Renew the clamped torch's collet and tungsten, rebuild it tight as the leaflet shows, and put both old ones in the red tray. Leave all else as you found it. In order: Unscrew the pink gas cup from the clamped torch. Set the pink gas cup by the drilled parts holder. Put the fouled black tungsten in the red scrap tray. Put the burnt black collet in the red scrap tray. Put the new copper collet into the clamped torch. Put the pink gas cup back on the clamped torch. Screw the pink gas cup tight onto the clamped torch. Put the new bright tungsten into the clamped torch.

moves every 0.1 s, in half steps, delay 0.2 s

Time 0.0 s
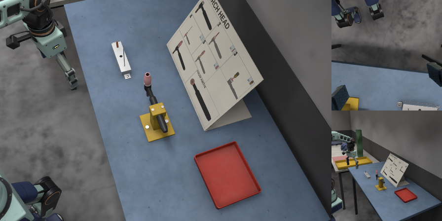C560 R429703395500600500431500573138e392608319

hold
B501502500
B502508500
B504517500
B505524500
B506529500
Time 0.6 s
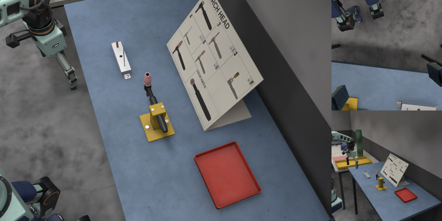C560 R427703398499600500431499573138e391608322

B507530500
B507530500
B506527500
B504520501
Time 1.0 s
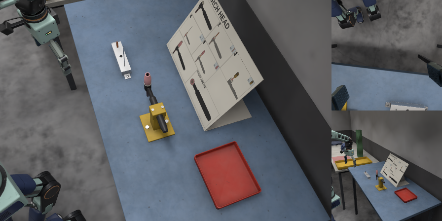C560 R420703409500600500431500573138e384608333

B502512501
hold
hold
R504500499500502500460 B500500500
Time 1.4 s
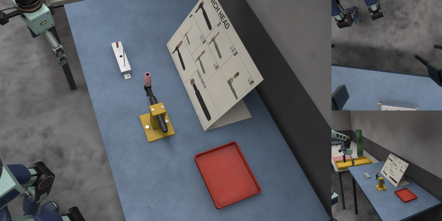C560 R417703415500600500431500573138e381608339

R524500496500516500460
R550500494500532500460
R585500491500552500460
R612498487500570500460
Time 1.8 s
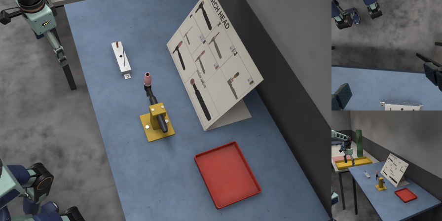C560 R422703414500600500440500580118e382609340

R625500486500578500460
R626500482501580499460
R629500482500582497470
R631500484500582497500
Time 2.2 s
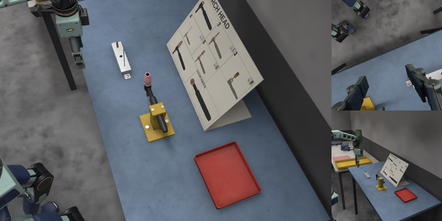C560 R448703411499600500493500600060e391612348

R630504486500582497500
R631506484500582497500
R622508486500578497500
R612508487500572497500
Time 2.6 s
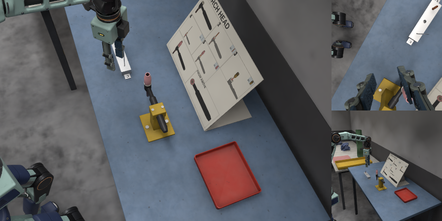C560 R476703408499600500552501585045e405620359

R582510491500552497500
R554508493502534496500
R526504498502516496500
hold
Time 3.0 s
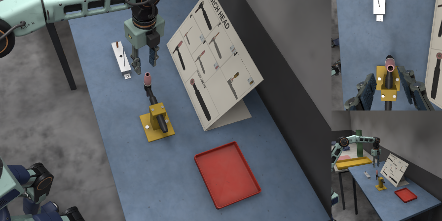C560 R495705406499600500582501557045e417630366

R500500500500500500500
hold
hold
R494524506501500499492
R491546508
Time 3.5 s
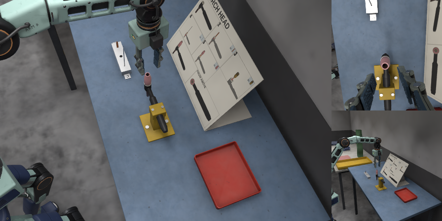C560 R496705406500600500583500555045e418630366

R493552507500498500500
R497546503
R499544501
R500542500
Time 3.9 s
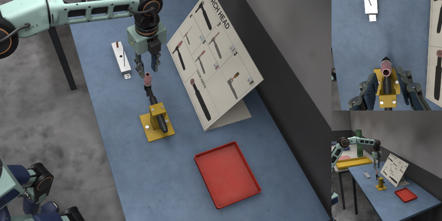C560 R494714407500600500583500556037e417631367

R500536500
R500524500
R500514500
R500510500500500500479
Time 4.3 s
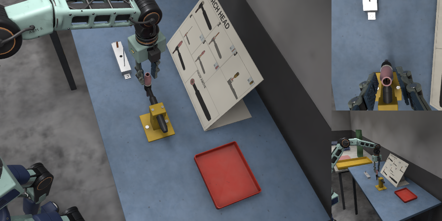C560 R494722407500600500583500556037e418632368

R501506501
hold
R500500500
hold
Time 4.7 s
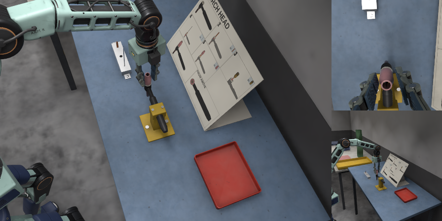C560 R494724407500600500583500556026e418633369

hold
hold
R501500501500500500490
hold
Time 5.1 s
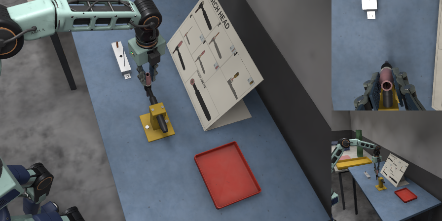C560 R494724407500600500583500556023e418633368

hold
R501500501500462500500
R501500499501420501500
R501500499501398501500
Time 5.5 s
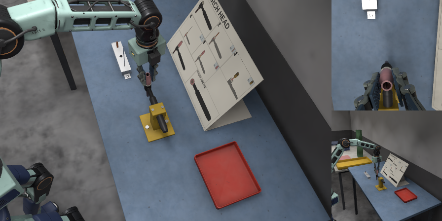C560 R494724407500600500577500564023e419632368

R501500499500392500500
R501500499500390500500
R501500499499392501500
R501502499499392501500
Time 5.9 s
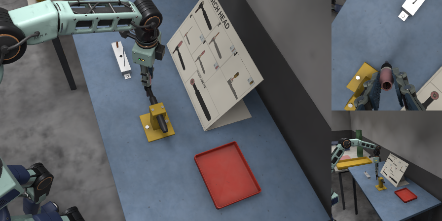C560 R494724407500600501508499600023e421631363

R501502499500388500500
R501502499499390501500
R501502499499392501500
R501502499500390500500
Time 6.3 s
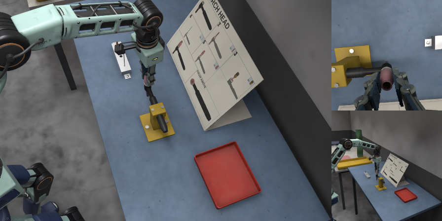C560 R494724407499600501433499574023e424631359

R501502499500390500500
R503502497499392501500
R503502497499388501500
R502502496500388500500
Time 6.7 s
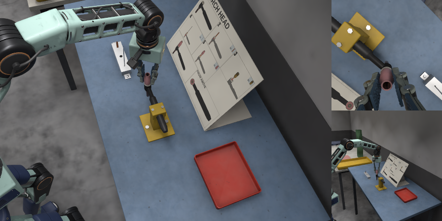C560 R494724407499600501400499501023e427632355

R502502496500390500500
R503502497500390500500
R503504497499392501500
R503504497500390500500
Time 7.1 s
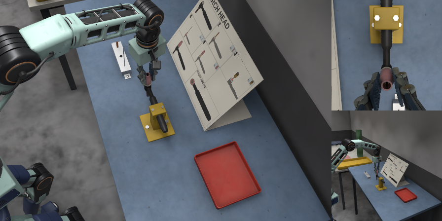C560 R494724407499600501432500427023e430632351

R503504497500390500500
R503504497499396501500
R503504497499408501510
R503504497500440500509
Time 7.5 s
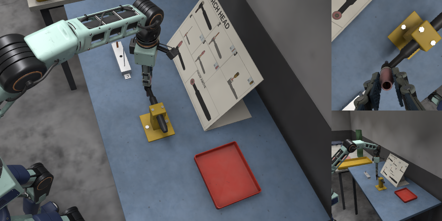C560 R494724407499600500506500400023e433634347

R500504497499476501500
R497500500500494500500
hold
R500500500500500500500
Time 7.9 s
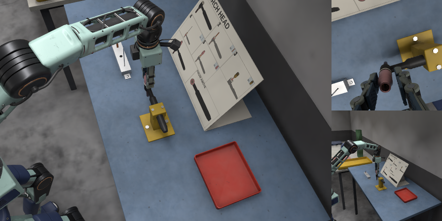C560 R494724407499600500533500406032e435634346

hold
hold
hold
R500498500500524500500
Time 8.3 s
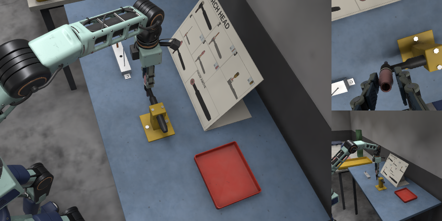C560 R494724407499600500533500406032e435634346

R499496501500550500500
R499496501500578500500
R499500501500598500500
R500502500500608500500
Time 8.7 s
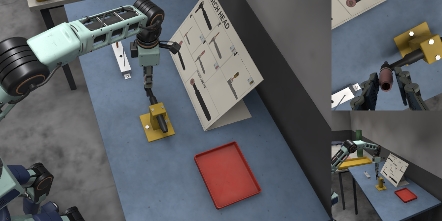C560 R494724407499600500499500400032e433633348

R500500500500610500500
R500498500500608500500
R500500500500610500500
R501500501499610501500
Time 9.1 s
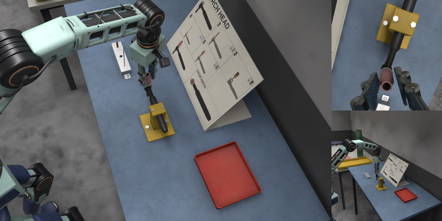C560 R494724407499600501427499432032e430632351

R501500501499612501500
R500500500499610499500
R500500500499610499500
R500500500500610500500
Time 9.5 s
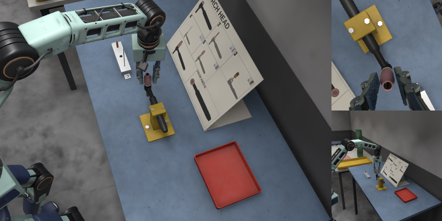C560 R494724407498600501400498508032e427632356

R500500500500612500500
R500500500499610501500
R499500501499608501500
R500502500500610500500
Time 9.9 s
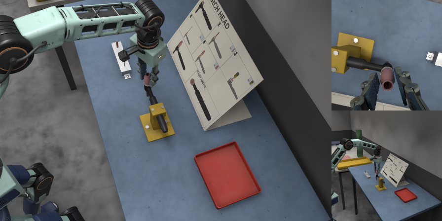C560 R494724407498600501439498579032e424632360

R500500500499610499500
R500498500499612499500
R500500500500612500500
R500502500500608500500
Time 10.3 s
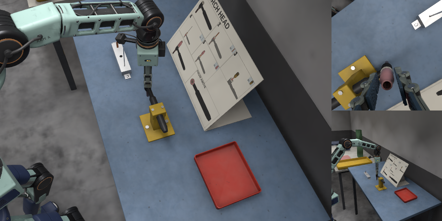C560 R494724407499600501517499598032e421632364

R500500500499608501500
R500500500499612501500
R500500500499610499500
R500500500499610499500
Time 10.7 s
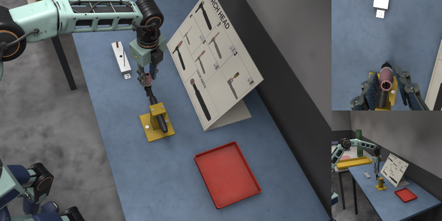C560 R494724407498600501584501554032e419633368

R499500501500612500500
R500500500500610500500
R500500500500604500500
R500500500500588500500
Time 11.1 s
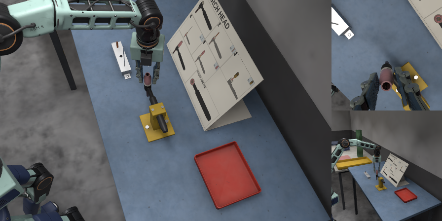C560 R494724407499600501597501474032e416634373

R500500500500566500483
R500500500499538501500
R500500500499516501500
R501500499500504500500
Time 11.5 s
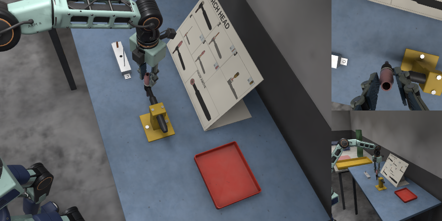C560 R494724407499600501572502431024e415636376

hold
hold
hold
hold
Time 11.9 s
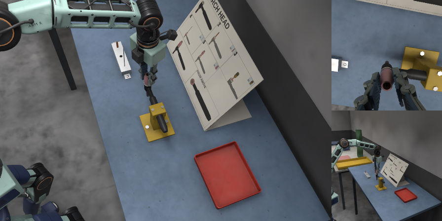C560 R494724407498600501571502430023e415636376

R500502500499476499500
R501502499499450499500
R501502499500422500500
R501502499500402500500
R501502499500394500500
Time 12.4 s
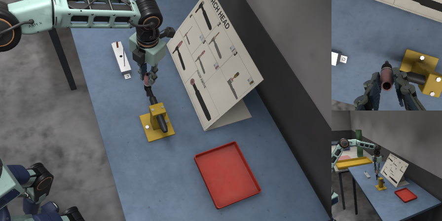C560 R494724407499600500587501450023e416635374

R501502499501390499500
R501502499503390500500
R501502499501390501500
R501502499500390500500
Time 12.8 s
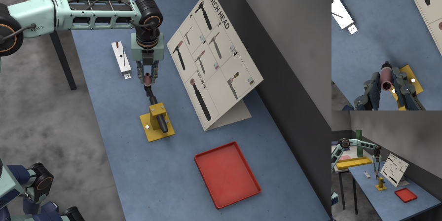C560 R494724407499600500596501528023e418633369

R501502499500390500500
R501502499501388501500
R501502499501390501500
R501502499501388501500
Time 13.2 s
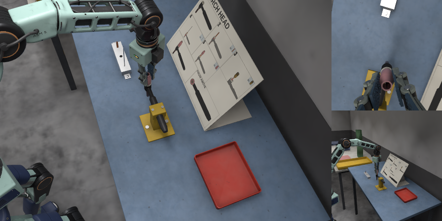C560 R494724407499600500545500589023e421632365

R501502499501390501500
R501502499501392501500
R501502499501390501500
R501502499501388501500
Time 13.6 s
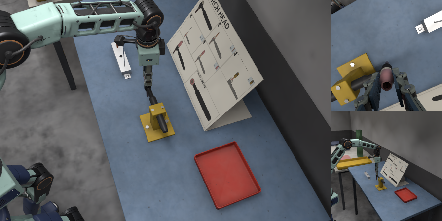C560 R494724407499600500465499594023e424631360

R501502499501388501500
R501502499501388501500
R500502500501390501500
R500502500501390501500
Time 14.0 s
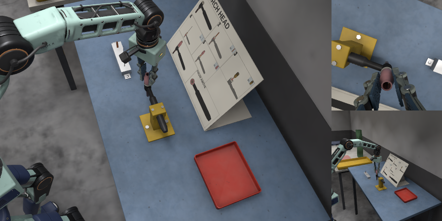C560 R494724407499600500407499537023e426631356

R500502500500392503500
R500502500500390503500
R500502500500388503500
R500502500500390503500
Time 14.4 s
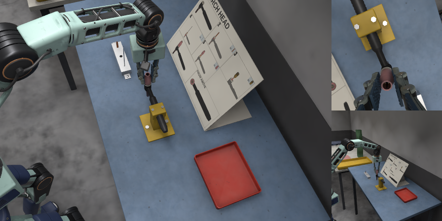C560 R494723407499600500410499456023e429632352

R500502500500388503500
R500502500500390503500
R500502500501392501500
R499502499500412500500
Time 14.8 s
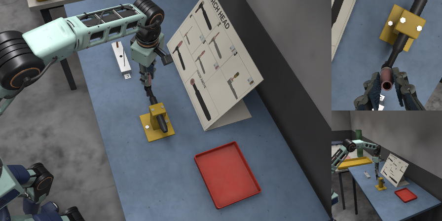C560 R494723407499600500471500404023e433633348

R499502499500436500510
R499502499499462501509
R501500499500484500500
hold
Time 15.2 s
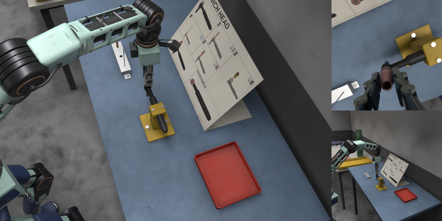C560 R494724407499600500530501404031e435634346

R499500501500500500500
R500500503
R501500501
hold
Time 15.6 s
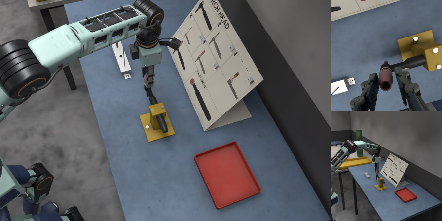C560 R494724407499600500533500406032e435634346

hold
R500500500500524500500
R500500500500550500500
R500500500500578500500
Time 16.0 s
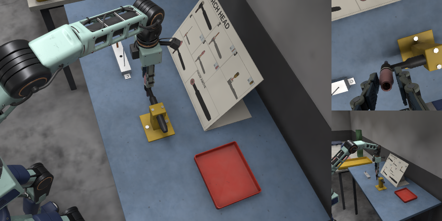C560 R494724407499600500527500404032e435634346

R499500501500600500500
R500500500500608500500
R500500500500608500500
R500500500500610500500
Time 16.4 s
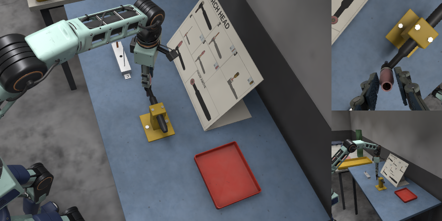C560 R494724407498600501459500409032e432633349

R500500500499612499500
R500500500497610500500
R500500500499610501500
R500500500500608500500
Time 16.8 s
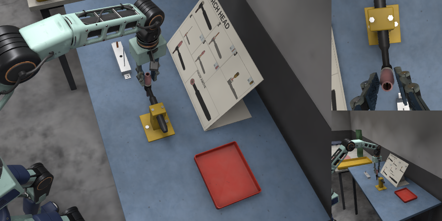C560 R494724407499600501405499469032e429632353

R500500500499608499500
R500500500499610499500
R500500500500608500500
R500500500500608500500
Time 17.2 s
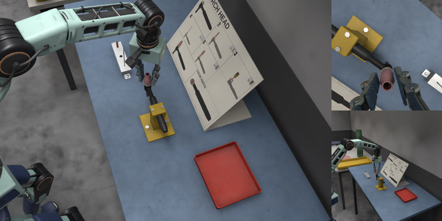C560 R494724407499600501412499548032e426631358

R500500500500610500500
R500500500499608501500
R500500500499610501500
R500500500500610500500
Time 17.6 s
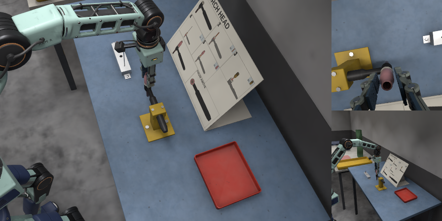C560 R494724407498600501476499597032e423632362

R500500500499608499500
R500500500499608499500
R500500500500610500500
R500500500500612500500
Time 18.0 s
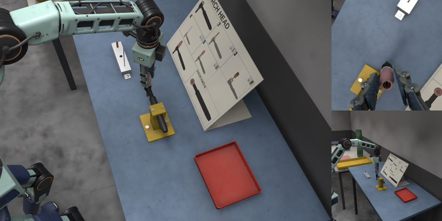C560 R494724407499600501555500584032e420632366

R500500500500612500500
R499500501499610499500
R500500500497610500500
R500500500499610501500
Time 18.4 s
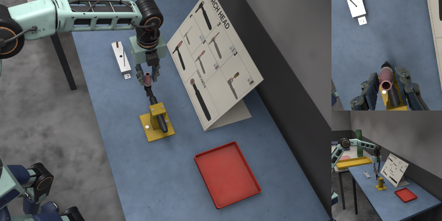C560 R494724407499600501599501516032e417633370

R500502500500608500500
R500500500500586500500
R500500500500562500483
R501500499499536499500e491506514
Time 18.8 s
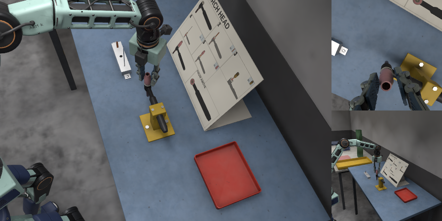C560 R494724407498600501582502443032e416635374

R500500500500516500500
R500500500500506500500
hold
hold
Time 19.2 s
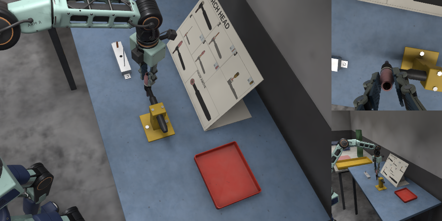C560 R494724407499600501571501429024e415636376

hold
hold
R501500499500474500500
R501500499500448500500
R501500499500422500500
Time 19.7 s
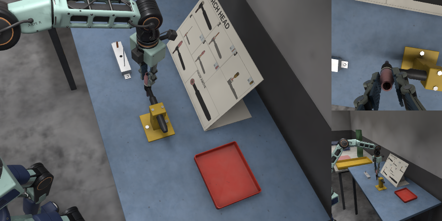C560 R494724407499600501572501431023e415636376

R501500499500402500500
R501500499500390500500
R501500499500390500500
R501500499501388501500
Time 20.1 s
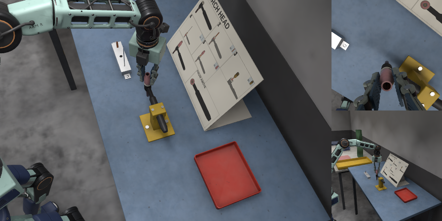C560 R494724407499600500599501487023e417634372

R501500499501390501500
R501500499500390500500
R501500499500390500500
R501500499501392501500
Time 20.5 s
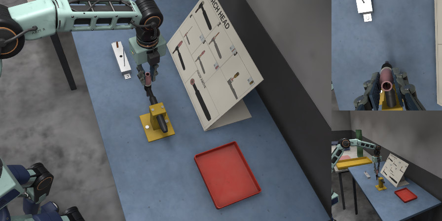C560 R494724407499600500576501565023e419632367

R501500499501390501500
R501500499500390500500
R501500499500388500500
R501500499501390501500
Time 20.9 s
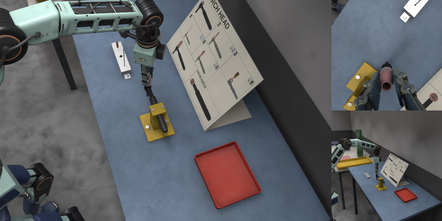C560 R494724407499600500504500600023e422632363

R501500499501390501500
R501500499500392500500
R501500499501388501500
R501500499501388501500
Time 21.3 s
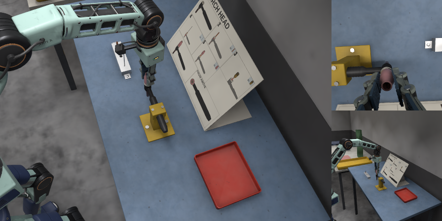C560 R494724407499600500430499572023e425631359

R501500499501390501500
R500500500501390501500
R500500500501392501500
R500500500501390501500
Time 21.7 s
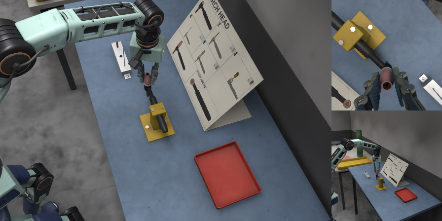C560 R494724407499600501400499496023e428632354

R500500500501388501500
R500500500500388500500
R500500500500390500500
R500500500501390501500
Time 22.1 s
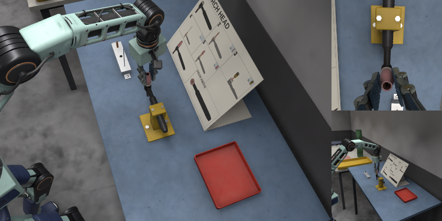C560 R494723407499600501436500424023e431632351

R501500499501396501500
R500500500500412500500
R500500500500434500510
R499500499500460500509
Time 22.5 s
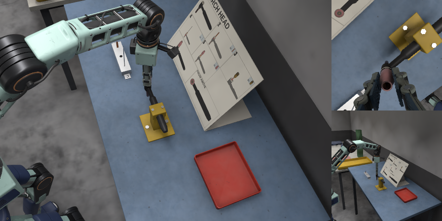C560 R494723407499600501509501400023e434634347

R500500500501484501500
R500500500500496500500
hold
R500500500500500500500
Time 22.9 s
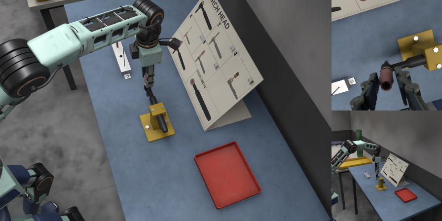C560 R494723407499600501533501406032e435634346

hold
R500500500
hold
hold
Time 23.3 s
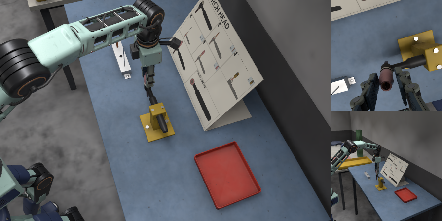C560 R494723407499600500534501406032e435634346

R500500500500524500500
R500500500500552500500
R499500501500578500500
R499500501500600500500
R500500500500610500500
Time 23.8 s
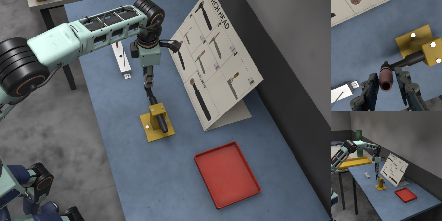C560 R494723407499600501509501400032e433633348

R500500500500610500500
R500500500497608500500
R500500500497608500500
R500500500500612500500
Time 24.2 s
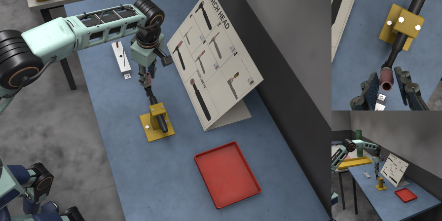C560 R494723407499600501434500425032e430632352

R500500500500610500500
R500500500500610500500
R500500503499610499500
R500498500499610499500
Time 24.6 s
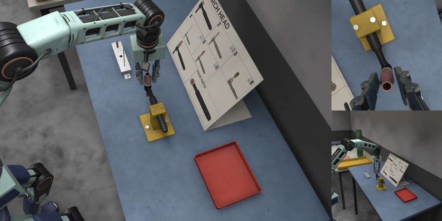C560 R494724407499600501400499498032e427631356

R500498500500612500500
R500500500500612500500
R500502500499610501500
R500500500499610501500
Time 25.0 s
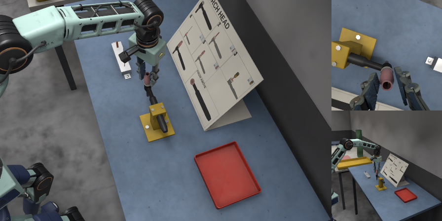C560 R494723407499600501431499573032e424631360

R500500500500610500500
R500500500500608500500
R500500500500608500500
R500500500499610499500
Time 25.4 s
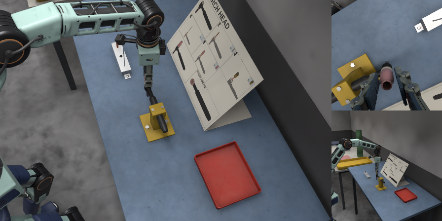C560 R494724407499600501506499600032e421632364

R500500500499610499500
R500500500500610500500
R501502499500612500500
R500500500500610500500
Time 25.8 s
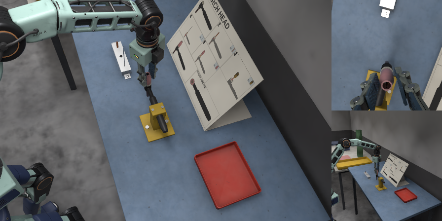C560 R494724407499600501578500563032e419633368

R499500501500608500500
R500500500499610501500
R500500500499604501500
R500500500499586499500
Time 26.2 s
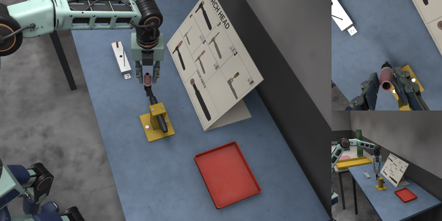C560 R494724407499600501599501484032e416634373

R500500500499564499483
R500500500500538500500
R500500500500516500500
hold
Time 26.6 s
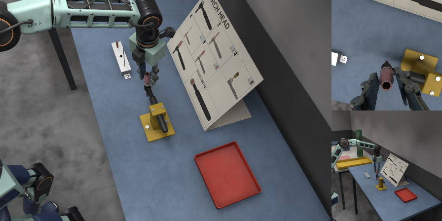C560 R494724407499600500574501432030e415636376

hold
hold
hold
R500500500500476500500
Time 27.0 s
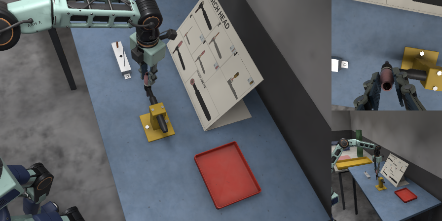C560 R494724407499600501571501429023e415636376

R500500500500448500500
R499500499500420500500
R499500499500402500500
R500500497500392500500
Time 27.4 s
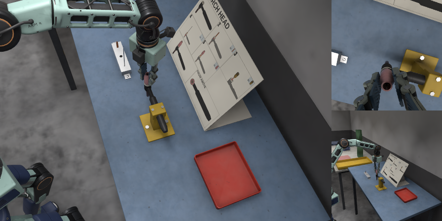C560 R494724407499600501587501450023e416635374

R500500497500392500500
R501500499500388500500
R501500499501390501500
R501500499501388501500
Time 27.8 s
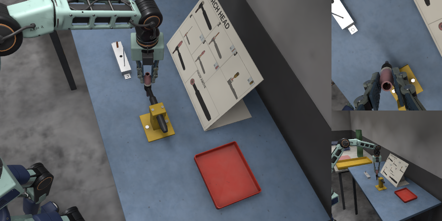C560 R494724407499600500596501527023e418633369

R501500499500392500500
R501500499500390500500
R501500499501390501500
R501500499501388501500
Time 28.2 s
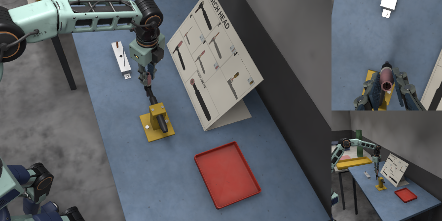C560 R494724407499600500545500589023e421632365

R501500499500390500500
R501500499500390500500
R501500499501392501500
R501500499501388501500
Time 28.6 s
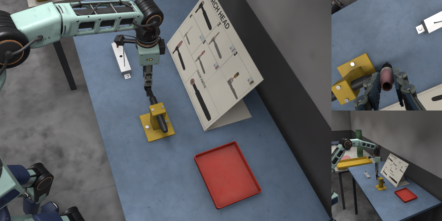C560 R494723407499600500464499593023e423631360

R500500500501390501500
R500500500501390501500
R500500500501388501500
R500500500501388501500
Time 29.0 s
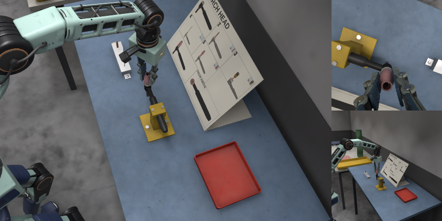C560 R494723407499600500407499537023e426631356

R500500500501390501500
R500500500501390501500
R500500500501390501500
R500500500501390501500
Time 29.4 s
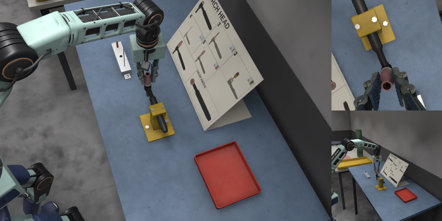C560 R494723407499600500410500456023e429632352

R500500500501390501500
R500500500500390500500
R500500500500394500500
R499500499500412500500
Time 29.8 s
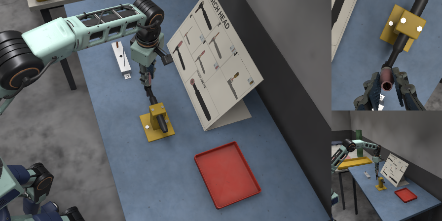C560 R494723407499600501471501404023e432633348

R499500499501436501510
R499500499499462501509
R500500500500484500500
R500500503500494500500
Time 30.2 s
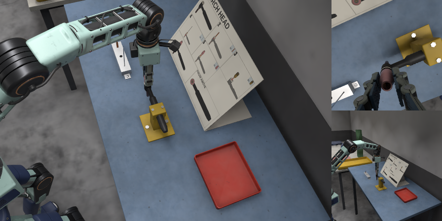C560 R494723407499600501530501404030e434634346

hold
hold
hold
hold
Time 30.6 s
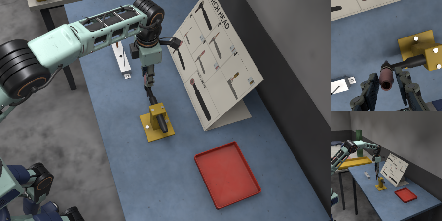C560 R494723407499600500534501406033e435634346

R500500500500524500500
R500500500500552500500
R500500500500580500500
R500500500500598500500
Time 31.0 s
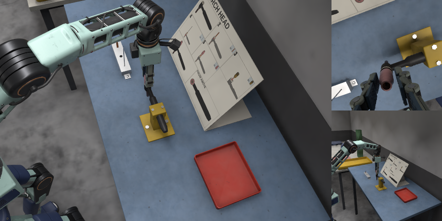C560 R494723407499600501515501401033e434634347

R499500501500608500500
R499500501500608500500
R500500500499610499500
R500500500497612500500
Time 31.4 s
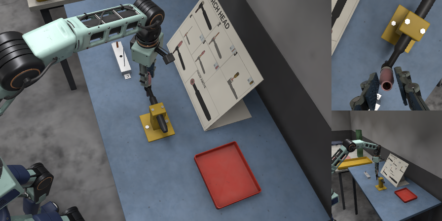C560 R494723407499600501442500418033e431632350

R500500500499610501500
R500500500500612500500
R500500500499608499500
R500500500499610499500
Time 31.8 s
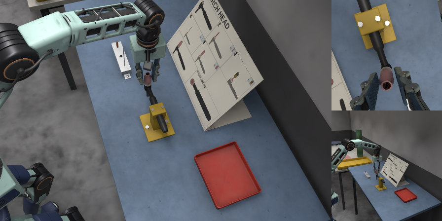C560 R494723407499600501401499488033e428632354

R500500500500612500500
R501500499500610500500
R500500500500610500500
R499500501500610500500
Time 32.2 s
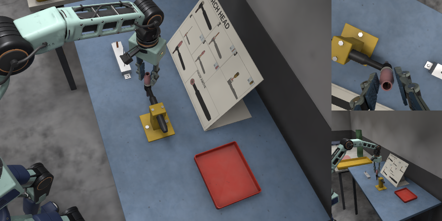C560 R494723407499600501424499565033e425631358

R500500500500612500500
R500500500500610500500
R500500500499610501500
R500500500499610501500
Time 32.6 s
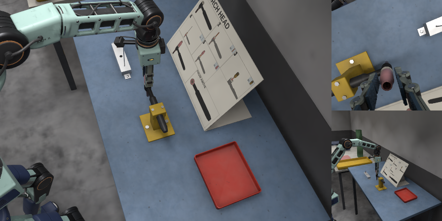C560 R494723407499600501496499600033e422631362

R500500500499608499500
R500500500499612499500
R500500500500610500500
R500502500500612500500
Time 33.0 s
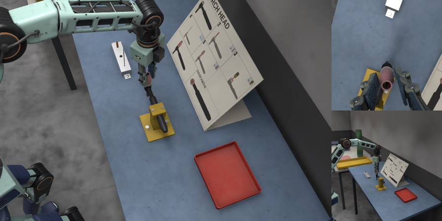C560 R494723407499600501571500571033e419632367

R500500500500610500500
R500500500500610500500
R500500500500608500500
R500500500497604500500
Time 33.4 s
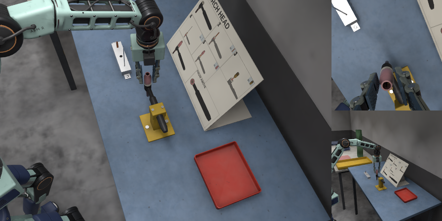C560 R494723407499600501600501494033e417634371

R500500500497586500500
R501500501500564500483
R500500500500538500500
R500500500500516500500
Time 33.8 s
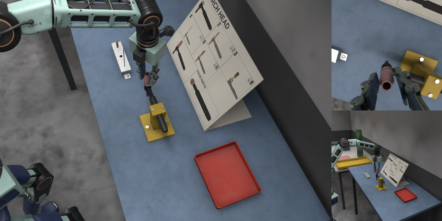C560 R494724407499600500576501435029e415635375

R500500500500504500500
hold
hold
R500500500500458500500
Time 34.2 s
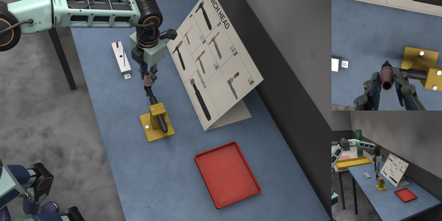C560 R494724407499600501571501429023e415636375

R500500500500414500500
R500500500500396500500
R500500500500392500500
R500500500501388501500
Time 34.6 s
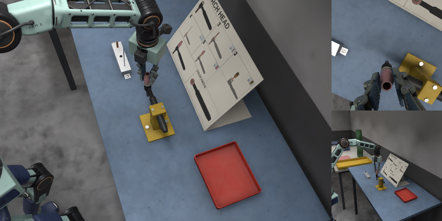C560 R494724407499600500596501472023e416634373

R501500499501390501500
R501500499501390501500
R501500499501390501500
R500500500501388501500
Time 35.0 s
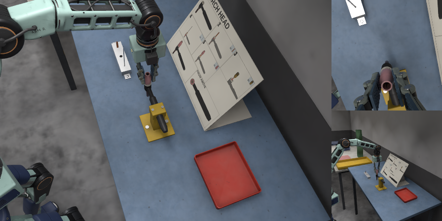C560 R494723407499600500586501552023e419633368

R500500500501388501500
R500500500501388501500
R501500499501390501500
R501500499500392500500
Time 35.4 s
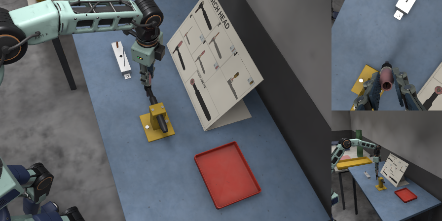C560 R494723407499600500518500598023e421632363

R500500500500390500500
R500502500501388501500
R500502500501390501500
R500502500500390500500
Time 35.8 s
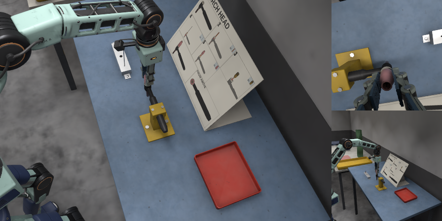C560 R494723407499600500441499581023e424631359

R500502500501390501500
R500502500501390501500
R500502500501392501500
R500502500501394501500
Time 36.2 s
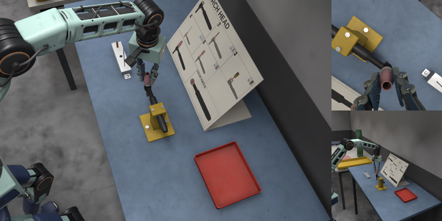C560 R494723407499600500401499511023e427631355

R500500500500404500500
R500498500500442500500
R500496500500478500500
hold
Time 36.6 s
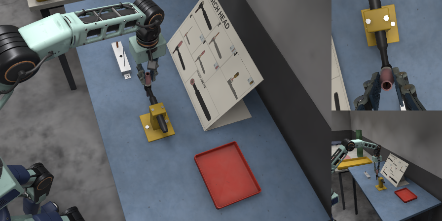C560 R494723407499600500415499448023e429632352

hold
hold
R500488500
R500474500
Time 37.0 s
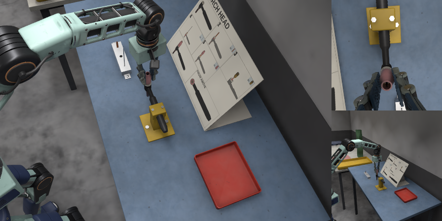C560 R494723407499600500415499447023e429632352

R500456500
R500444500
R499432501
R493432501
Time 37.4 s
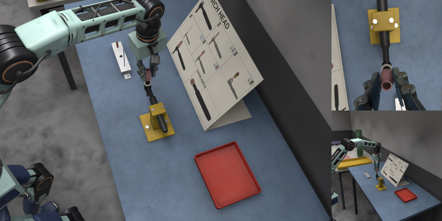C560 R494714407499600501415500447023e428630351

R465452501500496500500
R433476505500492500500
R413496533500488500500
R408510566499486501500
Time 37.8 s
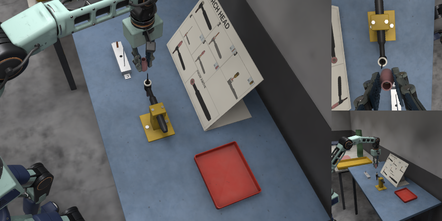C560 R487704408499600501417500444023e421625349

R416526586499486501500
R425536593500486503500
R440546596501486501500
R454554599501486499500
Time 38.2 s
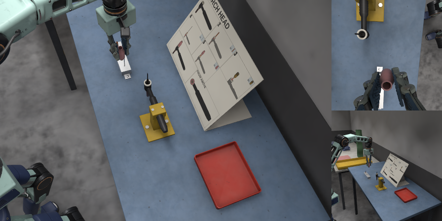C560 R468708424499600500423499436023e416624355

R468568600503486500500
R483576596501486501500
R504578579501488501500
R517572561501490499500
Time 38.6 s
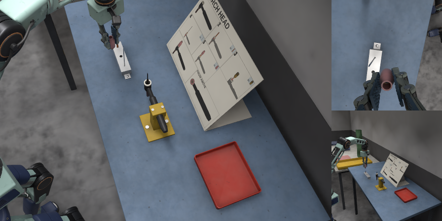C560 R460722445498600499431498428023e420635370

R519554540503492497500
R516536523503494497500
R511516509
hold
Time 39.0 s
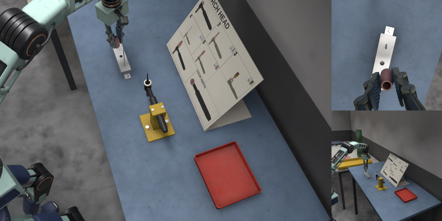C560 R463735455498600500435499424023e424647379

hold
hold
hold
R504520499
R507542499
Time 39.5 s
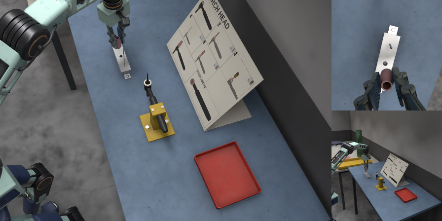C560 R464735455499600500435499424023e424647379

R509552497
R506544497500500497500
R501532499
R500520500
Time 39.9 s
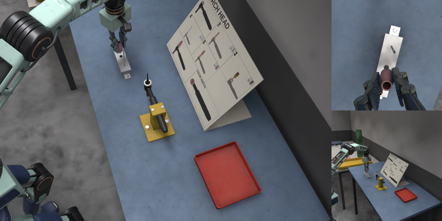C560 R465744455499600500435499424023e426650381

R500514500
R500512500
hold
hold
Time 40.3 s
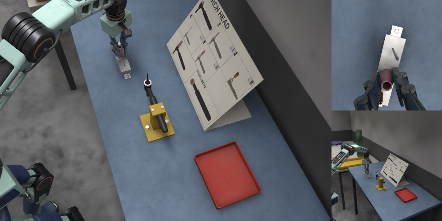C560 R465749455500600500435500424023e426651381

R500502500500500500512
hold
hold
hold
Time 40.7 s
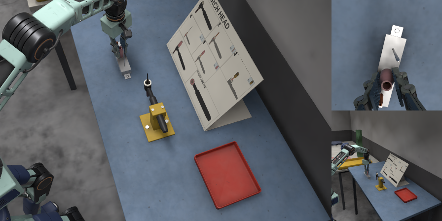C560 R465749455500600500435500424026e426651381

R500496500
R500484500
R500468500
R500448500
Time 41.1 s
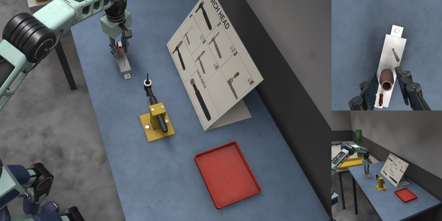C560 R465749455500600500435500424036e426651381

R500430497499502499490
R501408477489512491500
R504392455479520481500
R514396431475524477500
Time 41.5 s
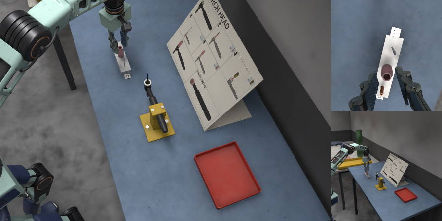C560 R465736454501600499434500425032e423646379

R531412410472526477500
R546434398471526478500
R554448394471526481500
R562464394469524482500
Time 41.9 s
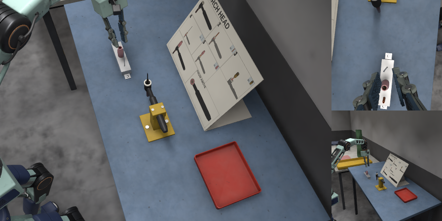C560 R470715438516597480422500438026e415637376

R573480400469524482500
R573498428472522485500
R565514458476518489500
R543540476486508494500
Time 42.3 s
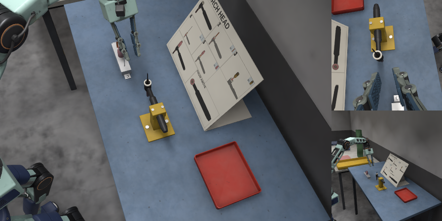C560 R485709416522587457412499453026e418640377

R522558479
R507546485
R503530492
R502516496
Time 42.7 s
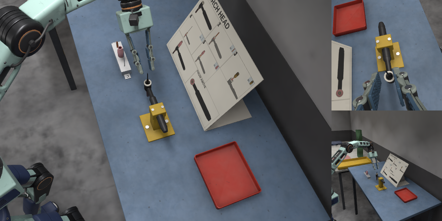C560 R492718411522583448409499458026e422645380

R500510497500500500474
hold
R500504500
hold
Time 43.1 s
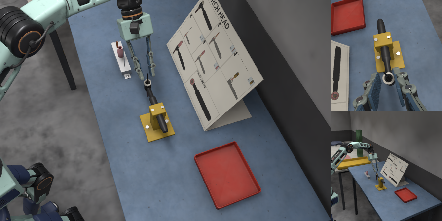C560 R493721410523582448409499458022e422645380

hold
hold
hold
hold
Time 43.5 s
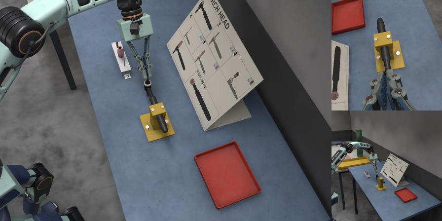C560 R493721410523583448409499458002e422645380

R500488500
R500474500
R500458500
R500446500
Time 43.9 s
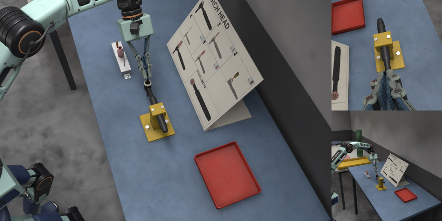C560 R493720410523582448409499458001e422645379

R500432500
R500422500
R499422499
R502434496500502500500
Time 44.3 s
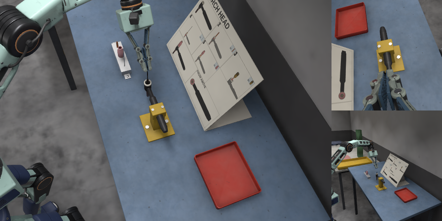C560 R493707410523583449409499458001e421643378

R515454481508506503500
R532478461518512508500
R554502432528520512500
R569520415536524512500
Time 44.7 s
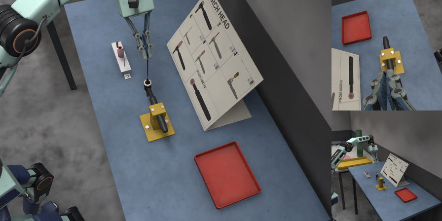C560 R495694407520585452408499461001e423641374

R577532404542526512500
R579536403545526510500
R577540407545526507500
R576544406544528505500
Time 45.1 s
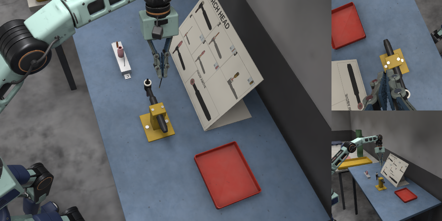C560 R510699389504597475402499478001e435639356

R575546407544528503500
R577550407545526498500
R576556409547526497500
R574560410545528495500
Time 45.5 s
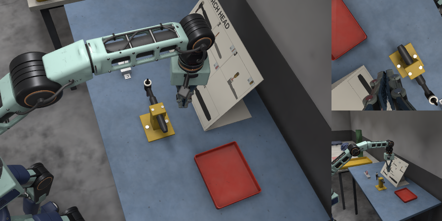C560 R526708369499600507400499498002e444642336

R573564411544528494500
R573568414544528491500
R570574420544528488500
R566582424541526485500
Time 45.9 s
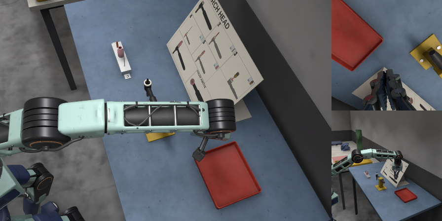C560 R543721350506592540402499519002e451652315

R555586436539524485500
R541584453534522484500
R525570474524518488500
R510548490514512492500
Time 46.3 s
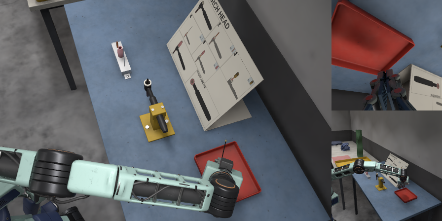C560 R556738334524574563407499537002e454666296

R501526501507506496500
hold
hold
hold
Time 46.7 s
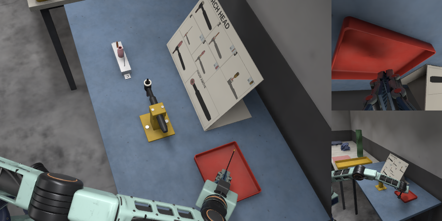C560 R558746332533566568410499544002e453669291

hold
hold
R501522501
R501542501
R500542500
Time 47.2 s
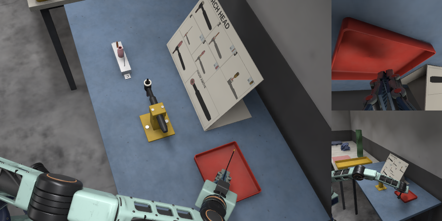C560 R558746332533566568410500544002e454670291

R500526500500500500512
R499516501
R500508500
hold
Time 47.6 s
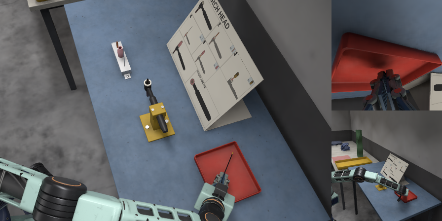C560 R558754332532566568410499544007e455674291

hold
hold
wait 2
R497488497
R496474493
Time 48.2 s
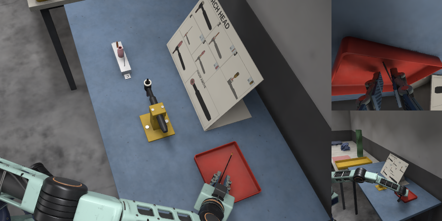C560 R558755332532566568410499544018e455674291

R493458487
R489452488499500501510
R477442505489494505500
R462440530477486511500
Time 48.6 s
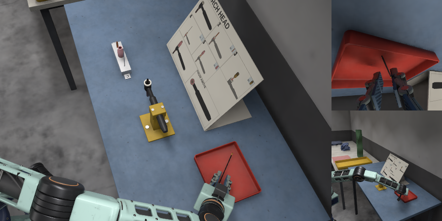C560 R557748330533566567410500544018e453668290

R448442561467480515500
R433444583460478516500
R425448593459478515500
R425452596457476513500
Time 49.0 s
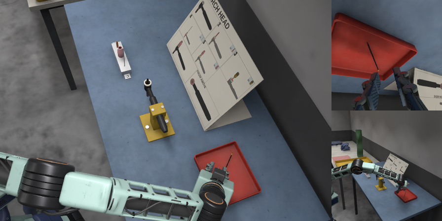C560 R548736338520580557406500534028e449651304

R427458597456476512500
R428460601454476510500
R425462604453476509500
R427466603453476506500
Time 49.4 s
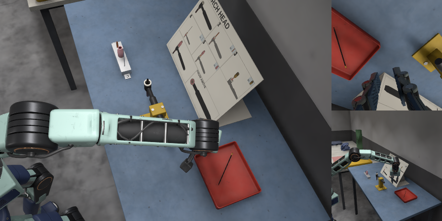C560 R532726359505595531402500517028e443639326

R428468601455476505500
R425468607455476502500
R427474606453478500500
R427478606455478499500
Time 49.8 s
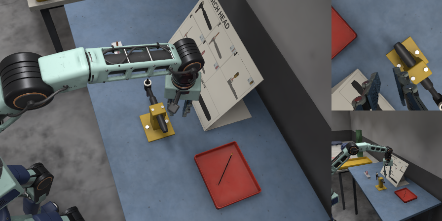C560 R516719381500600498400500500028e436637348

R429486603458478496500
R431494596459478495500
R444508575465482495500
R465524547475486494500
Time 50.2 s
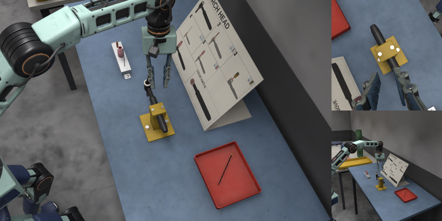C560 R500715403505594466401499483028e429645371

R485534517486492497500
R496536498
R502530493
R500522494
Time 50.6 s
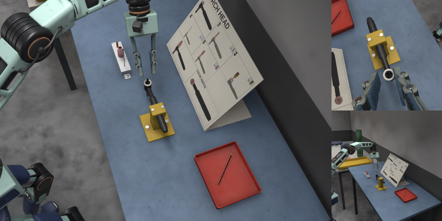C560 R493720411512587452403499475028e427650380

R500516497
R501510499501500501472
R501506499
hold
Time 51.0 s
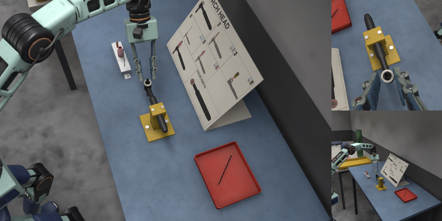C560 R493724410512587452403499475028e427650379

R499502499
hold
hold
hold
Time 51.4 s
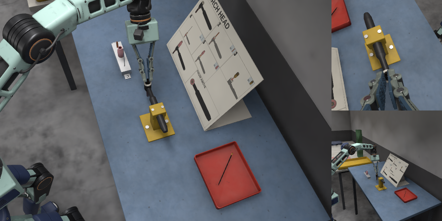C560 R494725410511587452403499475007e427650379

hold
hold
R500490500
R500474500
R500450500
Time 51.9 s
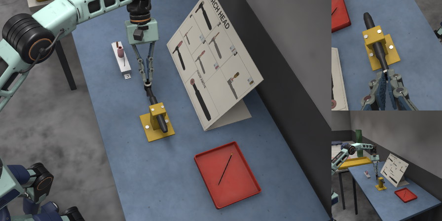C560 R493725410511587452403499475006e427650379

R503438497501502499500
R517442481510506502500
R536460457518514505500
R561474428530520505500
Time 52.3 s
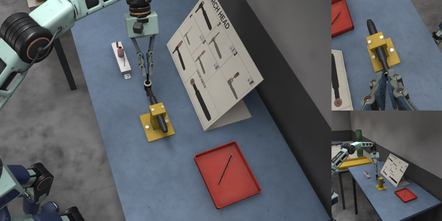C560 R494714409511588454403499476006e427647376

R579482411538524505500
R586490402541526505500
R589498399541526502500
R589506399542526498500
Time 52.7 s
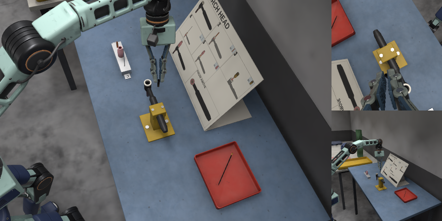C560 R508708393501597474400499491006e436642359

R587510403543528495500
R589516402541528494500
R587522403540526493500
R586528405540526490500
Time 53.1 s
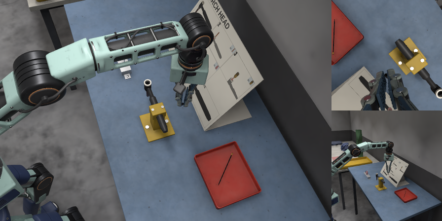C560 R528710372500600506401499512006e445644338

R587534406540526490500
R587546406540526487500
R583558410540526484500
R577570416539528480500
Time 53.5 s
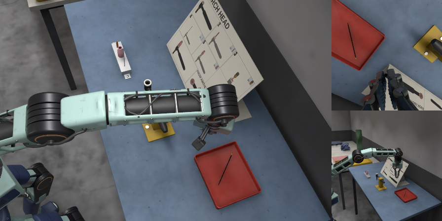C560 R546716351509594534405498531006e453654319

R570582425536528480500
R554596443533526480500
R538596464529522481500
R519578482522518485500
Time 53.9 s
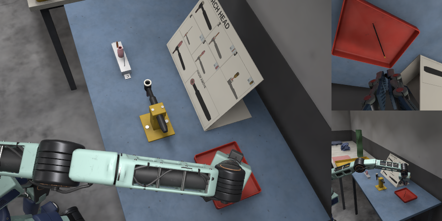C560 R563731334530578555413499549006e455665301

R507554496513512490500
R500528503506506494500
hold
hold
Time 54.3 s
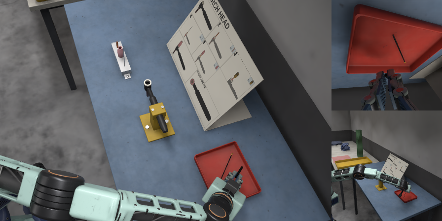C560 R567746330544566561419499559006e454669292

hold
hold
hold
R501522501
R501542501
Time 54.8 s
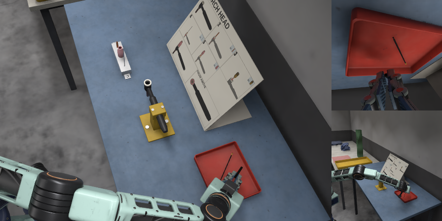C560 R566746330544566561419499559006e454669292

R501546501
R500528500500500500516
R499514499
R500506500
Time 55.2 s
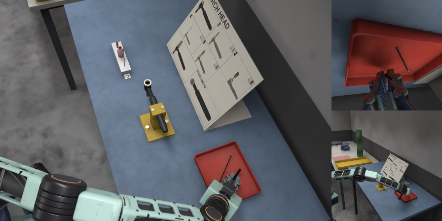C560 R567753330544566561419499559006e455674292

hold
hold
hold
hold
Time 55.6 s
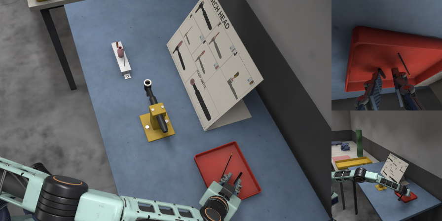C560 R567755330544566561419499559022e455674292

hold
R493466490
R482430484500498500504
R458412493494490503500
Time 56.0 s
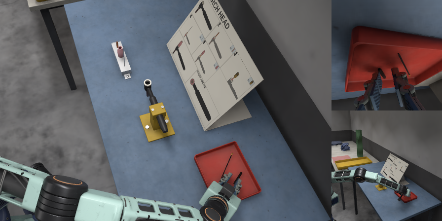C560 R566752330544566561419499559022e454672291

R433420514490482507500
R420428543487478510500
R412438564487474510500
R412450581486472508500
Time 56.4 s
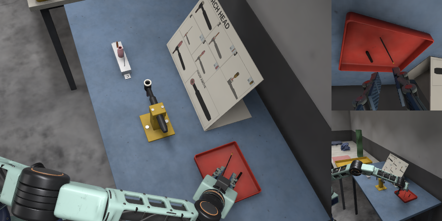C560 R554735332535571561413500550026e447654292

R411458590486474508500
R416464591486474508500
R417468595486472508500
R418472600484472507500
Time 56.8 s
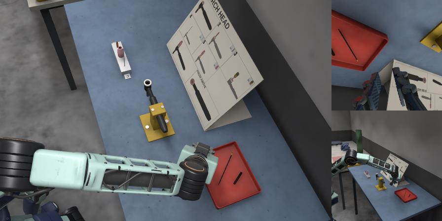C560 R535725350520579558406500533026e439638302

R418474600483474505500
R421478600484474504500
R422480601484474504500
R424484603484474504500
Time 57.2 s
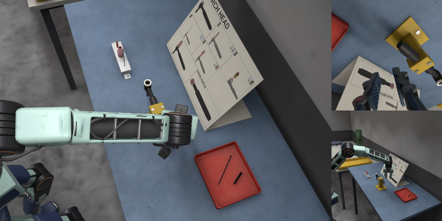C560 R517719372507586550401500514026e433629314

R424486603484476501500
R424488603484476501500
R425490604484474501500
R429494606484474498500
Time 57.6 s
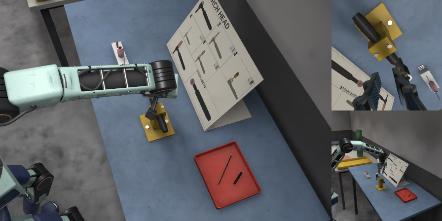C560 R500717394498592540400500495026e428625327

R428498610484474498500
R429500609486476497500
R429504609486476497500
R434510607486474497500
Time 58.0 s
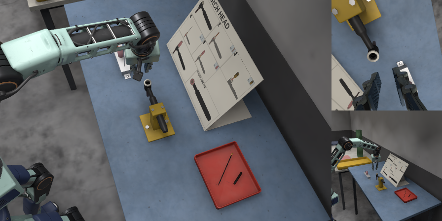C560 R484716417493596528403499476026e426626341

R436516610486474494500
R439522610486476494500
R439528610486476494500
R446544609487474493500
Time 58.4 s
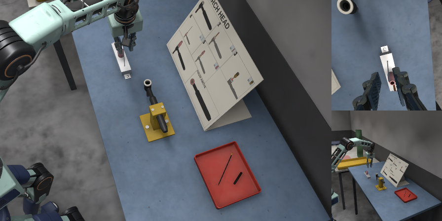C560 R470719440492598515409499459026e426633359

R456556602489476491500
R472568584489478491500
R488574563492480491500
R502564540494484494500
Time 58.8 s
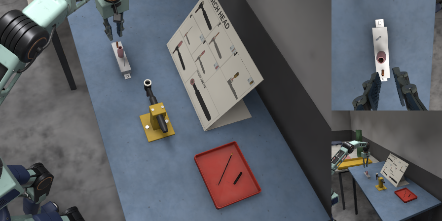C560 R460730461496600504418499443026e425649381

R508542517496490496500
R508522506500496497500
hold
R500498500
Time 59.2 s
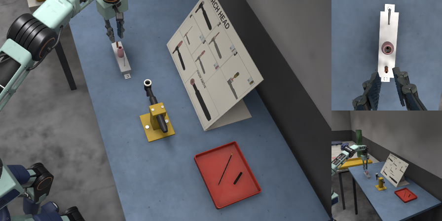C560 R461741467498600500423499436026e424660388

hold
R500502500
R499512499
R497524497
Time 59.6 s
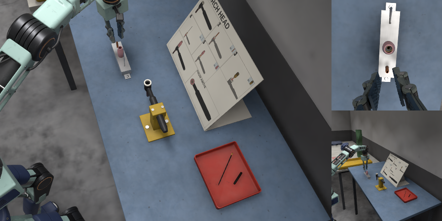C560 R461741467499600501423499436026e424659388

R499528499
R501524499
R501518499
R500514500500500500474
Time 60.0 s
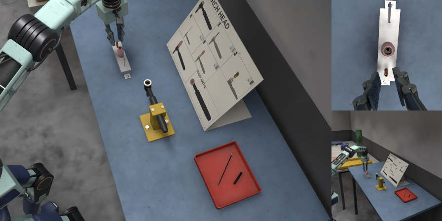C560 R461746466499600501423499436026e425660388

R500510500
hold
hold
R500500500
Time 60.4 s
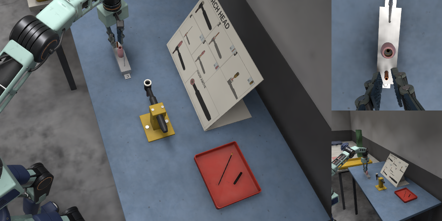C560 R461748466499600500423499436009e425661388

hold
hold
hold
hold
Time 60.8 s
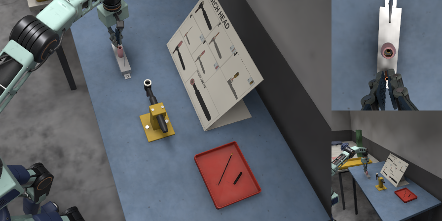C560 R461748466499600501423499436006e425661388

R500476500
R497452497
R491434481500504500500
R488430459500508500500
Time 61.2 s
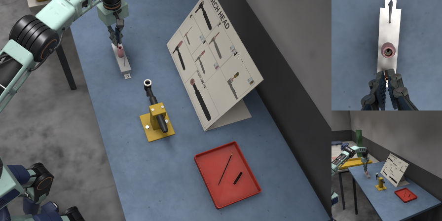C560 R461743466499600501423499436006e424658388

R495420428500510500500
R504414402499512501500
R518424389499514501500
R531436382499514501500
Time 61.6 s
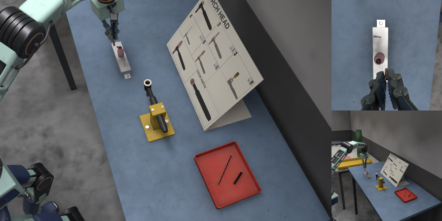C560 R460726452500600501419501442006e422639374

R544448378497514503500
R557456377497514503500
R568468383499514501500
R579478392499514501500
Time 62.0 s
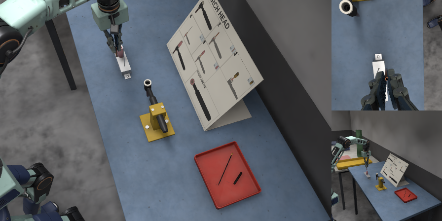C560 R469714426499600501413500451006e419626356

R587492415499514501500
R593506442497512500500
R577516471499508499500
R552516494499506499500
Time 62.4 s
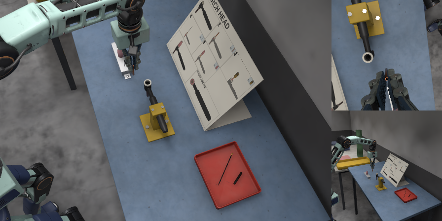C560 R487712408498600501408499460006e424627349

R524508502
R507502504
hold
hold
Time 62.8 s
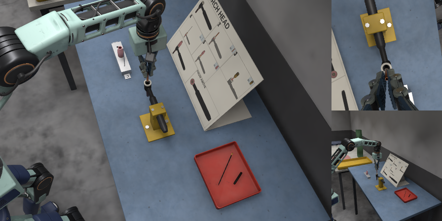C560 R494714407499600500407499462006e429631350

hold
R500504500
R500506500
R500508500499500501500
R500510500
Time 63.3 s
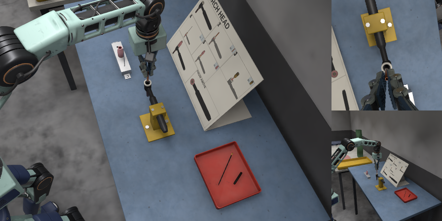C560 R494715407499600500407499462006e429631350

R500512500
R500510500
R500510500
R500510500
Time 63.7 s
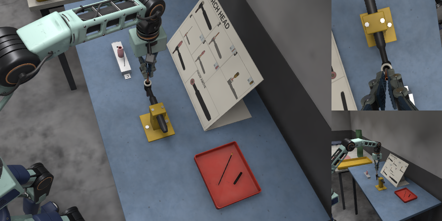C560 R494717407499600500407499462006e430632351

R500512500
R500510500
R500510500
R500510500
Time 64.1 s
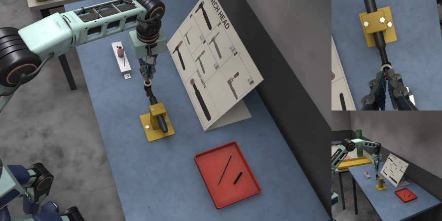C560 R494719407498600500407498462006e430632351

R500510500
R500510500
R499510499
R500510500
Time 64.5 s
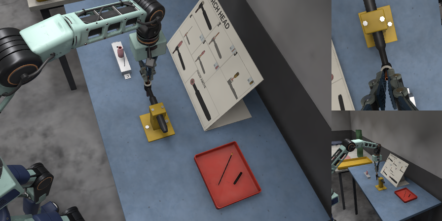C560 R494721407498600500407499462006e430632351

R500510500
R500512500
R500510500
R500508500
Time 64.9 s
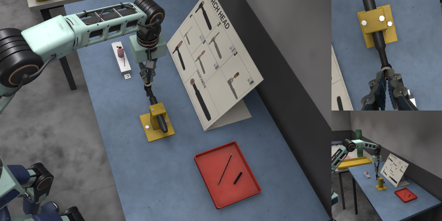C560 R494724407498600500407498462006e431633351

R500506500
hold
hold
R500502500500500500518
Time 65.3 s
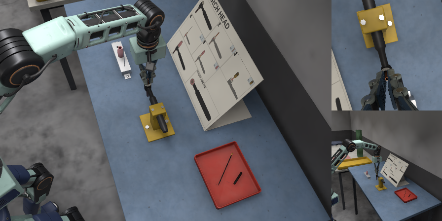C560 R494725407499600500407499462006e431633351

hold
hold
hold
R500500500
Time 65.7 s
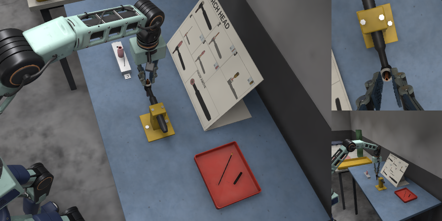C560 R494725407499600500407499462024e431633351

hold
R500488500
R500468500
R493458513500498500516
R479464533500494500500
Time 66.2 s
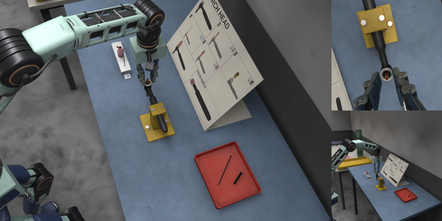C560 R494722407499600500407499462024e430632351

R463474563500490500500
R447482592500486500500
R436494607500484500500
R433506613500484500500
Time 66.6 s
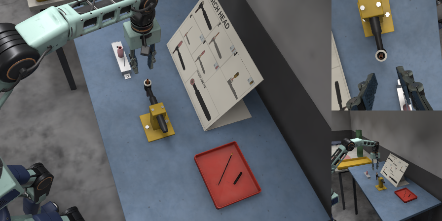C560 R486715420499600500410499456040e428633357

R435520612500482500500
R436536607501482499500
R442556596503484500500
R456572575503484500500
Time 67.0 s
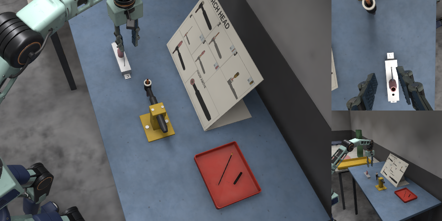C560 R472719443499600500417499444040e425640371

R473574547501488499500
R488558522501492499500
R497536506
hold
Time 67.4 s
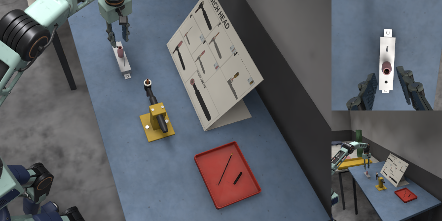C560 R465734455499600500422499437040e425647379

hold
hold
R499500501500498500500
hold
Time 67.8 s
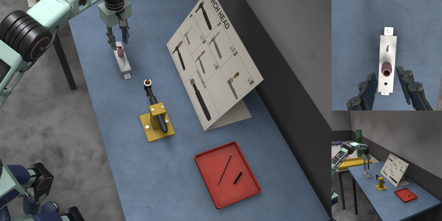C560 R465736455499600501423500437040e425648379

hold
R500514500500500500497
R501528499
R501542499
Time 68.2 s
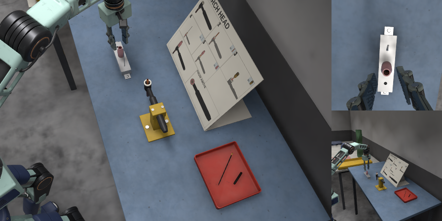C560 R465737455499600501423500436040e425648379

R500546500
R500542500
R500532500
R500518500
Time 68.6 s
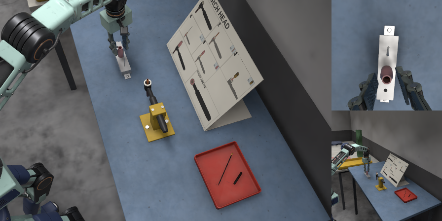C560 R465746455499600500423499436037e427651380

R500510500501500501478
R500506500
R500504500
R499502501
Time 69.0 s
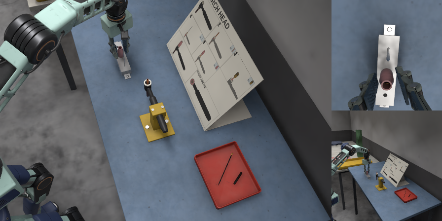C560 R465749455498600501423499436029e428652380

hold
hold
hold
hold
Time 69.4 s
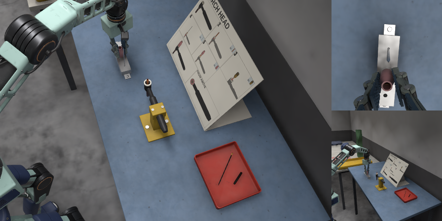C560 R465749455498600501423499436023e428652380

hold
R501490501
R500476500
R494454494500504500500
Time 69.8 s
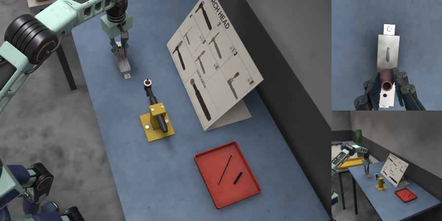C560 R465748455498600501423499436023e427652380

R490438484500508500500
R489416469500510500500e487448463
R491398456500512500500e483438453
R496392440499514501500
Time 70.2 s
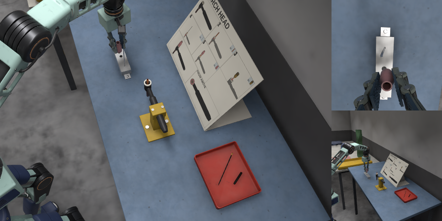C560 R463735452499600501420500440023e425644375

R502396429499514501500
R514408413499516501500
R525420402499516501500
R541440395499514501500
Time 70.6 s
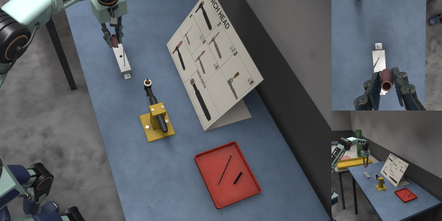C560 R464713437499600502414500449023e419629362

R552458395499514501500
R568486400499514501500
R581508412499514501500
R588530439497514500500
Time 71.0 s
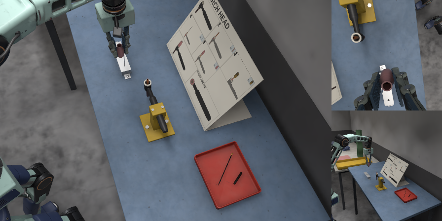C560 R475704415499600502409500458023e417622349

R581542470497512500500
R560540493499508499500
R537528504500506497500
R518512505
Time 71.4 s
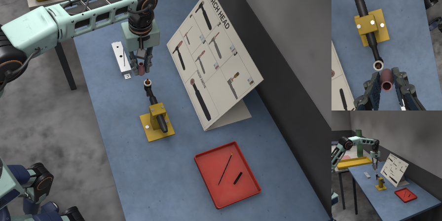C560 R492712407498600501406498466023e427629349

hold
hold
hold
R499502501
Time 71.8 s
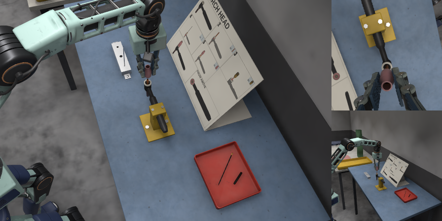C560 R494713407499600501405500468023e428630350

R500506500
R500508500
R500510500
R499510499
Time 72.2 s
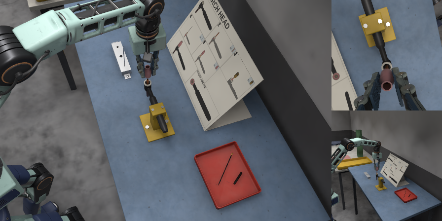C560 R494714407499600501405500468023e428630351

R499510499
R500508500
R501510501
R500510500
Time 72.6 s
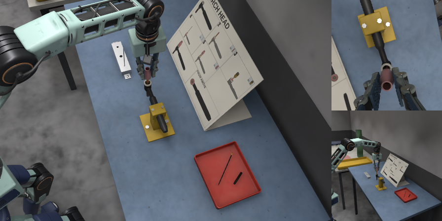C560 R494717407499600501405500468023e429631351

R500510500
R500510500
R500512500
R500510500
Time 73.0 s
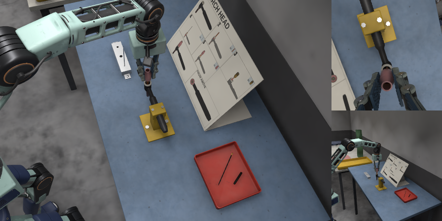C560 R494719407499600501405500468023e429631351

R500510500
R500510500
R500510500
R500510500
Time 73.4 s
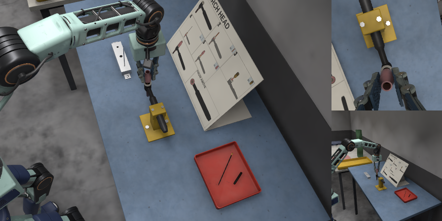C560 R494721407499600501405500468023e430632351

R500510500
R500508500
R500504500
hold
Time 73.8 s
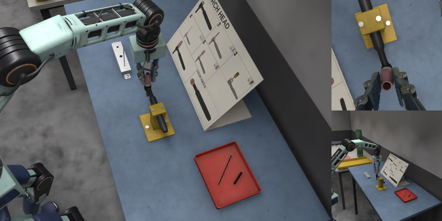C560 R494723407499600501405500468023e430632351

hold
R500504500500546500500
R500504500500590500500
R500504500499608501500
R500504500499612501500
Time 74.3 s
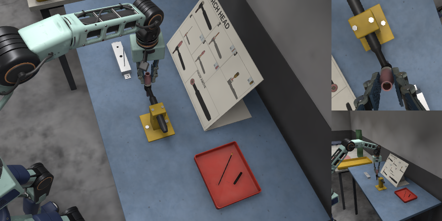C560 R494723407499600501400499499023e429631352

R500504500500612500500
R500504500500610500500
R500502500500610500500
R500502500500612500500
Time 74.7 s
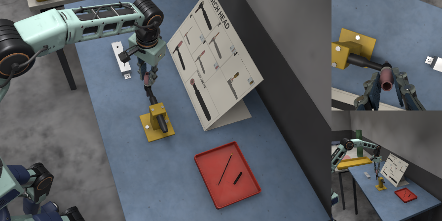C560 R494723407499600501431499573023e426631357

R500502500500612500500
R500502500499612501500
R500502500499610501500
R500502500500612500500
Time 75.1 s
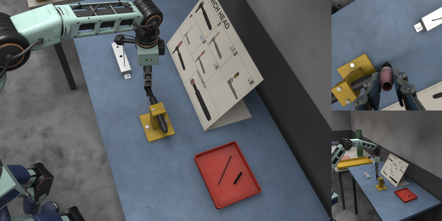C560 R494723407499600501507499600023e423631361

R500502500500610500500
R500502500500612500500
R500502500499610499500
R500502500497610500500
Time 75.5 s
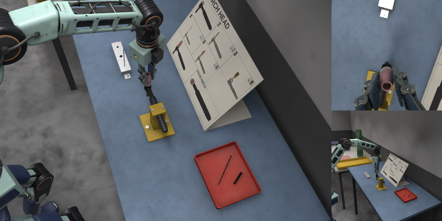C560 R494724407499600501579500561023e420632365

R500502500499610501500
R500502500500608500500
R500502500500610500500
R500502500500602500510
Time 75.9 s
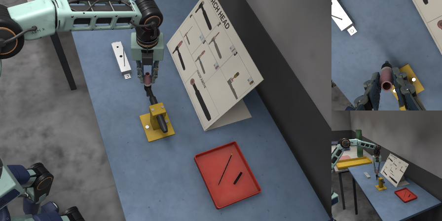C560 R494724407499600501599501484023e418633370

R500502500499566501509
R500502500499526501500
R501500501500506500500
hold
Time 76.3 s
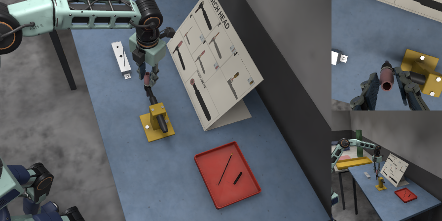C560 R494724407498600500578502437032e416635373

hold
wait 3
R500498500500458500500
R499498499501414499500
R499498499501394499500
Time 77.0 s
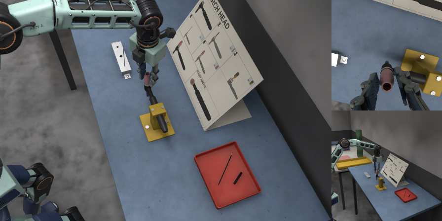C560 R494724407499600500580501440032e417634372

R500500500500394500500
R501500501500390500500
R500500500500390500500
R499498499500390500500
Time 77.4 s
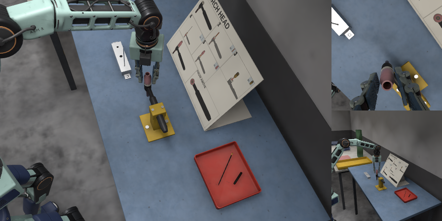C560 R494724407499600501599501514032e419632368

R500500500500392500500
R500502500501390501500
R500500500501388501500
R501500499500390500500
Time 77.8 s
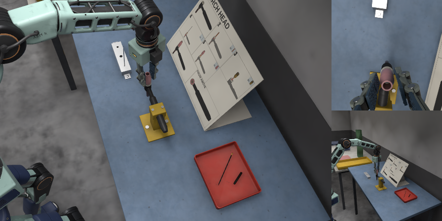C560 R494724407499600501557500582032e421631363

R500500500500390500500
R500500500500392500500
R500500500500388500500
R500500500500390500500
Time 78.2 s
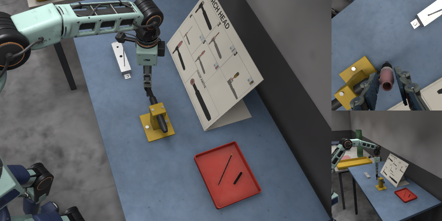C560 R494724407499600501478499597032e424631359

R500500500500390500500
R500500500500390500500
R500500500500390500500
R500500500500392500500
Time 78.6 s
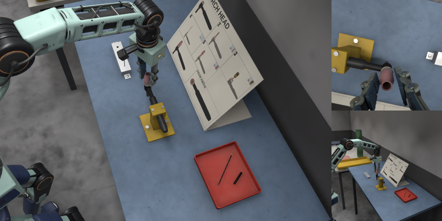C560 R494723407499600501413499549032e427631355

R500500500500388500500e520504475
R499500499500388500500
R500502500501390501500
R499502501501392501500
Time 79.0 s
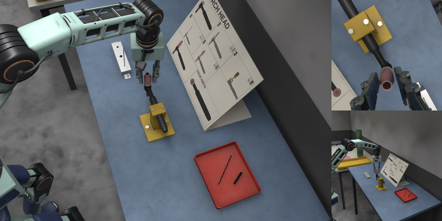C560 R494723407499600501405500469032e430632350

R500500500500392500500
R500500500500388500500
R500500500500390500500
R501500499500392500500
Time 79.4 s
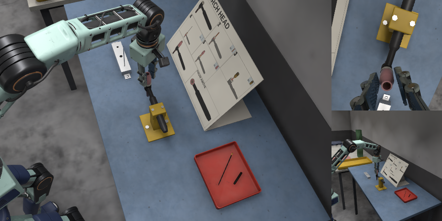C560 R494723407499600501458500409032e434634346

R500500500500404500483
R500500500500438500500
R500500500500474500500
hold
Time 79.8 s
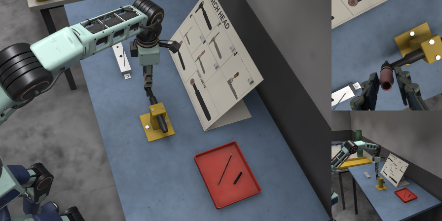C560 R494723407499600501530501405028e437635344

hold
R500500500500500500500
hold
hold
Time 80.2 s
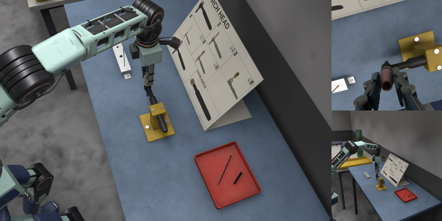C560 R494723407499600500536501407023e437635343

R500500500500542500500
R500500500500586500500
R500500500500604500500
R500500500500608500500
R500500500500610500500
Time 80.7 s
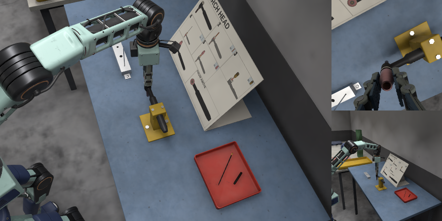C560 R494723407499600501496501400023e435634346

R500500500500608500500
R500500500499612499500
R500500500499610499500
R500500500500610500500
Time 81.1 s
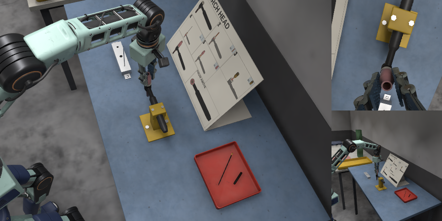C560 R494723407499600501424500435023e431632350

R500500500500610500500
R500500500497608500500
R500500500499608501500
R500500500500610500500
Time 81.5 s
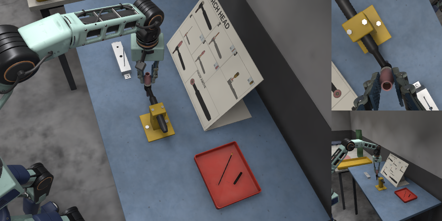C560 R494723407499600501401499513023e428631354

R500500500499610499500
R500500500500608500500
R500500500500608500500
R500500500499610501500
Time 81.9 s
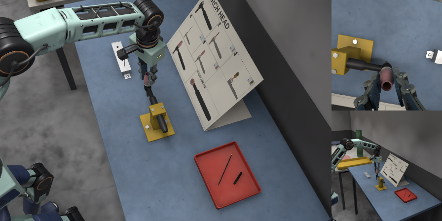C560 R494724407499600501442499582023e425631358

R500500500499610501500
R500500500499610499500
R500500500499608499500
R500500500500608500500
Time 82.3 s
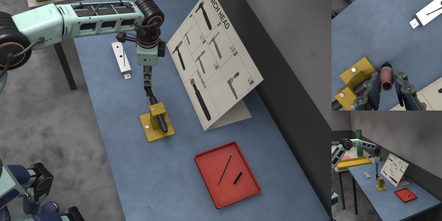C560 R494724407499600501521499598023e422631362

R500500500500610500500
R500500500499610501500
R500500500499610501500
R500500500500610500500
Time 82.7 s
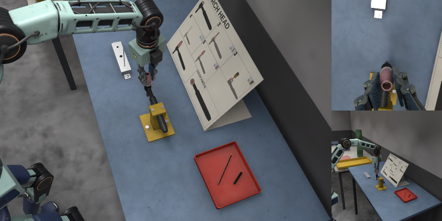C560 R494724407499600501586500551023e420632367

R500500500499610501500
R500500500499608501500
R500500500500598500510
R500500500500562500509
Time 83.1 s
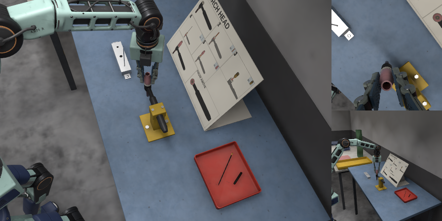C560 R494724407499600501596501471023e417633371

R500500500499526501500
hold
hold
hold
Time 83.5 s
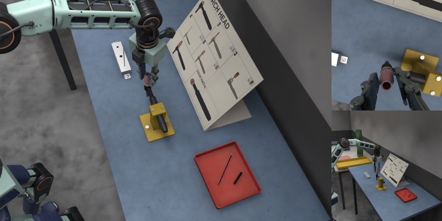C560 R494724407499600501578502437032e416634373

hold
hold
R500500500500458500500
R500500500500414500500
R500500500501394499500
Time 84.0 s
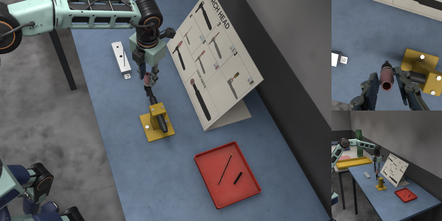C560 R494724407499600500584501446032e417634372

R500500500501390499500
R500500500500392500500
R501498501500390500500
R500500500500388500500
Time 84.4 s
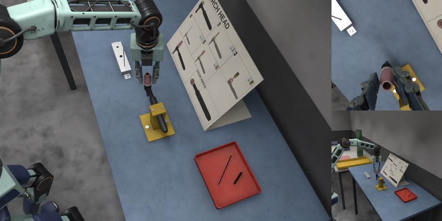C560 R494724407499600501597501524032e419632368

R499500499500390500500
R500500500500392500500
R500500500501390501500
R500500500501388501500
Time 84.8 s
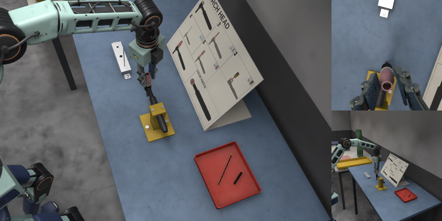C560 R494724407500600501548500588032e421631363

R500500500500388500500
R500500500500390500500
R500500500500390500500
R500500500500390500500
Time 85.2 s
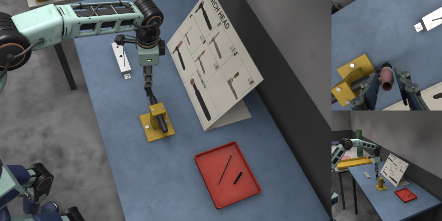C560 R494724407499600501468499595032e424631359

R500500500500392500500
R500500500500388500500
R500500500500390500500
R499500499500390500500e518504475
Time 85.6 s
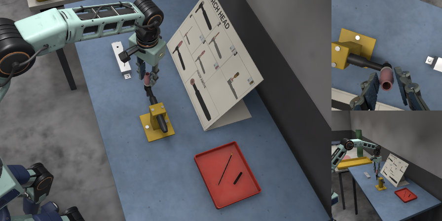C560 R494724407499600501408499540032e427631355

R499500499500390500500
R501500499500388500500
R501502501500390500500
R500502500500390500500
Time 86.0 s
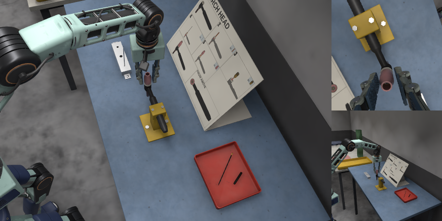C560 R494723407499600501408500460032e430632350

R500500500501390501500
R500500500501388501500
R500500500500390500500
R499500501500394500500
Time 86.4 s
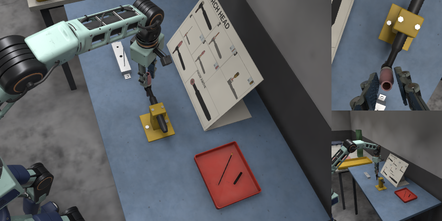C560 R494723407499600501468501405032e434634346

R500500500500406500483
R500500500500440500500
R500500500500474500500
hold
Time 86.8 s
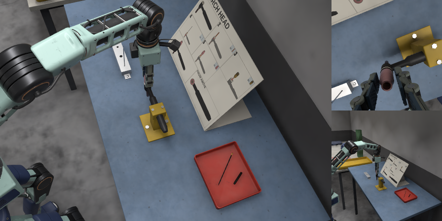C560 R494723407499600501533501405024e436635344

hold
hold
hold
R500500500500542500500
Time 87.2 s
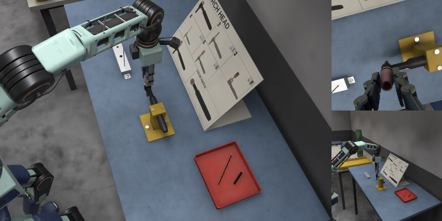C560 R494723407499600501536501407023e437635344

R500500500500586500500
R500500500500606500500
R500500500500606500500
R500500500500610500500
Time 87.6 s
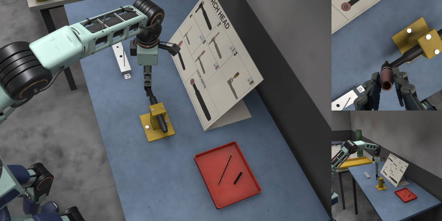C560 R494723407499600501486501401023e435634346

R500500500500610500500
R500500500499612499500
R500500500499610499500
R500500500500608500500
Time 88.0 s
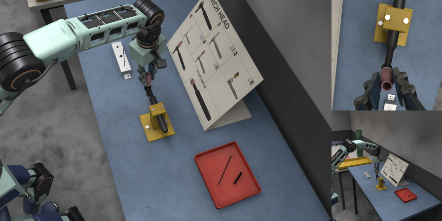C560 R494723407499600501417500444023e431632350

R500500500500610500500
R500500500499610499500
R500500500499610501500
R500500500500610500500
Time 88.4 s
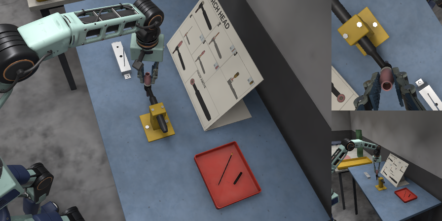C560 R494724407499600501403499523023e428631354

R500500500499608499500
R500500500500610500500
R500500500500612500500
R500500500499610501500
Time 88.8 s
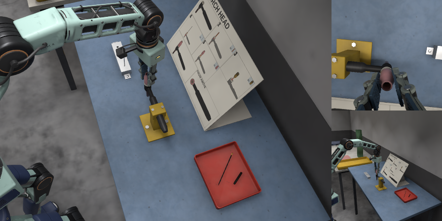C560 R494724407499600501450499587023e425631358

R500500500499608501500
R500500500499610499500
R500500500499612499500
R500500500500610500500
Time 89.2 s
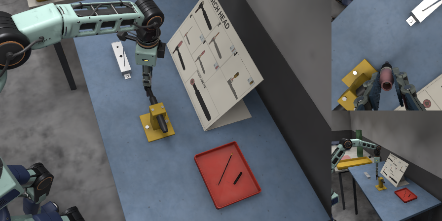C560 R494724407499600501530500595023e422631362

R500500500500610500500
R500500500499612501500
R500500500499608501500
R500500500500610500500
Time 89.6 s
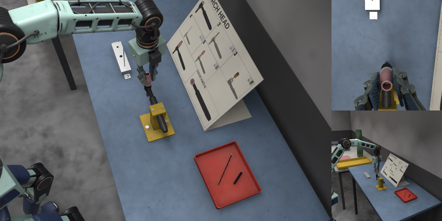C560 R494724407499600501591501541023e419632367

R500500500499612501500
R500500500499606501500
R500500500499596501510
R500500500500562500509
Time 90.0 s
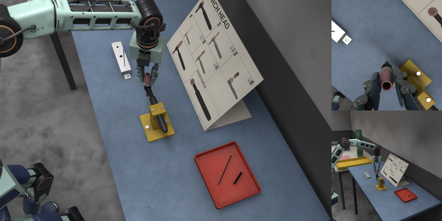C560 R494724407499600501592501462023e417634371

R500500500500526500500
R500500500500506500500
hold
hold
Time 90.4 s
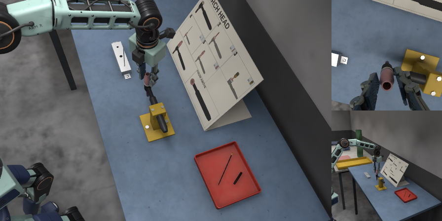C560 R494724407499600501578502437033e416634373

hold
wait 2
R500500500500458500500
R500500500500414500500
R500500500500396500500
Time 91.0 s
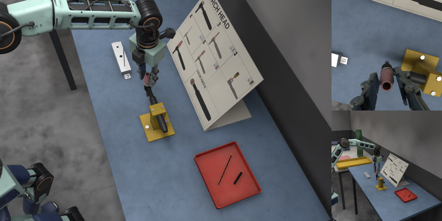C560 R494724407499600501585501447032e416634372

R499500499500394500500
R500500500500392500500
R500500500500390500500
R500500500500390500500
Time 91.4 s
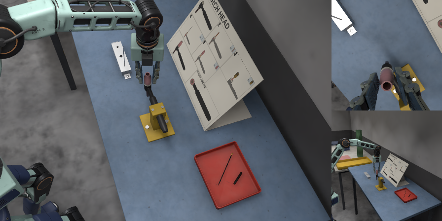C560 R494724407499600501597501524033e419633368

R500500500500390500500
R500500500500390500500
R500500500500392500500
R499500499501392501500
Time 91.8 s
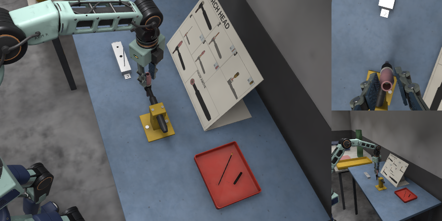C560 R494724407499600500547500588032e421632364

R500500500501390501500
R501500499500390500500
R500500500500388500500
R500500500500388500500
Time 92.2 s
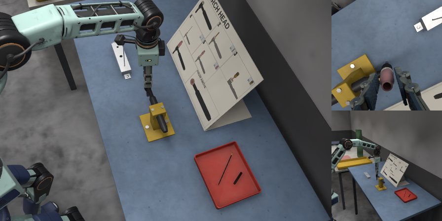C560 R494724407499600501468499595033e424631359

R500500500500390500500
R500500500500388500500e518502475
R500500500500390500500
R500500500501390501500
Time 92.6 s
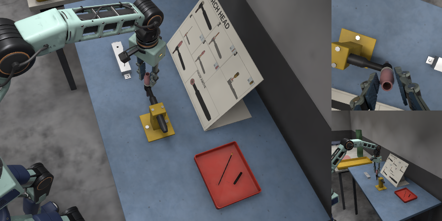C560 R494724407499600501408499540033e427631355

R499500501501390501500
R500500500500392500500
R500502500500390500500
R500502500500392500500
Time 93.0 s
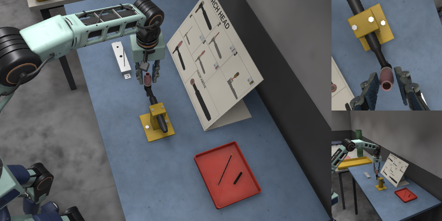C560 R494724407499600501409499459032e431632350

R500500500500390500500
R500498500500392500500
R500500500501390501500
R500502500501394501500
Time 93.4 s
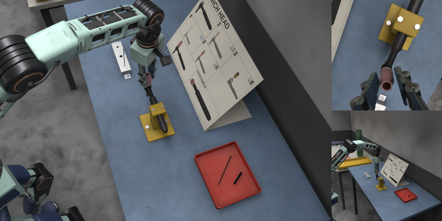C560 R494723407499600501468500405032e434634347

R500500500500402500483
R500500500500436500500
R500500500500474500500
hold
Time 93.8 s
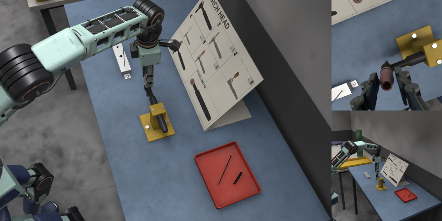C560 R494723407499600500533501406025e437635344

hold
R500500500500500500500
hold
R500500500500500500490
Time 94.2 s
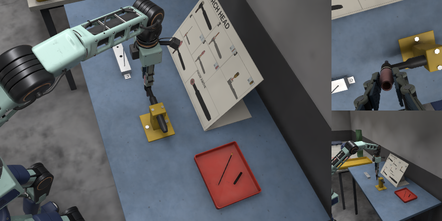C560 R494724407499600500536501407023e437635344

hold
hold
R500500500500542500500
R500500500500586500500
R500500500500604500500
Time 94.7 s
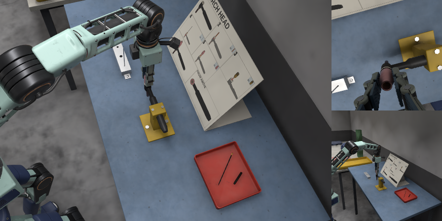C560 R494724407499600501532501405023e436635344

R500500500499608499500
R500500500499608499500
R500500500500610500500
R500500500500612500500
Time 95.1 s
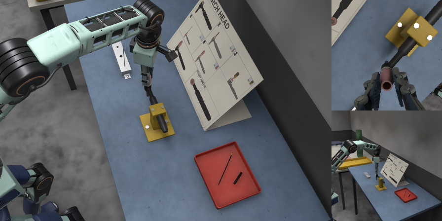C560 R494724407499600501457500410023e433633348

R500500500499610499500
R500500500497610500500
R499500499499610501500
R499500499499608499500
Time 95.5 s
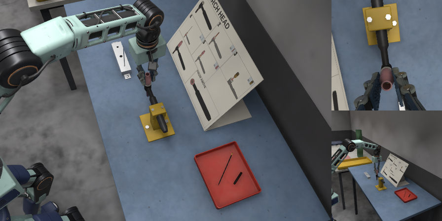C560 R494724407499600501404500472023e429632352

R499500499497610500500
R499500499499612501500
R499500499500610500500
R499500499499608501500
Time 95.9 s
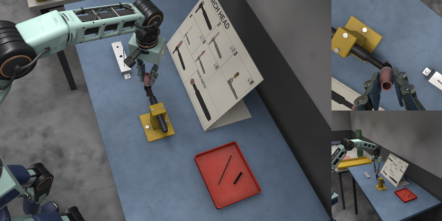C560 R494724407499600501414499552023e426631356

R499500499499608501500
R499500499499610501500
R499500499499612501500
R499500499499610501500
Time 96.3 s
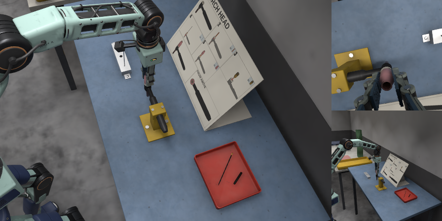C560 R494724407499600501479499598023e423631360

R499500499500612500500
R499500501499612501500
R499500501499610501500
R499500501500608500500
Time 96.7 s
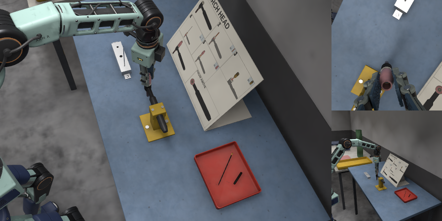C560 R494724407499600501559500581023e421632365

R500500500499610501500
R500500500499608501500
R500500500500608500500
R500500500500606500500
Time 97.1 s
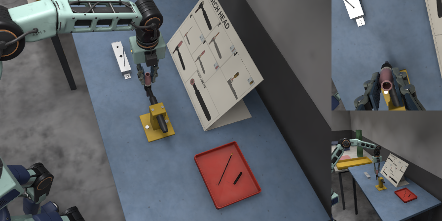C560 R494724407499600501599501512023e418633369

R500500500499598501510
R500500500499562501509
R500500500500528500500
hold
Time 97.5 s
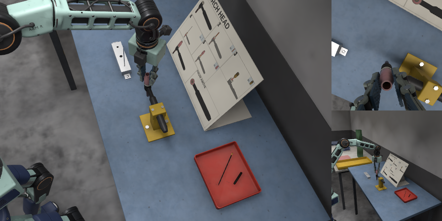C560 R494724407499600501581501442028e416635373

hold
hold
hold
R500500500500458500500
R500500500500414500500
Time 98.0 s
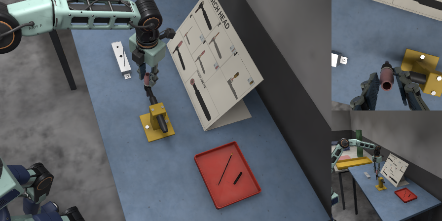C560 R494724407499600501578501437032e416634373

R500500500500394500500
R500500500500390500500
R500500500500390500500
R500500500500392500500
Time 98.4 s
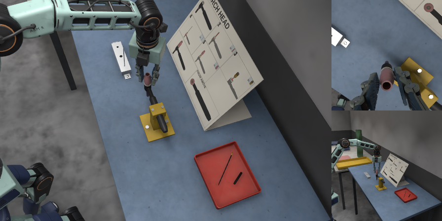C560 R494724407499600501600501494032e418633369

R500500500500388500500
R500500500501390501500
R500500500501390501500
R501500499500390500500
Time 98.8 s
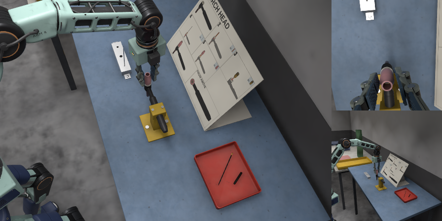C560 R494724407499600500572500569032e421632365

R500500500500388500500
R500500500500390500500
R500500500500390500500
R500500500500392500500e518498475
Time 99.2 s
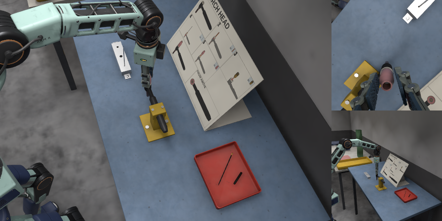C560 R494724407499600501497499600032e423631360

R500500500501390501500
R500500500501392501500
R500500500500390500500
R500500500500392500500
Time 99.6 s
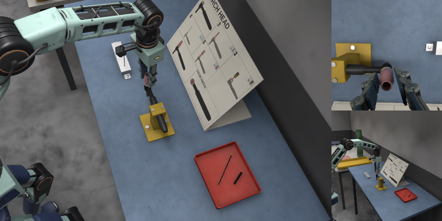C560 R494724407499600501425499566032e427631355

R499500499500392500500
R500500500500390500500
R500500500500392500500
R500502500500392500500
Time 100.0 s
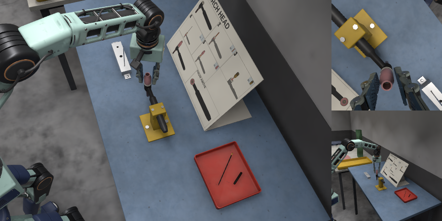C560 R494724407499600501401499489032e430632352

R500502500501388501500
R500500500501388501500
R500500500500392500500
R500500500500390500500
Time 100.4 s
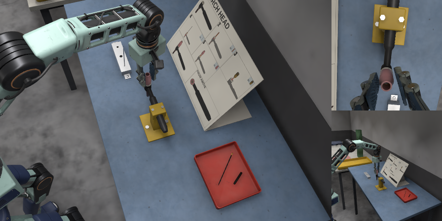C560 R494724407499600501440500420032e433633348

R500500500500392500500
R500500500501404499483
R499500501501438501500
R500500500500472500500
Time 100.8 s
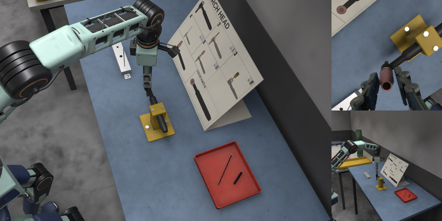C560 R494724407499600500516501401032e436635344

hold
hold
hold
hold
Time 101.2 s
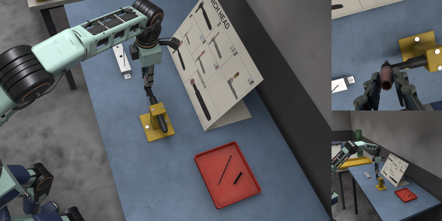C560 R494724407499600501536501407024e437635343

R501500501500530500500
R501500501500560500500
R500502500500584500500
R501502499500600500500
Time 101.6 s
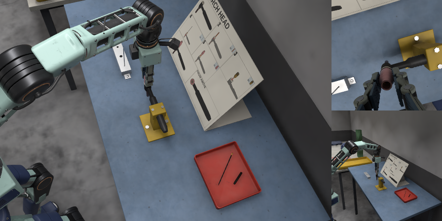C560 R494724407499600501521501402023e436635344

R501502499500608500500
R501502499499610499500
R501502499497610500500
R501502499499610501500
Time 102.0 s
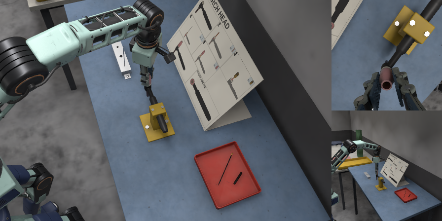C560 R494724407499600501449501414023e432633348

R501500499500610500500
R500500497497610500500
R500500497497608500500
R500500497499612501500
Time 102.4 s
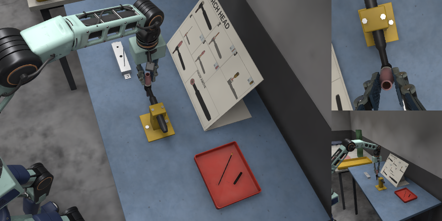C560 R494724407499600502402500479023e429632352

R500500497499612501500
R499500499499612501500
R499500499499610501500
R499500499499608501500
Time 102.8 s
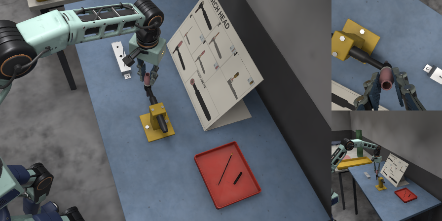C560 R494724407499600501419499558023e426631357

R499500499499610501500
R499500499500608500500
R497500500500594500500
R497500500499576501500
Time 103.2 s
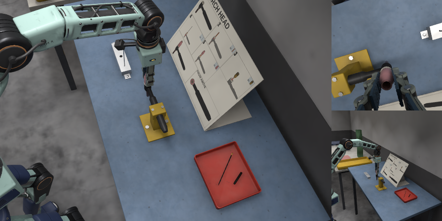C560 R494724407499600501488499599023e423631361

R497500500499574501500
R497500500500574500500
R499500501500570500500
R499500501499562501500
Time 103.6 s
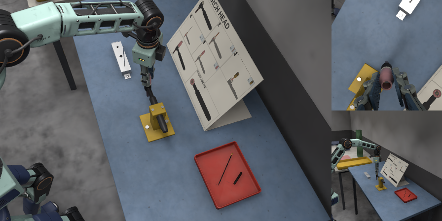C560 R494724407499600501546500589023e421631364

R499500501500554500500
R499500501500550500500
R499500501499544501500
R499500501500542500500
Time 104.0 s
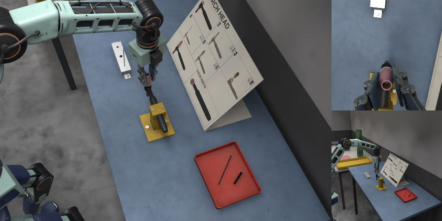C560 R494724407499600501581500559023e420632366

R499500501500538500500
R500500500500536500500
R501500499500530500500
R501500499500524500500
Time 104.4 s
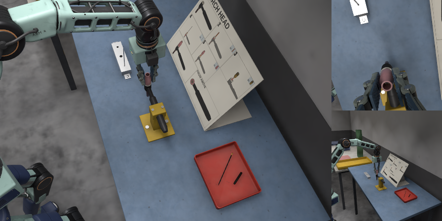C560 R494724407499600501594501533024e419632368

R500500500500514500500
hold
hold
R500500500500502500513
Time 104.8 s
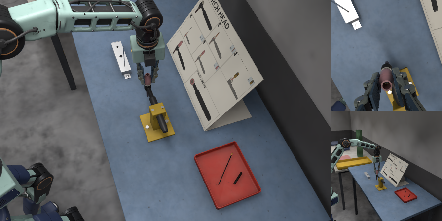C560 R494724407499600501598501520023e419633368

hold
hold
hold
R500496500
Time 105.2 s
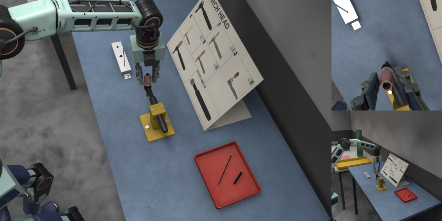C560 R494725407499600501598501519036e419633368

R500482500
R500464500
R500448500
R497444503500500500490
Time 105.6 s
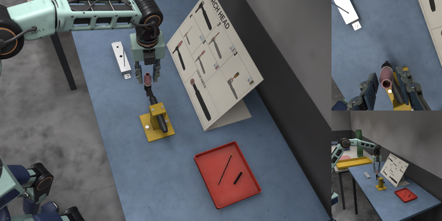C560 R494721407499600501598501519036e418632368

R487460518
R472484540
R457500568499498501500
R445510585500496500500
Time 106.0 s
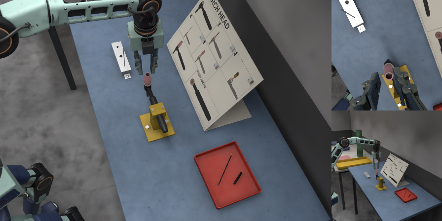C560 R491712411499600501598501519026e416630368

R438518595500494500500
R435524595
R441526589500496500500
R451528574
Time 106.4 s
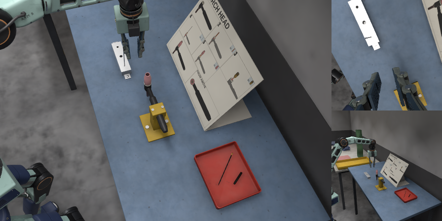C560 R478715430499600500597501522026e411633376

R468526550501498501500
R481522529501498501500
R493512513
hold
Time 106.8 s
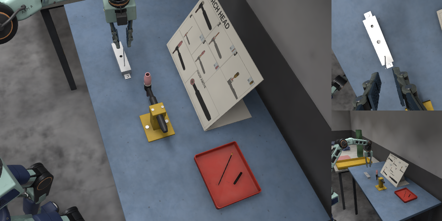C560 R471721442499600500597501524026e409637382

R500500500
hold
R500502500
R503514500501500501500
R506526500501500504500
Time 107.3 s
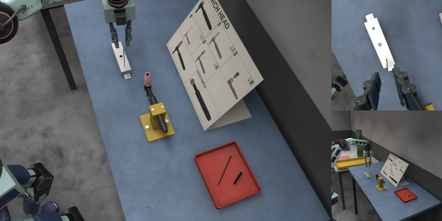C560 R470722443499600500597501524026e409637382

R504528499
R500520500501500501500
R497512500
R500508500500500500474
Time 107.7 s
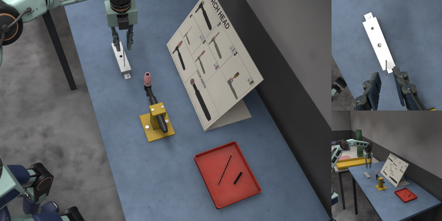C560 R471727443496600501597503524026e411639382

hold
R500502500
hold
hold
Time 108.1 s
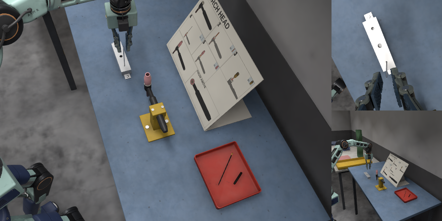C560 R471728443496600501597503524007e411639383

hold
hold
hold
R500478500
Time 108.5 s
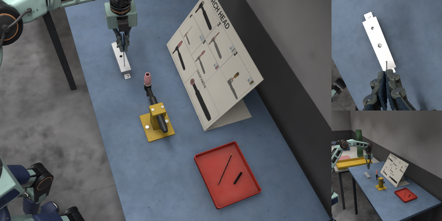C560 R471728443496600501597503524001e411639383

R501452499
R504436493501508499500
R512428483500516500500
R522418465499522499500
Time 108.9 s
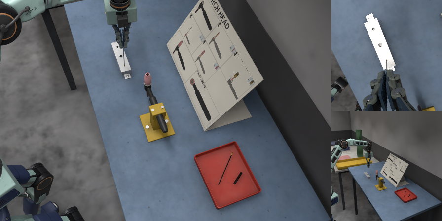C560 R471719442497600502598502522001e410637381

R535406450499526499500
R540406437500528500500
R546414429499530501500
R549424423497530500500
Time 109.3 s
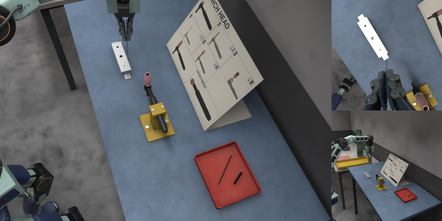C560 R478700432498600502600502503001e411633375

R553428419499530499500
R552442421499526499500
R546460429497522500500
R535484447497516500500
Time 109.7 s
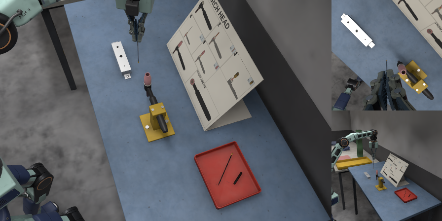C560 R489684415499600502598501482001e416631368

R521500467499510499500
R510504485
hold
hold
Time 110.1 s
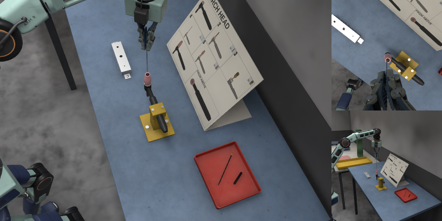C560 R494683407499600501596501474001e419631366

hold
hold
R499502499499500501500
R499506499
R500510500
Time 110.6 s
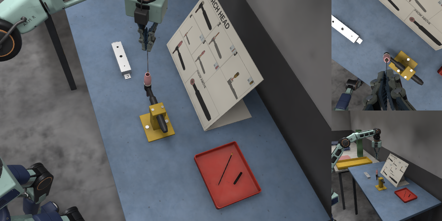C560 R494683407500600501596501474001e419631366

R500510500
R500510500
R500508500
R500510500
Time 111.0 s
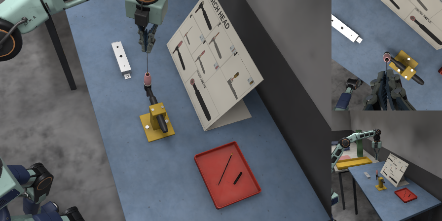C560 R494685407499600500596501474001e419631366

R500510500
R500510500
R500510500
R500510500
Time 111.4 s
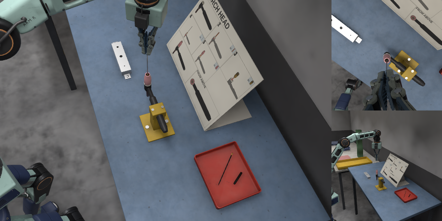C560 R494687407499600500596501474001e418631366

R500510500
R500510500
R500510500
R501510501
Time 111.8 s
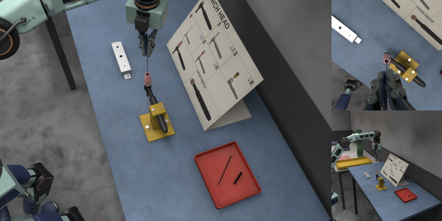C560 R494689407499600500596501474001e418631366

R500508500
R500510500
R500510500
R500510500
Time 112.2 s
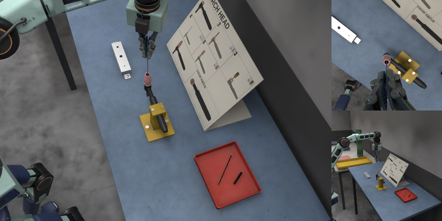C560 R494691407499600500596501474001e417630366

R500508500
R500504500
R500502500
hold
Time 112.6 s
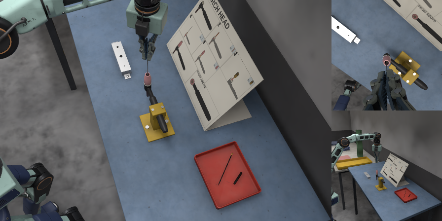C560 R494693407499600500596501474001e417630367

hold
R500516500
R500534500
R500544500
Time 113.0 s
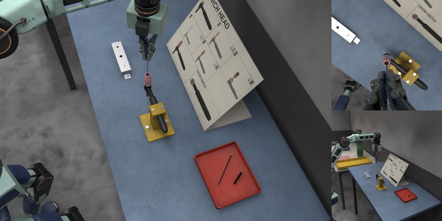C560 R494695407499600500596501474001e417630367

R500544500
R500544500
R500544500
R500542500
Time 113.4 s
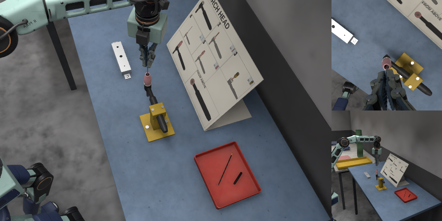C560 R494704407499600500596501474001e417631368

R500536500
R500526500
R500516500
R500510500
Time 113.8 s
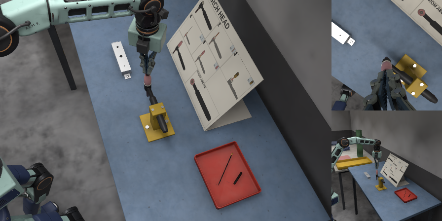C560 R494712407499600500596501473001e417631369

R500510500
hold
hold
hold
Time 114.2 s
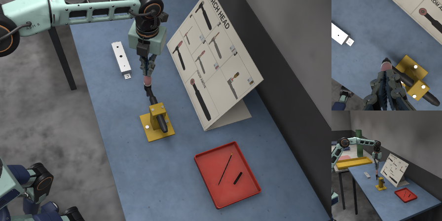C560 R494714407499600500596501474001e417632369

R500500500501500501524
hold
hold
hold
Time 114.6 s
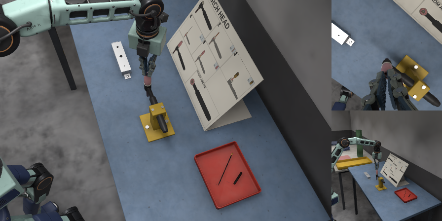C560 R494714407498600501596502474018e417632369

hold
hold
R500488500
R500468500
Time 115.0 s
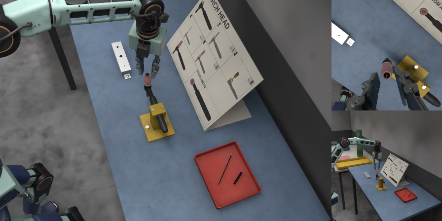C560 R494714407498600501596502474030e417632369

R483446488499500499540
R456430468
R429430452
R410442437501502501500
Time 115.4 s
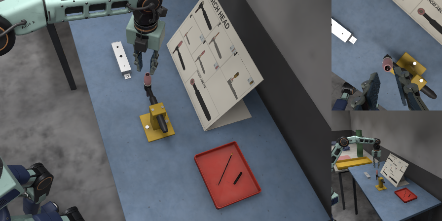C560 R490704404499600500596501474030e412626365

R415460443
R437472457
R467484477
R488494490
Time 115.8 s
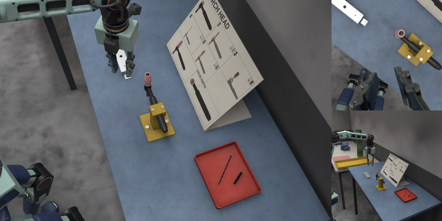C560 R473694392500600501596501473044e396614351

hold
hold
hold
hold
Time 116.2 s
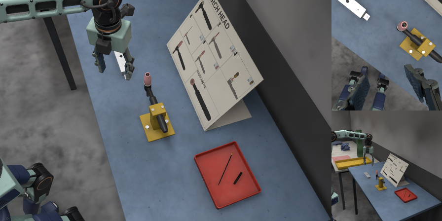C560 R472693391499600501596501473070e395613350

hold
hold
hold
hold
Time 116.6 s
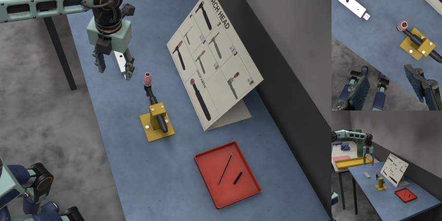C560 R472693391499600501596501473070e395613350

hold
hold
hold
hold
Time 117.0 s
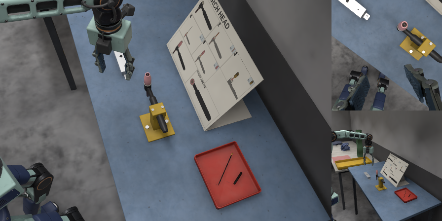C560 R472693391499600501596501473070e395613350

done
